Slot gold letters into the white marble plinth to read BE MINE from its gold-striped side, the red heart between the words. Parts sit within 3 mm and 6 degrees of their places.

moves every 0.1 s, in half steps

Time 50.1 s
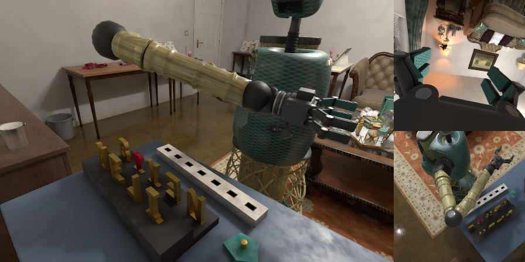C526 R590545359584507445555494583112e432511432

R500502500
B498500495
B492500484
B485500468
B478501454
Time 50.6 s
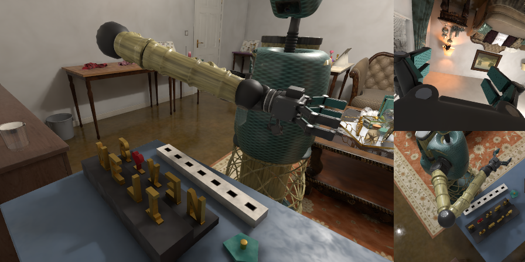C526 R583545364580507440560494579112e431512443

R499500503 B473501442
B470502435
R501502502 B467502430
B467502432
B469502435
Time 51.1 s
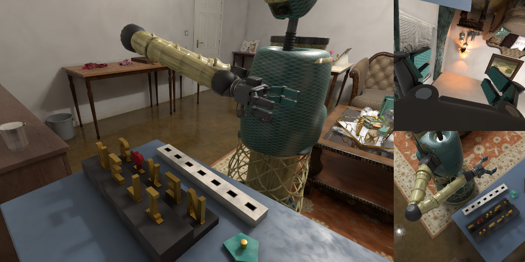C526 R559545388562507422578494562112e432512500

B472502442
B477501455
B484501469
R502504495 B492500485
R501504493
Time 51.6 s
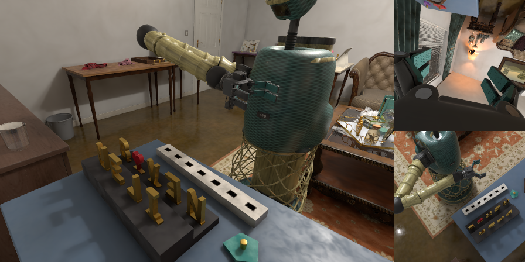C526 R551545401552507415585494552112e439512534

R502504495
hold
hold
hold
hold
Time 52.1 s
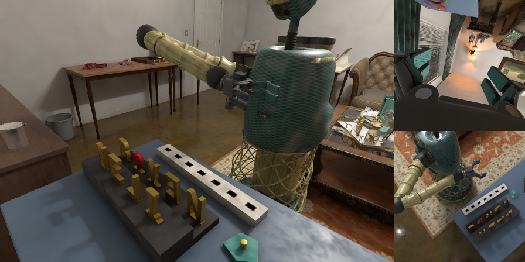C526 R551545401552507415585494552112e440511534

hold
R515508485503506505460
R528514471508512510460
R534516463513518516460e572374440
R529514466518524520460e594356442
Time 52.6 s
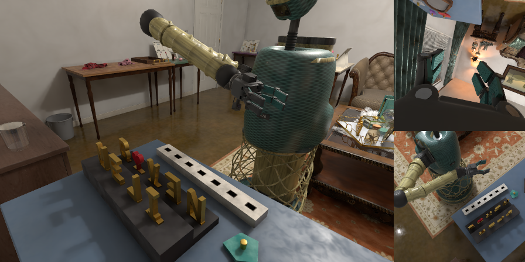C526 R556547395543517411590498543064e448496524

R524512469520528521470e613350445
R527516467523530522500e632352441
R534524466529534523500e655356438
R536526469531536524500e672364440
R536530487535534522500e687372459
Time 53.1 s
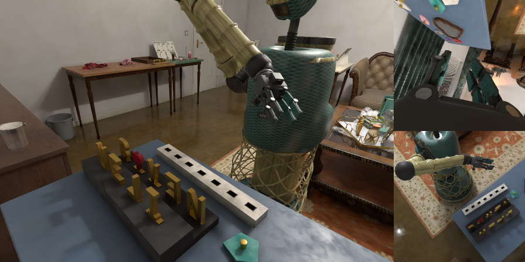C526 R564553387511544411598510517046e482461507

R530532509535532518500e693384486
R516532530534530513500e665410510
R504528545535530510500e640432526
R497526552536530508500e605452529
R494524560539530504500e545478519
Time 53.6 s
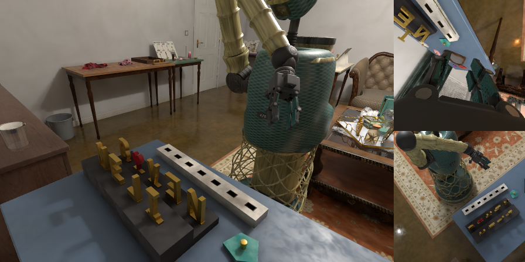C526 R566560397483569430598519494046e519441507

R492524564539528501500e480506504
R489524559530520500500e445520496
R493520545515510499500e437526493
R498512526e455518497
hold
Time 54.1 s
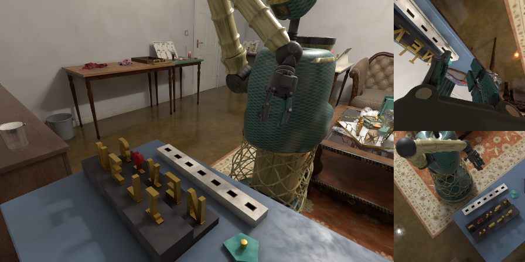C526 R564564409475580446597520485046e510444506

hold
hold
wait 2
R501504502
hold
R500504500
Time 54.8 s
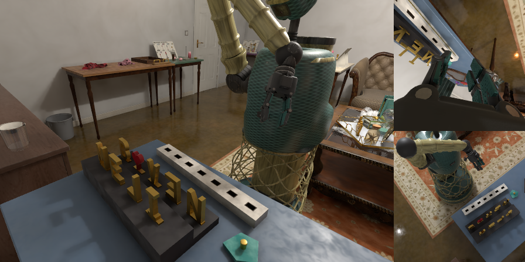C526 R564564409475580446597520485046e510445506

hold
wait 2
R470504500503498501500
R437506498507496501500
R401508495520490503500
R381510494533484507500
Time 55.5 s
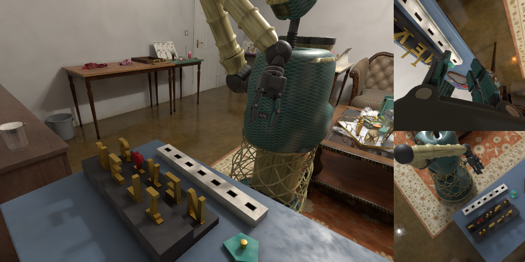C526 R552565408476584451597522491046e498449509

R374512494542480509500
R375512496546480509500
R375512496549478510500
R375512496549476510500
R372512495551476511500
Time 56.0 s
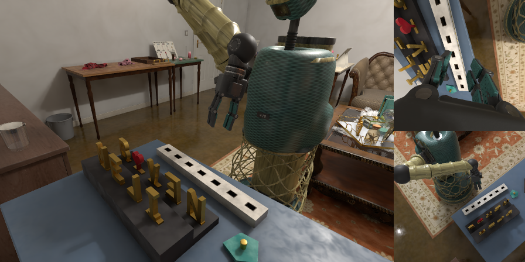C526 R518567407476596484594527522046e475465511

R370510496551476511500
R372510495550476512500
R370512496550476512500
R370514496551476513500
R370514496551476513500
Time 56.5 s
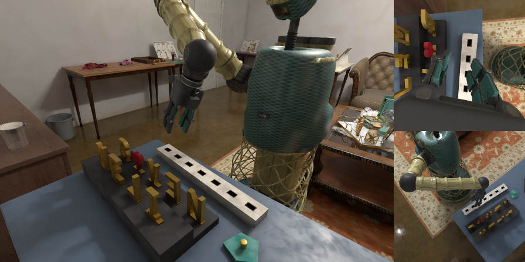C526 R482570406467592523583517553046e469475501

R372516499548476513500
R373520501545478512500
R379526504535482510500
R392532507523488508500
R421534509513494507500
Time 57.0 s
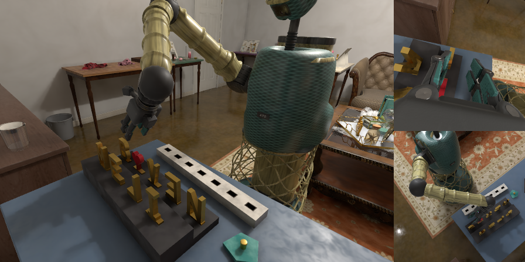C526 R448577407455577546572500569046e466484490

R453530510
R480520504
hold
R500500500
hold
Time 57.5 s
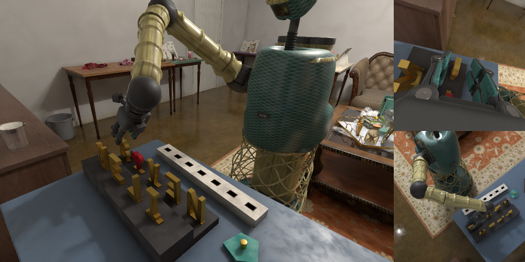C526 R442581408454575548571500570046e464487489

hold
hold
hold
R502500499
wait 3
R495520503
R489538508
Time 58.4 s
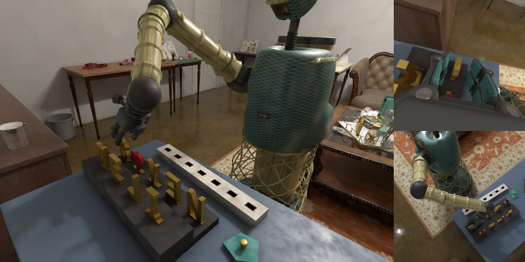C526 R441583408453575547571500570046e464487489

R484550513
R486550512
R491538509
R494524506
R497514504
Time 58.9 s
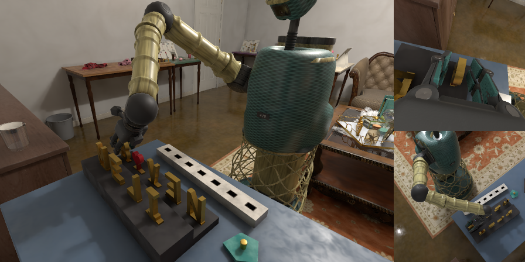C526 R438593411453575548571500570046e461492489

hold
hold
hold
R500500500499500498460
R500502500500500500460
R500502500500500500460
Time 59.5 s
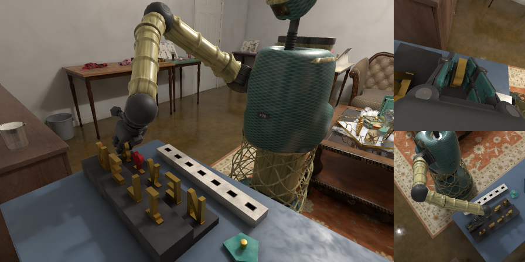C526 R438593411454575547571500570015e461492489

R502502499500500500472
hold
hold
R502490499
R502470499
R504446498500496500500
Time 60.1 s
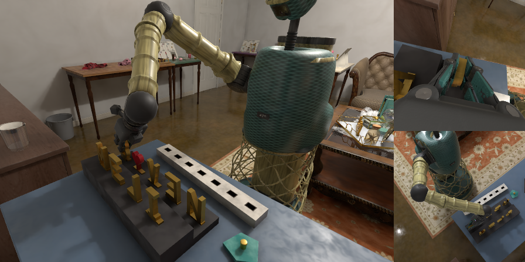C526 R438590411453575547571500570014e461491490

R507430496498490501500
R518424490501478502500
R532426480504460503500e523454529
R547436470505446509500
R557450467506436515500
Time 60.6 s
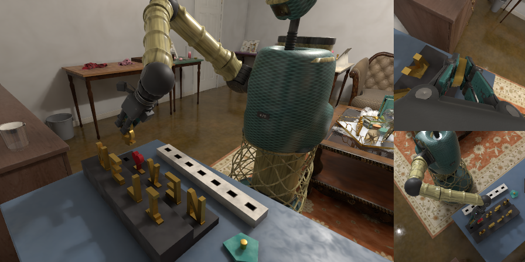C526 R445571407439572533548500588014e467479497

R565464460507430521500
R568476458505428527500
R571486454502428529500
R574492455499428528500e524472514
R575496454496428525500e512482521
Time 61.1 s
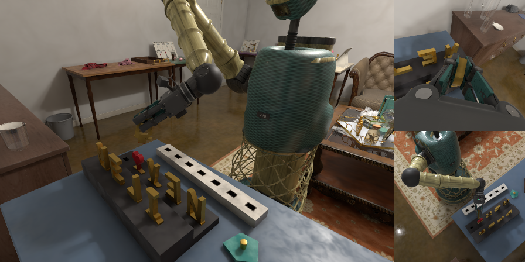C526 R463564396417553486483500599014e476469499

R576502452491426521500e499490528
R577506453492426514500e482500537
R580512454494424506500e464514547
R580516454499424498500e455524554
R578518455506424494500e452530558
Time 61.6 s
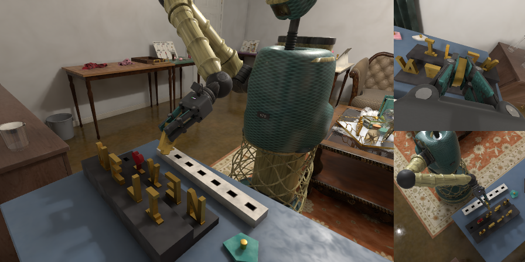C526 R485565383441543432424499565014e471470507

R578518455513422491500
R577518458519424489500
R573518462522430490500
R566516466524438494500e544458489
R560514467523444496500
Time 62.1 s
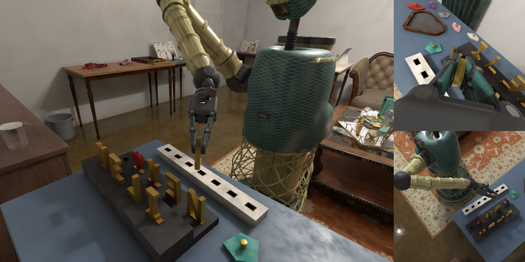C526 R506570372495559420400499505014e471469511

R553512469521446497500
R553510469519448501500
R556510469518448504500e623446421
R565518465516442505500e585482417
R574528460513438507500e557508412
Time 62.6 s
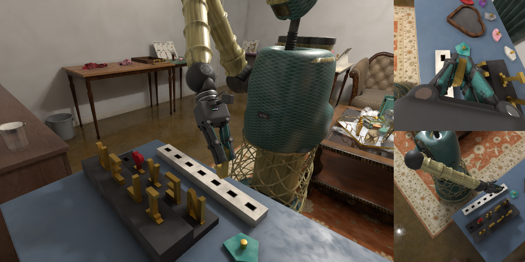C526 R522573364531573439411500454014e499455491

R582534455506450503500e535522417
R582534455503468501500e521526429
R561532466500486500500
R534528479
R516516491
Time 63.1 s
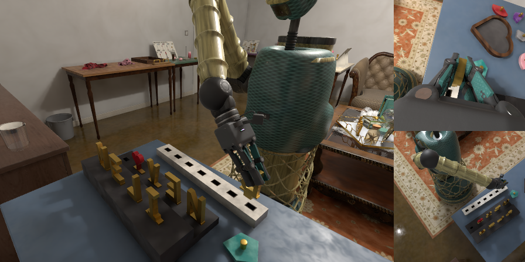C526 R540582354544576452426501432014e505462474

hold
R500502500
hold
hold
hold
R502514499497498499500
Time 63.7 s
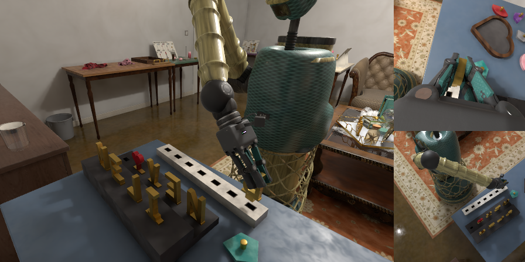C526 R540583354544575452426500433014e504462473

R504524495
R503528496
R504528498
R503526501
R500524500
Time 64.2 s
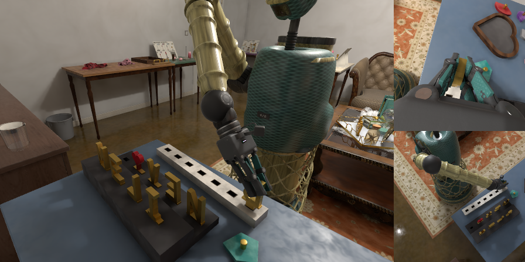C526 R541589354545575451427500432014e499467471

R500522500
R500516500
hold
R500504500
hold
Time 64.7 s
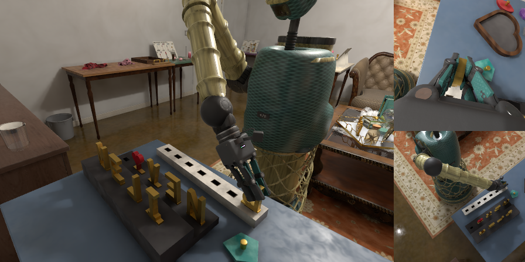C526 R541592354545575451427500432014e497469469

hold
R500504500500500500532
hold
hold
hold
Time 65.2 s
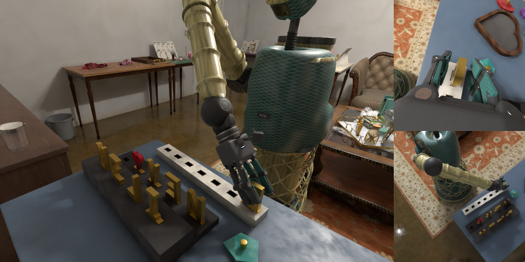C526 R541592353545575451427500432046e497469469

hold
hold
R499488503
R495462507
R490438510e532454537
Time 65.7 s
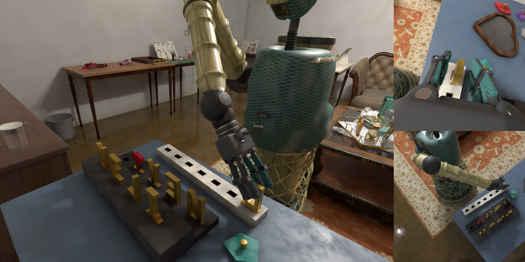C526 R540586355545575451427500432046e499467472

R487428509e538450541
R477434508e531456540
R465446510500498500500e520466537
R446460514
R431474515
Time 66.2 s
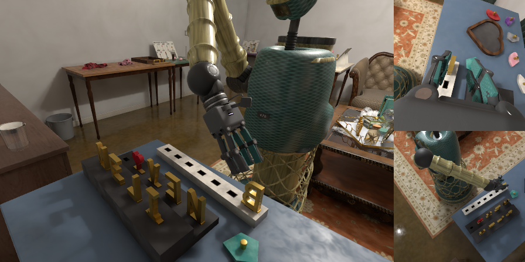C526 R530571358545575451427500432046e504458481

R411488517503498501500
R400502521
R391514521501498502500e459516520
R382524521501498502500e454522516
R382532521e451528511
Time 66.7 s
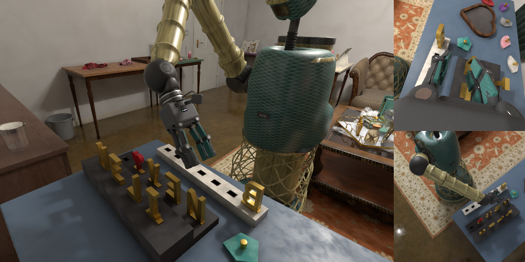C526 R501573363546576453428500430046e492461488

R389534517501498502500
R413536511
R446534502
R476526497
hold
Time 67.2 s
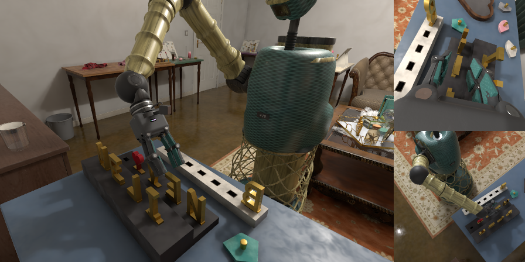C526 R484581365546576454429500429046e482470488

R500504500
hold
hold
hold
R510520492
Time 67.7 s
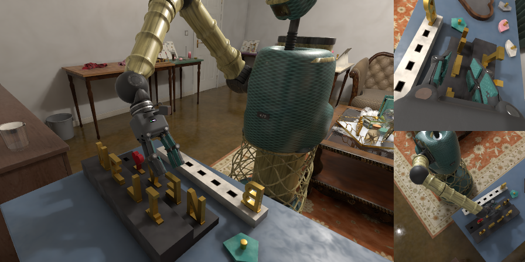C526 R484581365545576454429500430046e482470488

R516538487503500501500
R520550482
R520548482
R516540487e499514478
R509526491e502508487
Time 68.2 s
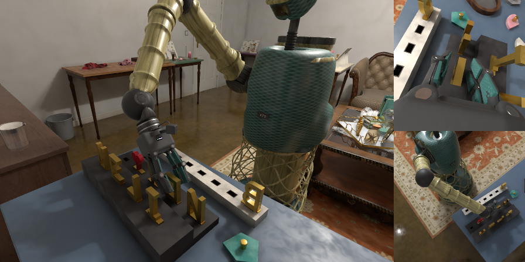C526 R488592361545577455429500430046e481475480

R504514495e502502495
hold
hold
hold
R502502499500500500460
R502502499500500500460
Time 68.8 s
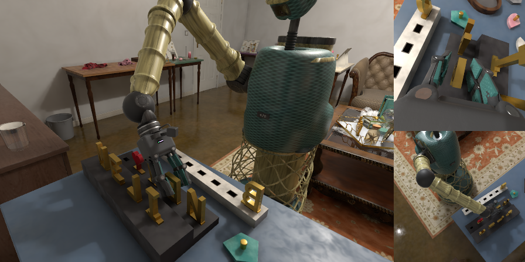C526 R489593360545577455429500430044e480476479

R500502500500500500460
R500502500500500500475
hold
hold
R501498502
R501480502
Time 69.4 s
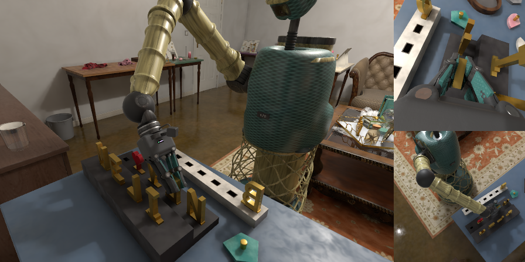C526 R489593360545577455429500430014e480476479

R503460501
R514454501
R534460504
R566468507500502500500
R593472511500504500500e550454516
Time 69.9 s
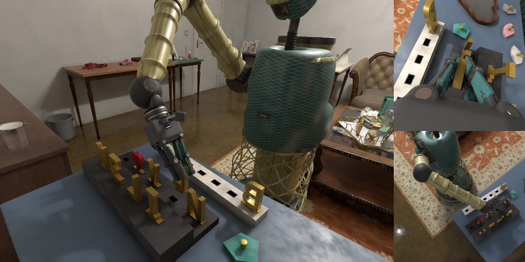C526 R496582361545577454428500430014e487468483

R615476515e555452513
R622482515499502498500e554456511
R611496515499504498500
R591508512
R561520508
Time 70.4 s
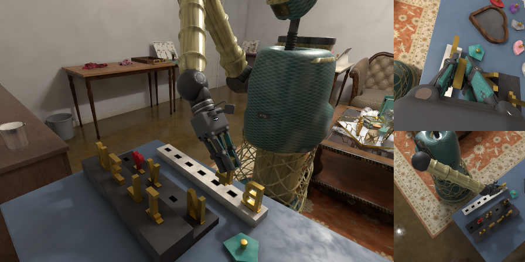C526 R526579365543577452426500433014e499459485

R534526504
R514520504
hold
R500500500
hold
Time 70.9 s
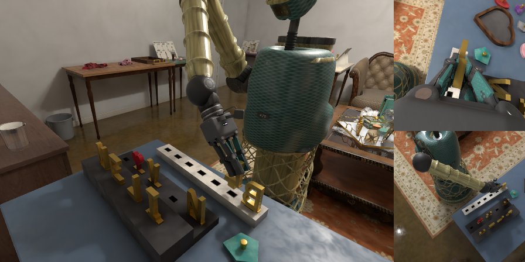C526 R530583366544576453426500432014e498460483

hold
hold
R503512496
R503524494498500501500
R503530496
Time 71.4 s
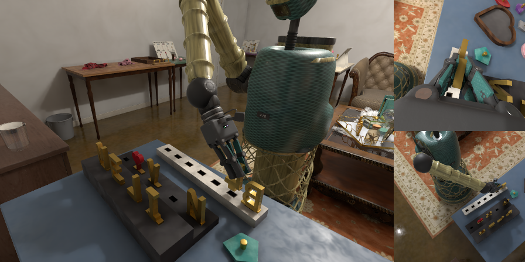C526 R531585365544576452426500432014e497462482

R500528500
R498524501
R500522500
R500522500
R500518500
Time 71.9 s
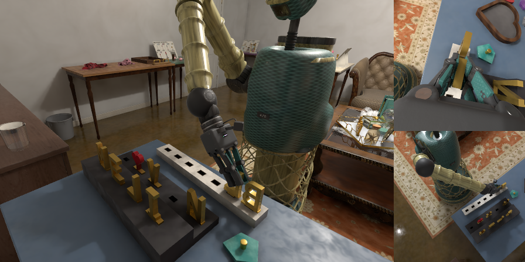C526 R531591365544576452426500432014e493466480

hold
hold
R500504500
hold
R500504500500500500532
hold
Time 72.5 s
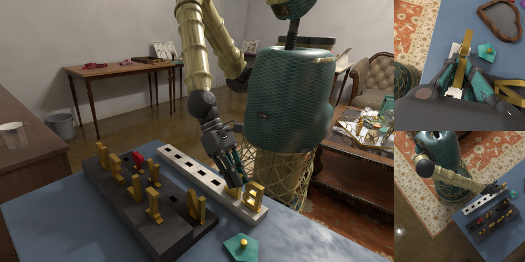C526 R530592365544576452426500432017e492466479

hold
hold
R500496500
R497474504
R491448509e535458531
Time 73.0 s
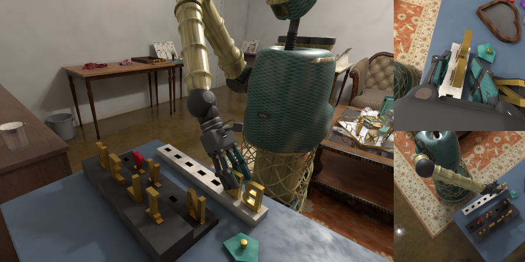C526 R530590365544576452426500432046e493465481

R486430512
R478428514
R459440520
R437454527503498501500
R418472533e501482540
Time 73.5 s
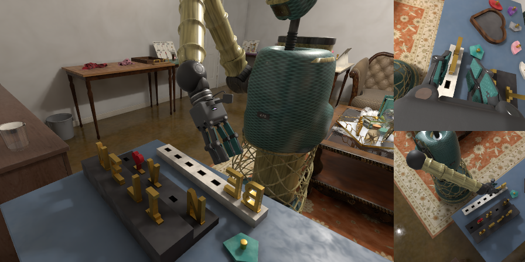C526 R521573371543577453427500432046e498455493

R400486539504498503500e488490541
R390500544504498503500e471500539
R380510547504498503500e465508535
R378518548504498503500e461514533
R378524548505498504500e459520529
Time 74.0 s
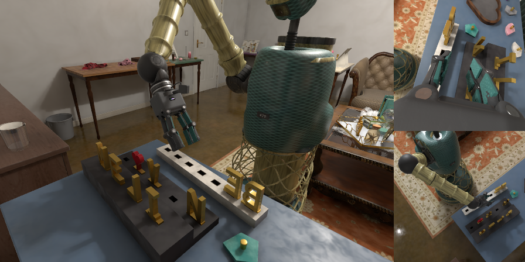C526 R490572383543578455428500431046e490457503

R378528548505498504500e458522523
R379530546504498503500e458524519
R386532542504498503500e459526516
R401534536e463528511
R430534522
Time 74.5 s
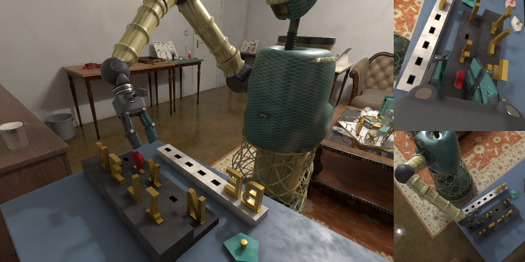C526 R459579394542580458429501430046e477465508

R458532511
R483520502
R496506500501500502500
R502502499
hold
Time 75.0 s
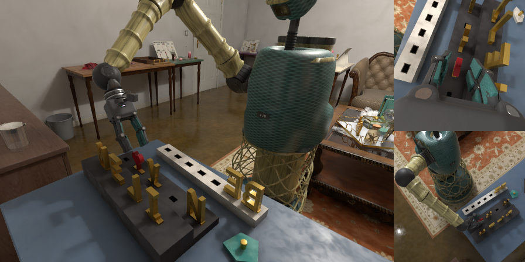C526 R454583396542581458429500430046e474468507

hold
hold
R506520494
R512538489
R515548485498500501500
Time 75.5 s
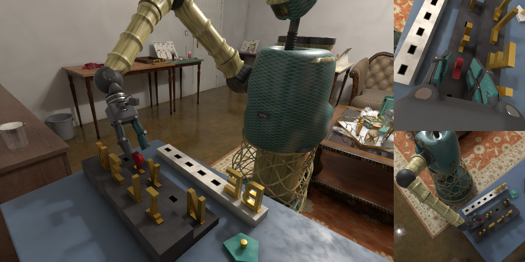C526 R455587395542581459429501430046e473470506

R515546485
R510538490
R507526492
hold
R502504499
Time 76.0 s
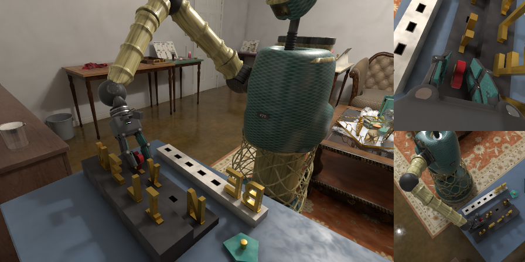C526 R457595392541581458429500430046e470474502

hold
hold
R500502500500500500460
R503502501500500500460
R503502501500500500460
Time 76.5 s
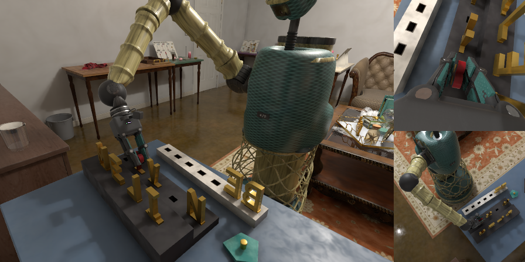C526 R457595392541581458429500430014e470474503

R500502500500500500475
hold
hold
R502490499e515486499
R502468499
R504444498
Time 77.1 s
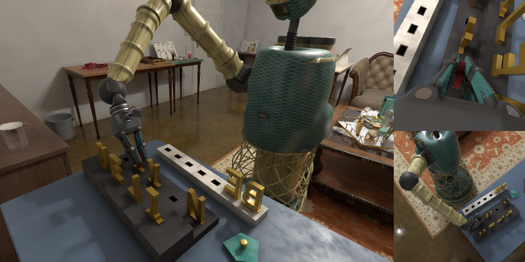C526 R457592392541581458429500430014e472472503

R506428499
R517422498
R530426493
R548438488502502499500e551454506
R562454484e554458498
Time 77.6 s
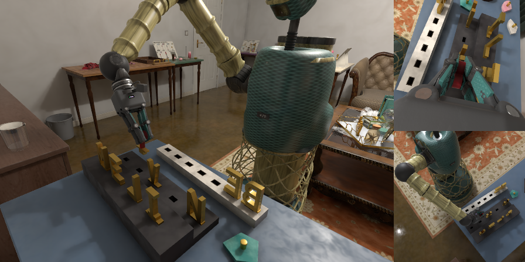C526 R464572391541581458428500430014e482461507

R578472480500502500500e548464496
R592488477e546470493
R607502476e546474484
R619512472500502500500
R622522470
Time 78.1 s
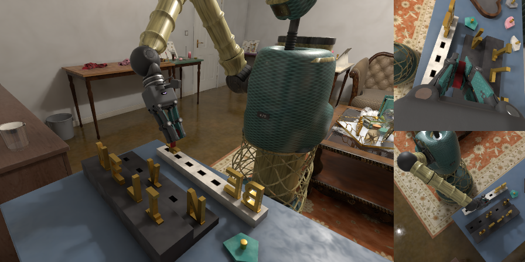C526 R490569384540581457427500432014e495453503

R623530471499502498500
R611538474499502498500e533496464
R593546479
R570550482
R538550491
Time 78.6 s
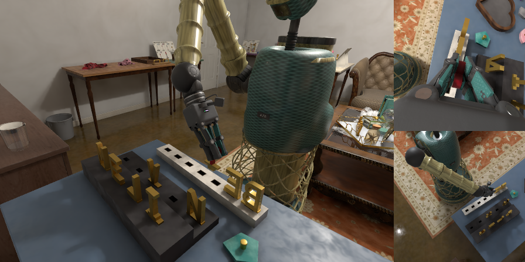C526 R518580378539581457426500432014e501454492

R512536498
R503516501
hold
hold
hold
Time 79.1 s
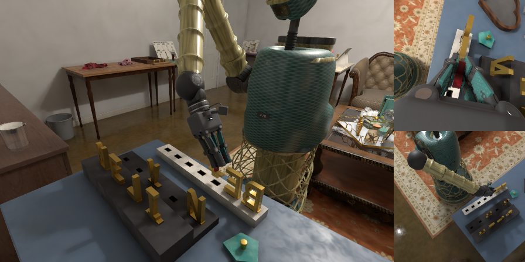C526 R519584377540581456426500432014e498456490

hold
R504514498
R505526497
R503532496
R499528498
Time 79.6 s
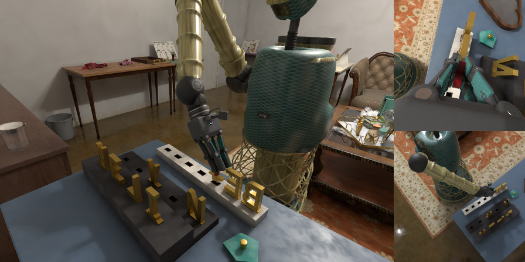C526 R520588377540580455426499432014e496459489

R501534502
R503542501
R502544499
R503524496
hold
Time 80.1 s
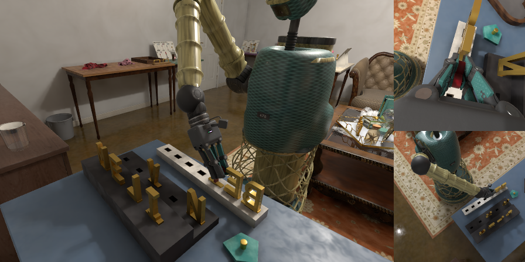C526 R520594377539581457426500432014e494462486

hold
hold
R502502499
hold
hold
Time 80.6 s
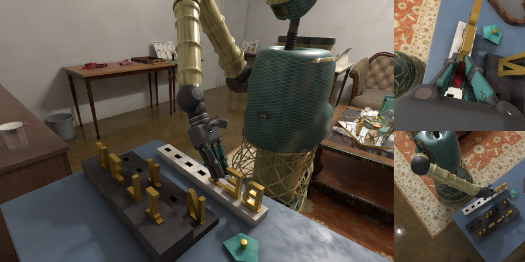C526 R520594377540581457426500432014e493462486

hold
hold
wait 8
R500502500500500500532
hold
hold
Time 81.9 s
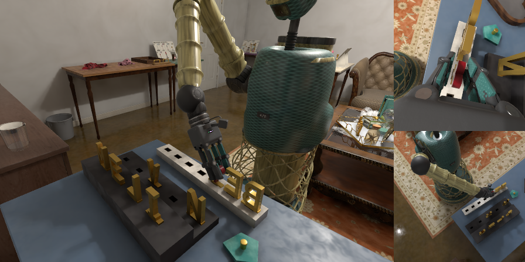C526 R520594377540581457426500432042e493462486

hold
R499492503
R497470504
R490446508
R482432510
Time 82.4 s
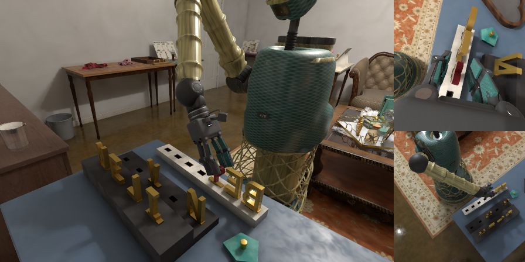C526 R519587378540581457426500432046e496458489

R466432512
R440442515499500498500e509476545
R415454515e488490545
R392468516496498497500e467504541
R382480517e457514535
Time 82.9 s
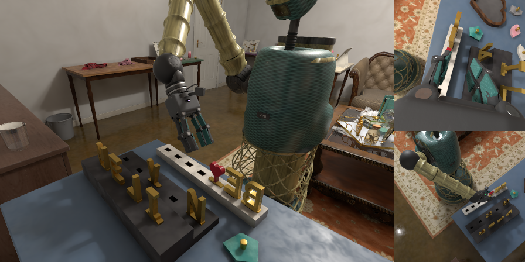C526 R500572382541580455426500432046e495454501

R378486519499498498500e453520530
R380488518499498498500e453524526
R381490515496498497500e455526522
R379492516
R379492516499500498500
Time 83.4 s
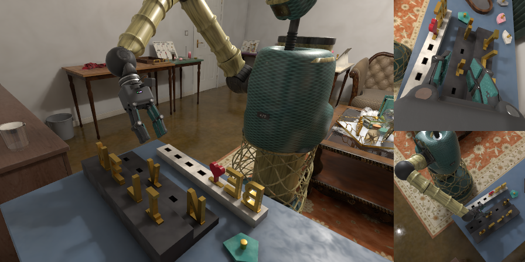C526 R467568386543578455428500431046e481462508

R379494516499500498500
R377500513496498497500
R384508509e454544495
R397516504e465542485
R427522496
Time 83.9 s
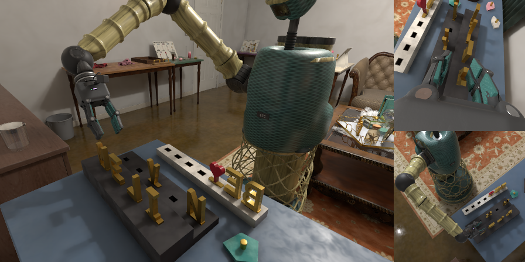C526 R435568390546576454429500430046e468474508

R463528491
R488526491
R502516495
hold
R502500499
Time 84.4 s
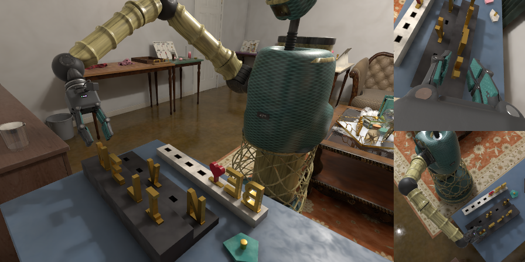C526 R430573388545576454429500430046e464479505

hold
hold
R508518493
R514536488
R516548484
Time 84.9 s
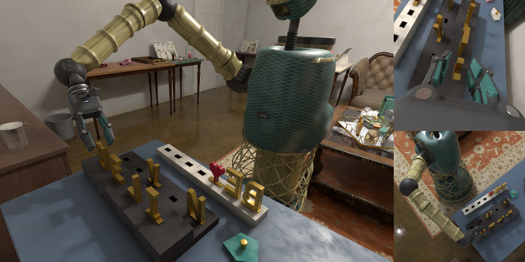C526 R431578386545576454429500430046e464480504

R515548485
R512538489
R509524491
R504514495500498500500
hold
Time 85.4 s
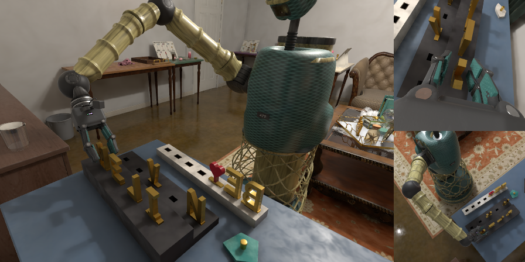C526 R433585384546576454429500429046e462484501

hold
hold
R502500499500502500460
R502502499500502500460
R500502500500500500460
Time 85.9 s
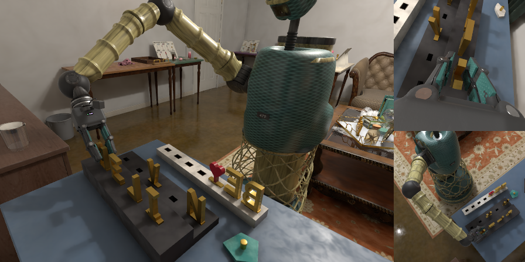C526 R433585384546576454429500430020e462484501

R500500500500500500468
hold
hold
R502498499
R500480500e512484500
R503456501e518474504
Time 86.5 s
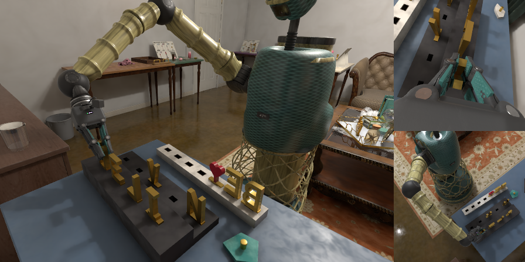C526 R433583384546576454429500430014e463483501

R509436500e525464512
R519426501e529458516
R535432501e536454519
R552444503e537452521
R573462504e538452525
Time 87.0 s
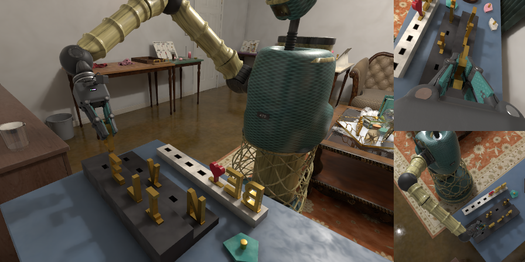C526 R440566384545576454428500430014e470472505

R591480505499502498500e540452524
R610500509
R623514508500502500500
R627526508
R630534509500502500500e539468508
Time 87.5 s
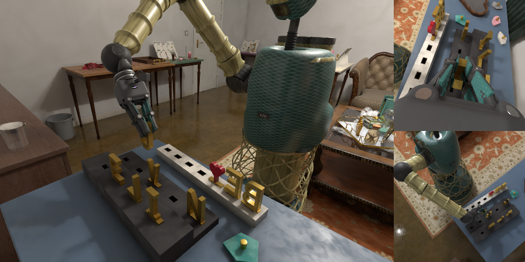C526 R470566386544576452427499432014e481461511

R630540509
R628544510
R617548509502502499500
R602550508
R573544504
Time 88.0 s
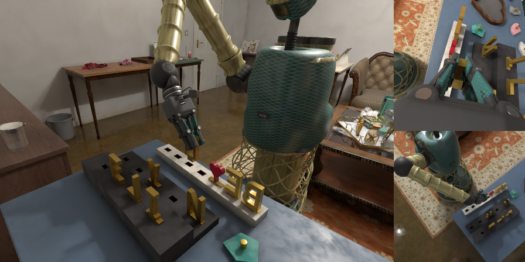C526 R503578389543576452426500433014e486457509

R540538503e495508487
R517524502e496504493
hold
hold
hold
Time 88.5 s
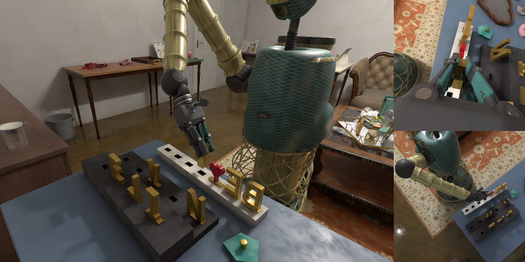C526 R509583389544576452426500433014e484459506

hold
hold
R500502500
hold
R499504498
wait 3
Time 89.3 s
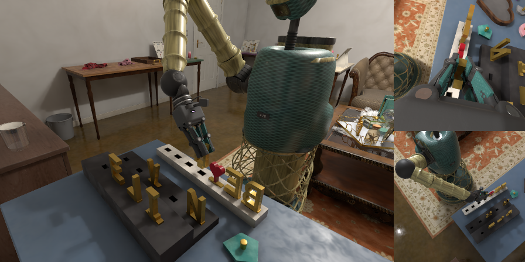C526 R508583389544576452426500433014e484459506

R504512498498500501500
R505522497
R504526498
R500526500
R500524500
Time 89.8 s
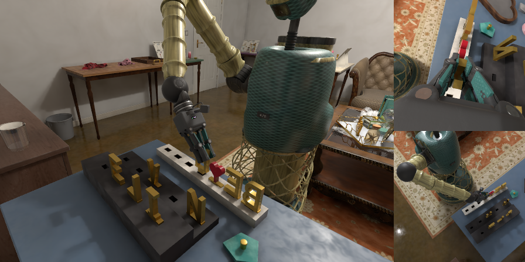C526 R509588389543576451426499433014e481463504

R500524500
R500522500
R500516500
hold
hold
hold
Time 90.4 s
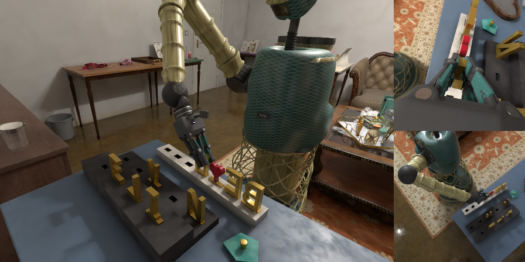C526 R509592389543576451426499433014e478465503

R500502500500500500532
hold
hold
hold
hold
hold
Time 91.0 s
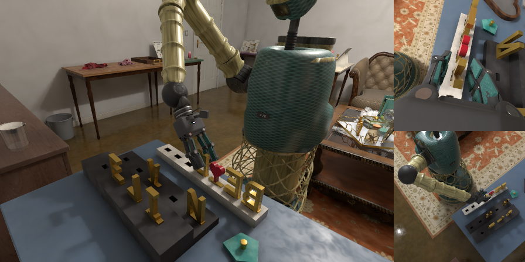C526 R509592389543576451426499433046e478465503

R499490503e517484507
R496466505e531468519
R494442506e540458531
R491430505e545454532
R485432494e544460526
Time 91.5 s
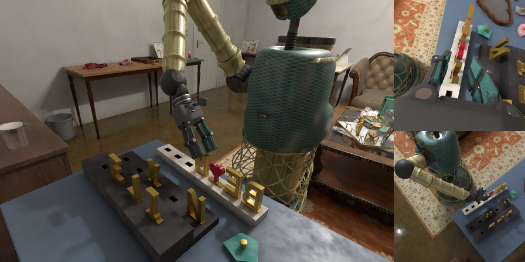C526 R507581390543576451426499433046e485458508

R481438481500498500500e538470511
R472448465
R462456450500498500500
R452468437
R445478425500498500500e501518447
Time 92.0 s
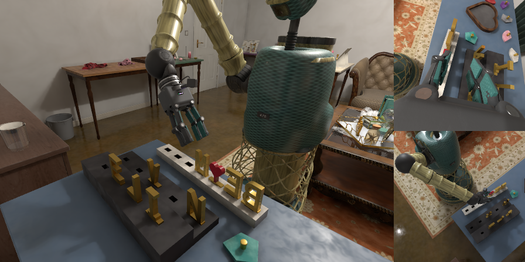C526 R498566379544576452427499432046e490455505

R440486414e496528434
R434494404499498498500e488540424
R435502401499498498500e485550419
R439510401e484556417
R453518410498498501500e487556425
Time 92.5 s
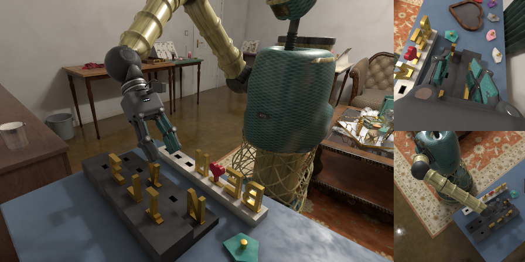C526 R481565354546576454429501430046e487468483

R469528423e490552432
R484534442e495540450
R497534461
R505526477
hold
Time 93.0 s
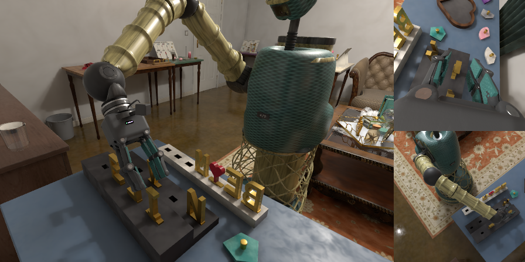C526 R477572340546576454429500429046e486479470

hold
hold
hold
R504522495
R511540492
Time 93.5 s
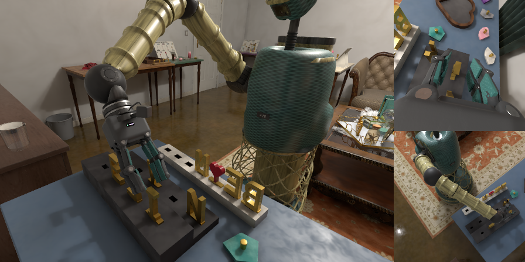C526 R478574339546575453429500430046e485479469

R512550489
R512548489499502498500
R510538492
R506526494500500500500
R504514498
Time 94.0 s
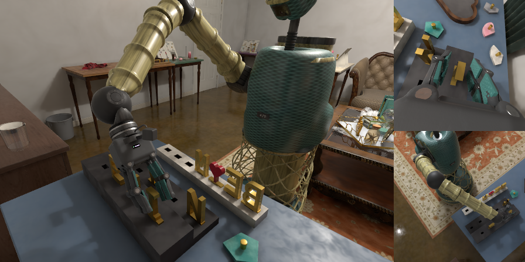C526 R480584337546575453429500430046e483485466

hold
hold
R500500500
R502502499500500500460
R502502499500500500460
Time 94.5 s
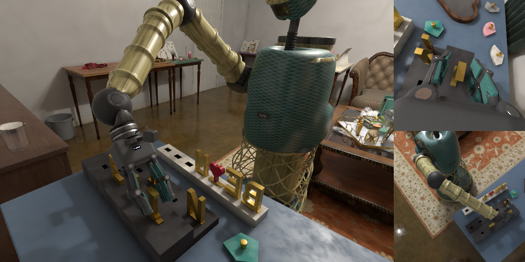C526 R481585337546575453429500430044e483485465

R500502500500500500460
R500500500500500500475
hold
hold
R500498500
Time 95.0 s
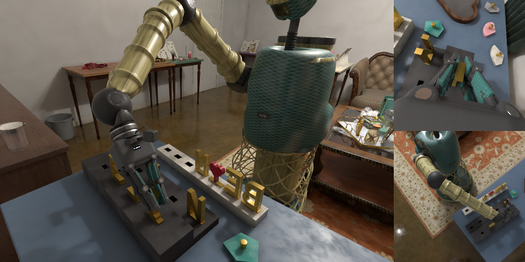C526 R481585337546575453429500430013e483485465

R500480500
R502458504e519472510
R506452519
R511458542
R519462576500502500500
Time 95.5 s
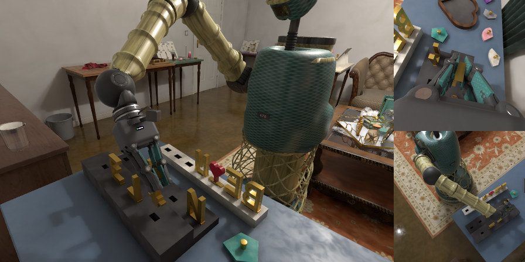C526 R482574343546575453428500430013e486478471

R528460605
R534462620e513424607
R535466627502500499500e517428609
R535472627e518434613
R533472628502500499500
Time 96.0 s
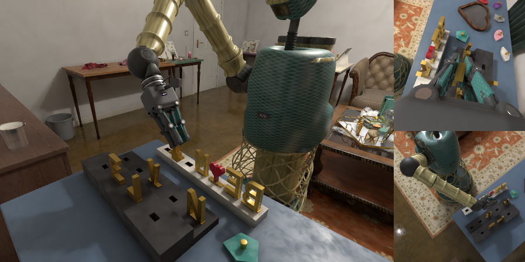C526 R491565376545575451427499432013e488459500

R532478617
R529488603503500501500
R523514579e514478563
R516542558502502499500e497496536
R508572536
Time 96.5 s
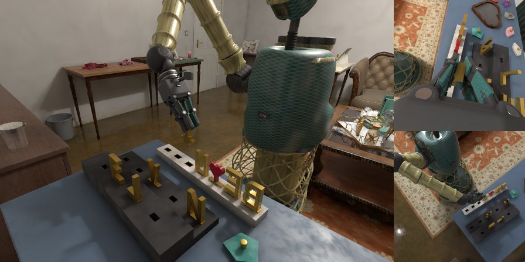C526 R497568399544575451426500433013e489452522

R505588522
R504580511
R502558504
R501530502501500502500
hold
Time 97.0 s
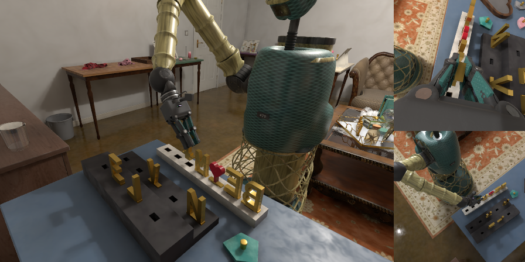C526 R497583401544575451426500433013e479460519

hold
hold
R502514499
R504524498
R504528498
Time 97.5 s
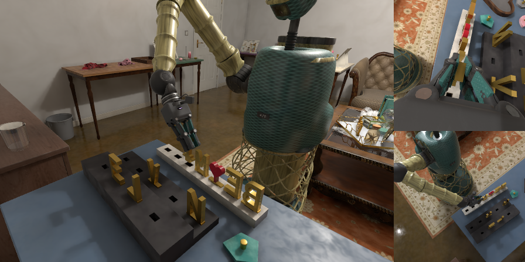C526 R498586401544575451426500433013e478461518

R502526499
R500524500e492510493
R500522500e493508495
R500520500e494506497
R500516500e496504497
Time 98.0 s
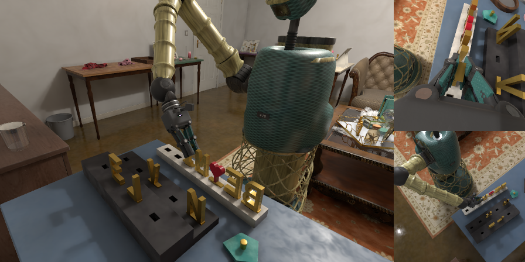C526 R498591401544575451426500433013e474465516

R500510500
hold
hold
R502504499500500500533
hold
R500502500
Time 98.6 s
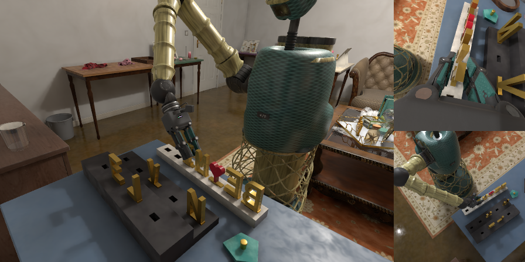C526 R498592401544575451426500433039e473466515

hold
hold
hold
R498488501
R496460505e529468520
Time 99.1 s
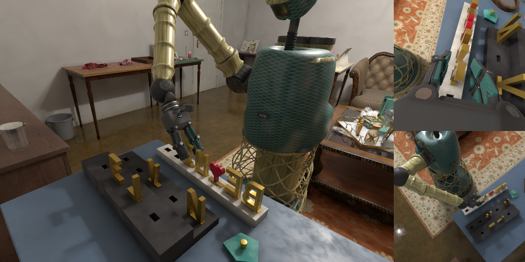C526 R497591401544575451426500433046e474465516

R495440507e543458529
R496434505e545458528
R497438490e543464515
R498444471499498498500e538472498
R502458453e529484477
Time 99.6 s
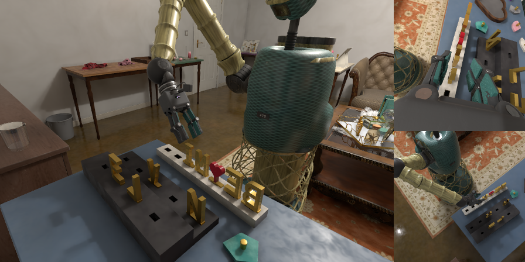C526 R496574400545575451426500433046e484456520

R502472437
R503490418499498498500
R505504401
R508516386497498499500
R511524378497496499500e503538393
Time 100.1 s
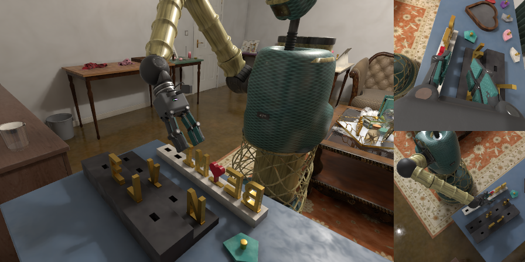C526 R498571376547574452428500431046e486460501

R511532378e506544390
R514538383497498499500e507548400
R514536408
R513530440
R508520468
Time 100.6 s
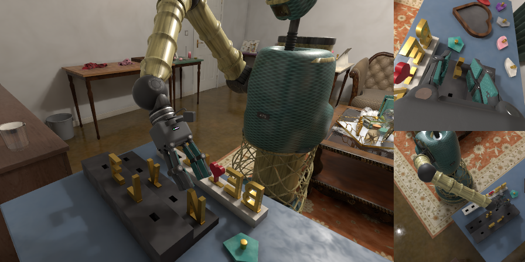C526 R501580349548574453430501429046e487472476

R505512488
hold
hold
hold
R503520494
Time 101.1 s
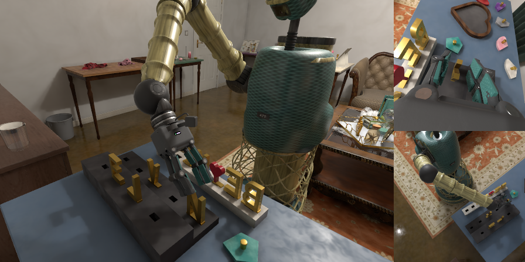C526 R502581348548573452429500429046e487473475

R508538489500502500500
R511550487
R513548486
R510540490
R505526493
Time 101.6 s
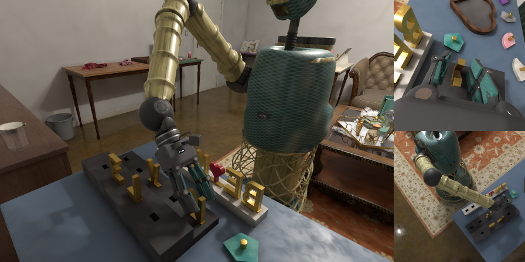C526 R504592344548573451429500430046e485480470

R504514498
hold
hold
hold
R500502500500500500460
R500502500500500500460
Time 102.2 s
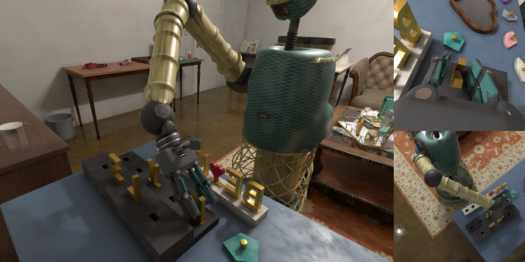C526 R505593344548573451429500430045e484481469

R502502499500500500460
R502502499500500500472
hold
hold
R500490500e512486505
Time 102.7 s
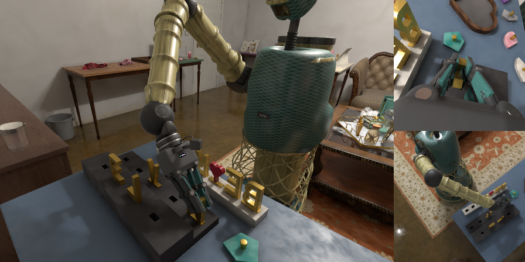C526 R505593344548573451429500430014e484481469

R500468500e517474511
R499454510498504501500e520462523
R495452523498510501500
R488454541499526498500
R483456557498550496500
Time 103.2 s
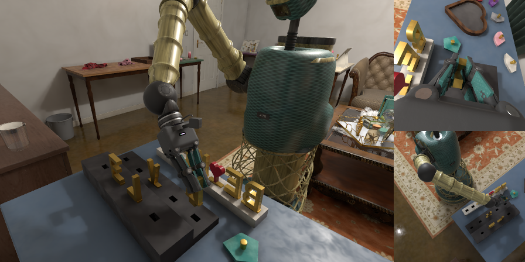C526 R503581350540572444419500442014e488471477

R483460564494566497500
R483464564491576496500
R481472561489578497500
R480476559488576500500e488478575
R480476559487574500500e500480555
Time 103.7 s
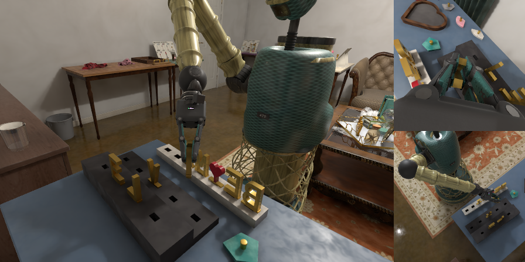C526 R497572367494565424400500508014e485460502

R481474561488576502500e527470529
R482474562489580504500e549464505
R483474564492582507500e576454486
R483476564497582506500e604446468
R481474565501582502500
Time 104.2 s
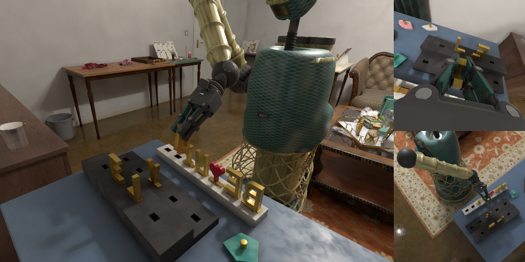C526 R492564385441557444431500573014e498452504

R483474564504582498500
R482476567505584493500
R484476566506582490500
R485476565504582486500
R488486561503580485500
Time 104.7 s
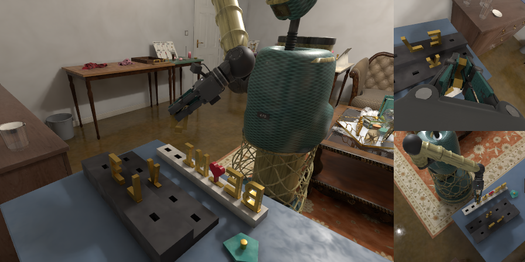C526 R487557405424565500501501600014e516445498

R490508556500576484500
R488532545498574488500
R490556533497576490500
R497574520498574492500
R499590510497562495500
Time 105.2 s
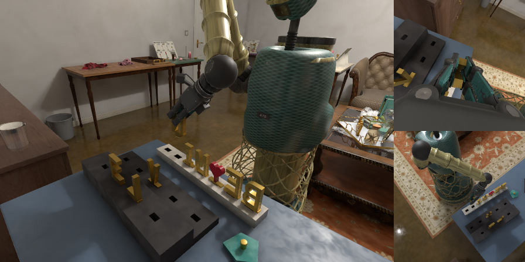C526 R485569415447572544564500577013e512452485

R498588505498542496500e483542439
R500570504499520498500
R503544501
R500522500
hold
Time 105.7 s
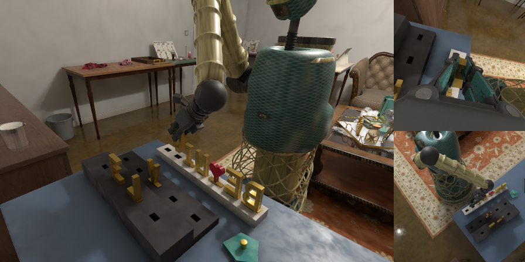C526 R485582416454573551574499567013e509459475

R500502500
hold
R500506500
R496516502498500501500
R495526503
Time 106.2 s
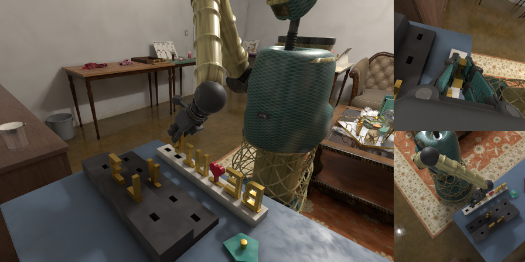C526 R484584416454573550574500567013e508460474

R496528502
R500526500
R502524499
R502524499
R500520500
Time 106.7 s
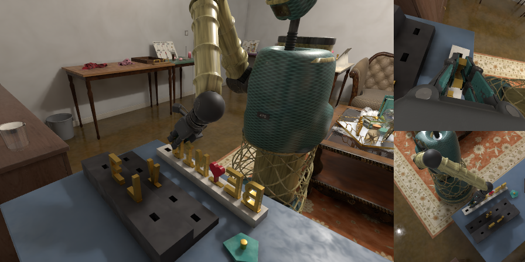C526 R484591416454573550574500567013e507463471

R500514500
hold
hold
R500502500
hold
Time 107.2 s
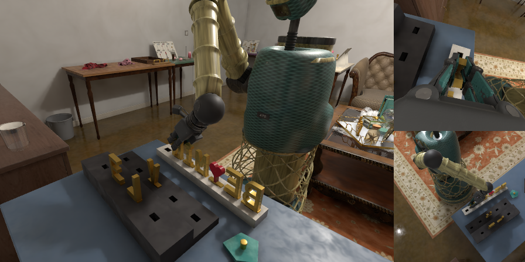C526 R484592416454573550574500568013e507463470

hold
hold
R500502500500500500533
hold
hold
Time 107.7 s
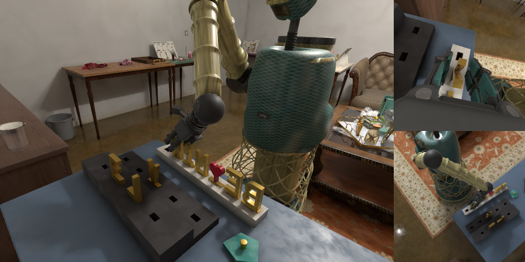C526 R484592416454573550574500568047e506463470

hold
R502496499
R506472494
R509448491500498500500
R505434488500488500500
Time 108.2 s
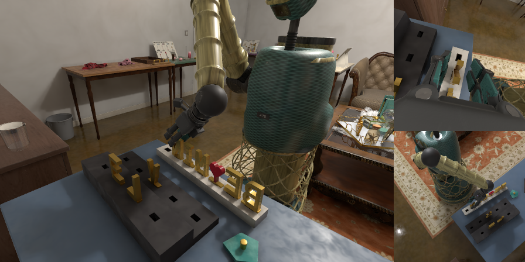C526 R485584415453573549572500569047e508461473

R498432488500474500500
R486442483502450504500e518460554
R476452477504428507500e516460559
R470462471505418509500e508464564
R467470468504416511500
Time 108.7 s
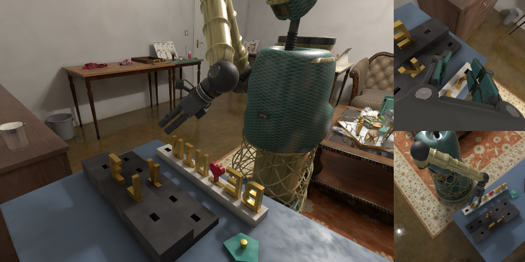C526 R479569408430570517523500597047e511451487

R461478467501416515500
R459482463498416517500
R459488463496414514500
R460492465496414509500
R460496465496414505500
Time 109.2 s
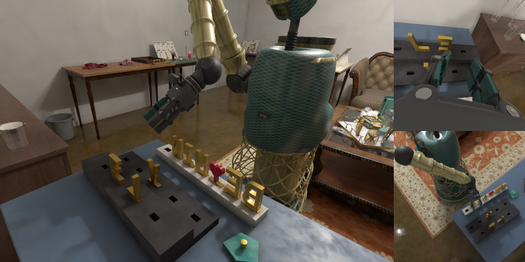C526 R469564398433561458447500585047e500449508

R461498467498414501500
R463502470502420499500
R466504471503426496500
R471504472506432494500e475514538
R474504478509440495500
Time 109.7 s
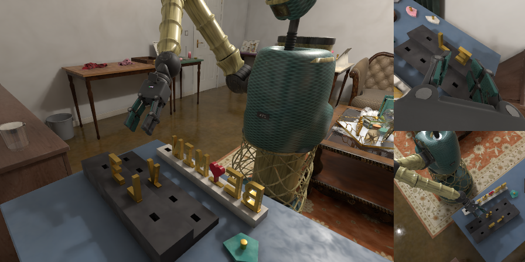C526 R460564390475564428405500532047e481457529

R476500477508446498500
R477500474509442500500e556472431
R473504471513434500500e511504437
R466510475516428500500e465536448
R462514473515424503500e443556442
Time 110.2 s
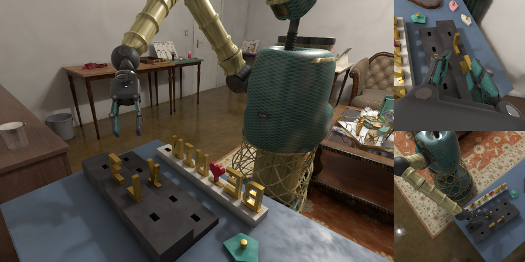C526 R452565383519573434404499471047e486456514

R463516466514422504500e438568429
R468524458509430504500e441576421
R472532456504446503500e451576427
R486536462500470500500e470556446
R500532475500490500500
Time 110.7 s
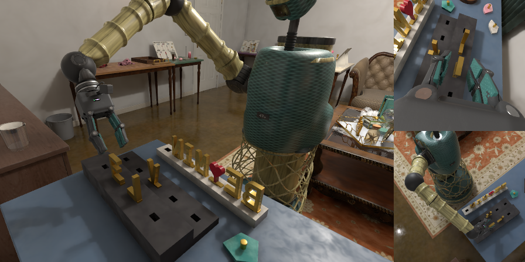C526 R445572373545577455429500430047e472475495

R507516487
hold
hold
R503522494
R508540486497500499500
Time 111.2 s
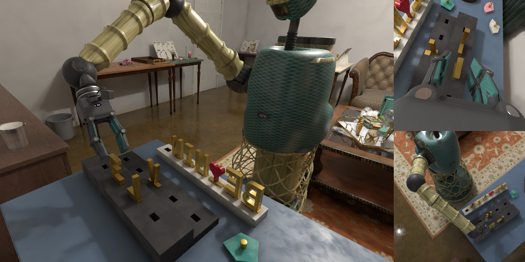C526 R447575371545577454429500430047e471477493

R512550484
R513548486
R512536489
R509526491
hold
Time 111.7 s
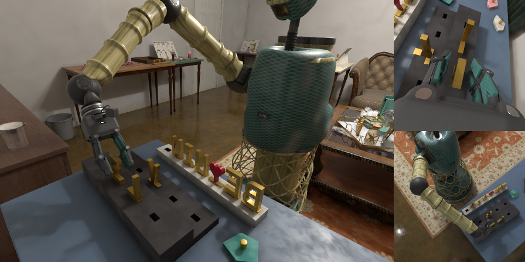C526 R449585368545576454429500430047e468482489

hold
hold
hold
R500504500500500500460
R500502500500500500460
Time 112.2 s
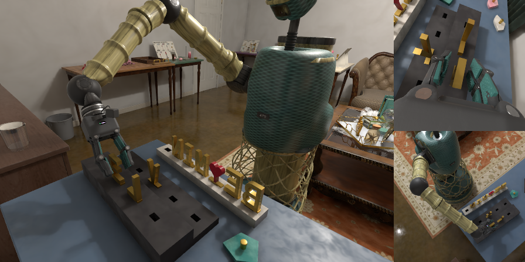C526 R449585368545576454429500430040e468483489

R502502499500500500460
R502502499500500500470
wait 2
R500498500
R500480500
R501462502500502500500e518474508
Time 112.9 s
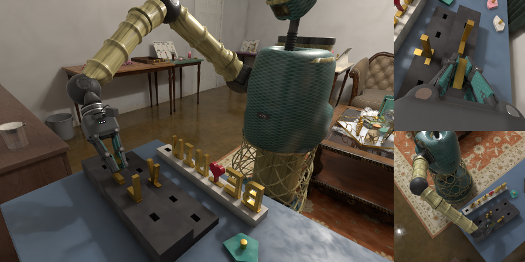C526 R449583368546576454429500430013e469482489

R500460513500506500500e521466518
R498470526500512500500
R486482542499532498500
R478490551496552497500
R478492555494568497500
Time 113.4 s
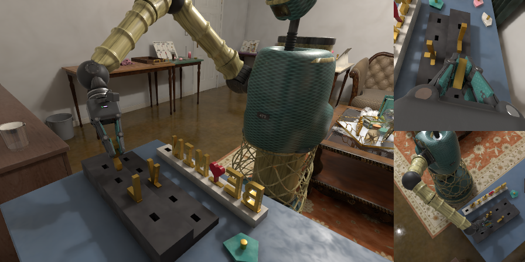C526 R446576376534575443414500448013e473472501

R477496554492576498500
R480498552487578498500
R483500553486578499500
R486502553487576500500
R490502553490574503500
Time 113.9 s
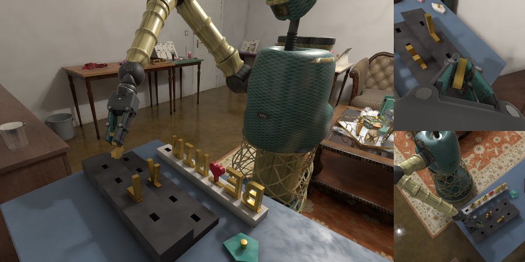C526 R441575391487566426402500518013e474464524

R497502552491576505500
R502502554493578504500e513486507
R510504556497580504500
R518506554501580502500
R529504548504580498500e591448407
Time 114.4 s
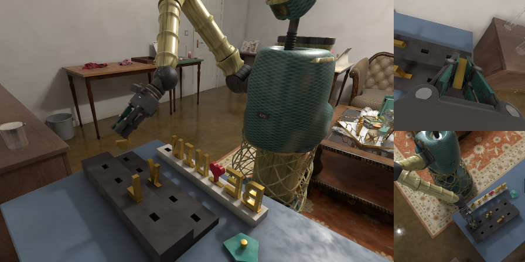C526 R442575406439562451438501578013e480458522

R535504547506582494500e590456403
R537508543506582490500
R542508536504580486500
R549508530502580483500
R551510527499580482500
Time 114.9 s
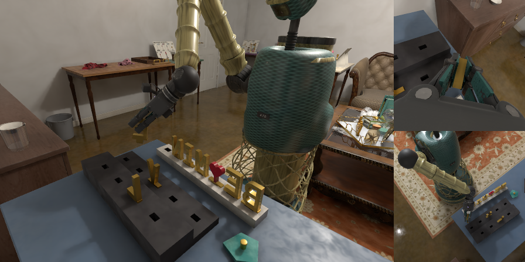C526 R452576419429570506509501600013e498452501

R553512526497580486500
R557512521496578489500
R563514520498572492500
R568518520499560494500
R555524518499538498500e516502475
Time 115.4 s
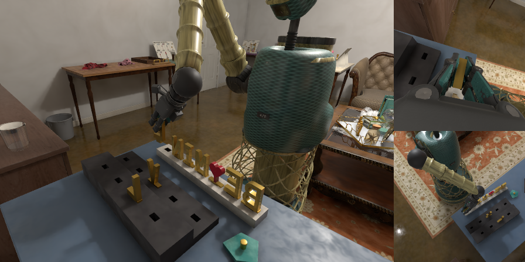C526 R468579426453576544569500572013e500455490

R535528515499516498500e513500486
R518522508e504500495
Re501500502
R502502499500500500500
hold
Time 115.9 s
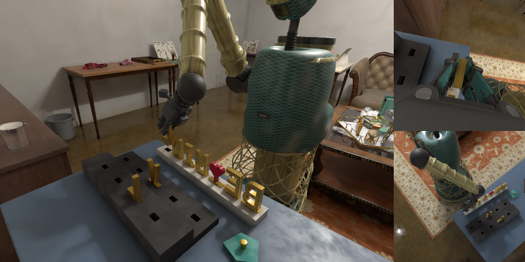C526 R473583428457577548574500567013e502456487

hold
hold
R501514497
R500524496502500499500
R500528496
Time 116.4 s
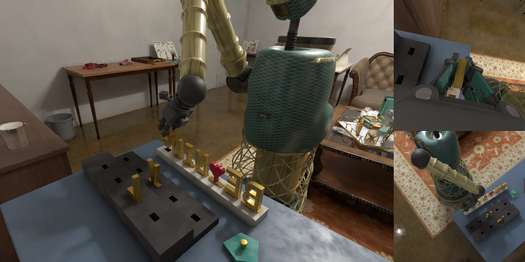C526 R473585428457576548574500567013e501457485

R499526498
R501524502
R503524501
R500522500
R500516500
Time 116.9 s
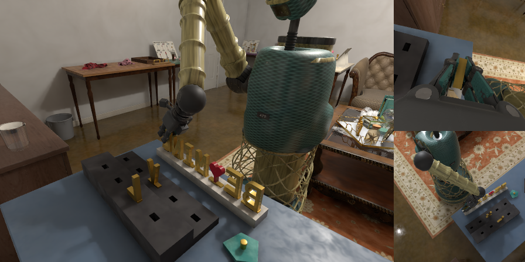C526 R473591428457576548574499567013e500460482

R500508500
hold
hold
R500504500500500500540
R500504500500500500540
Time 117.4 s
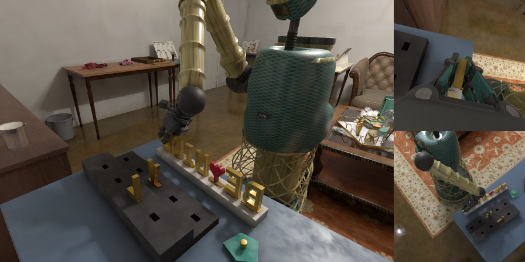C526 R473592428457576548574499567018e500460481

R500504500500500500540
R500502500500500500533
hold
hold
R504488498
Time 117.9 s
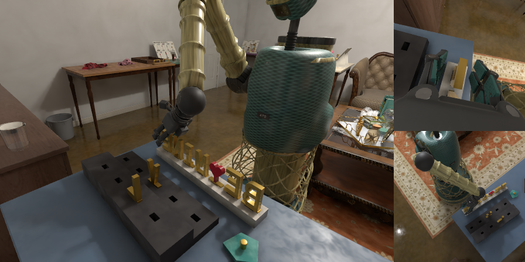C526 R473592428457576548574499567060e500460481

R506460494
R513426491
R522398490e537454551
R529390495e544450556
R535392501e542454557
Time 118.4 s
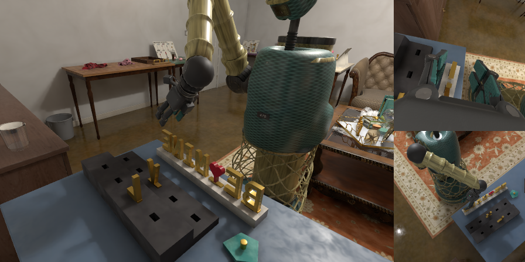C526 R479568426457576548574500567060e506451491

R532414505
R527442508
R517468507
R508488502
hold
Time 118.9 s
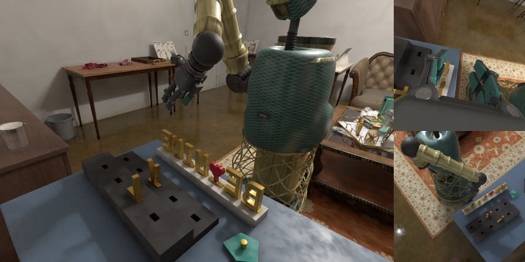C526 R484556427457576548574499567060e512446499

hold
hold
hold
R500502500
hold
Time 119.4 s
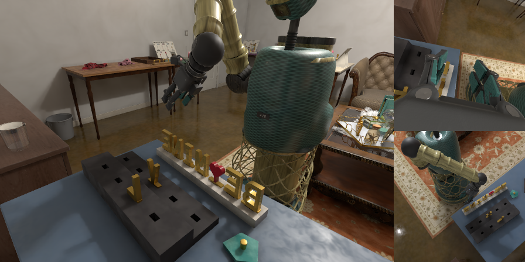C526 R483556427457576549574499567060e512446499

hold
hold
hold
hold
hold
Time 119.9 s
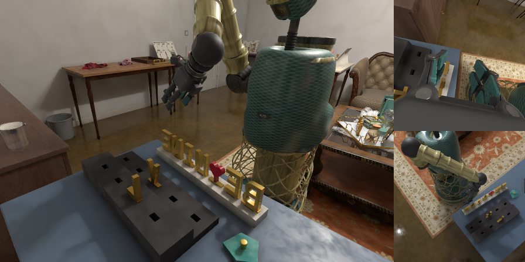C526 R483556427457576549574499567060e512446499

done
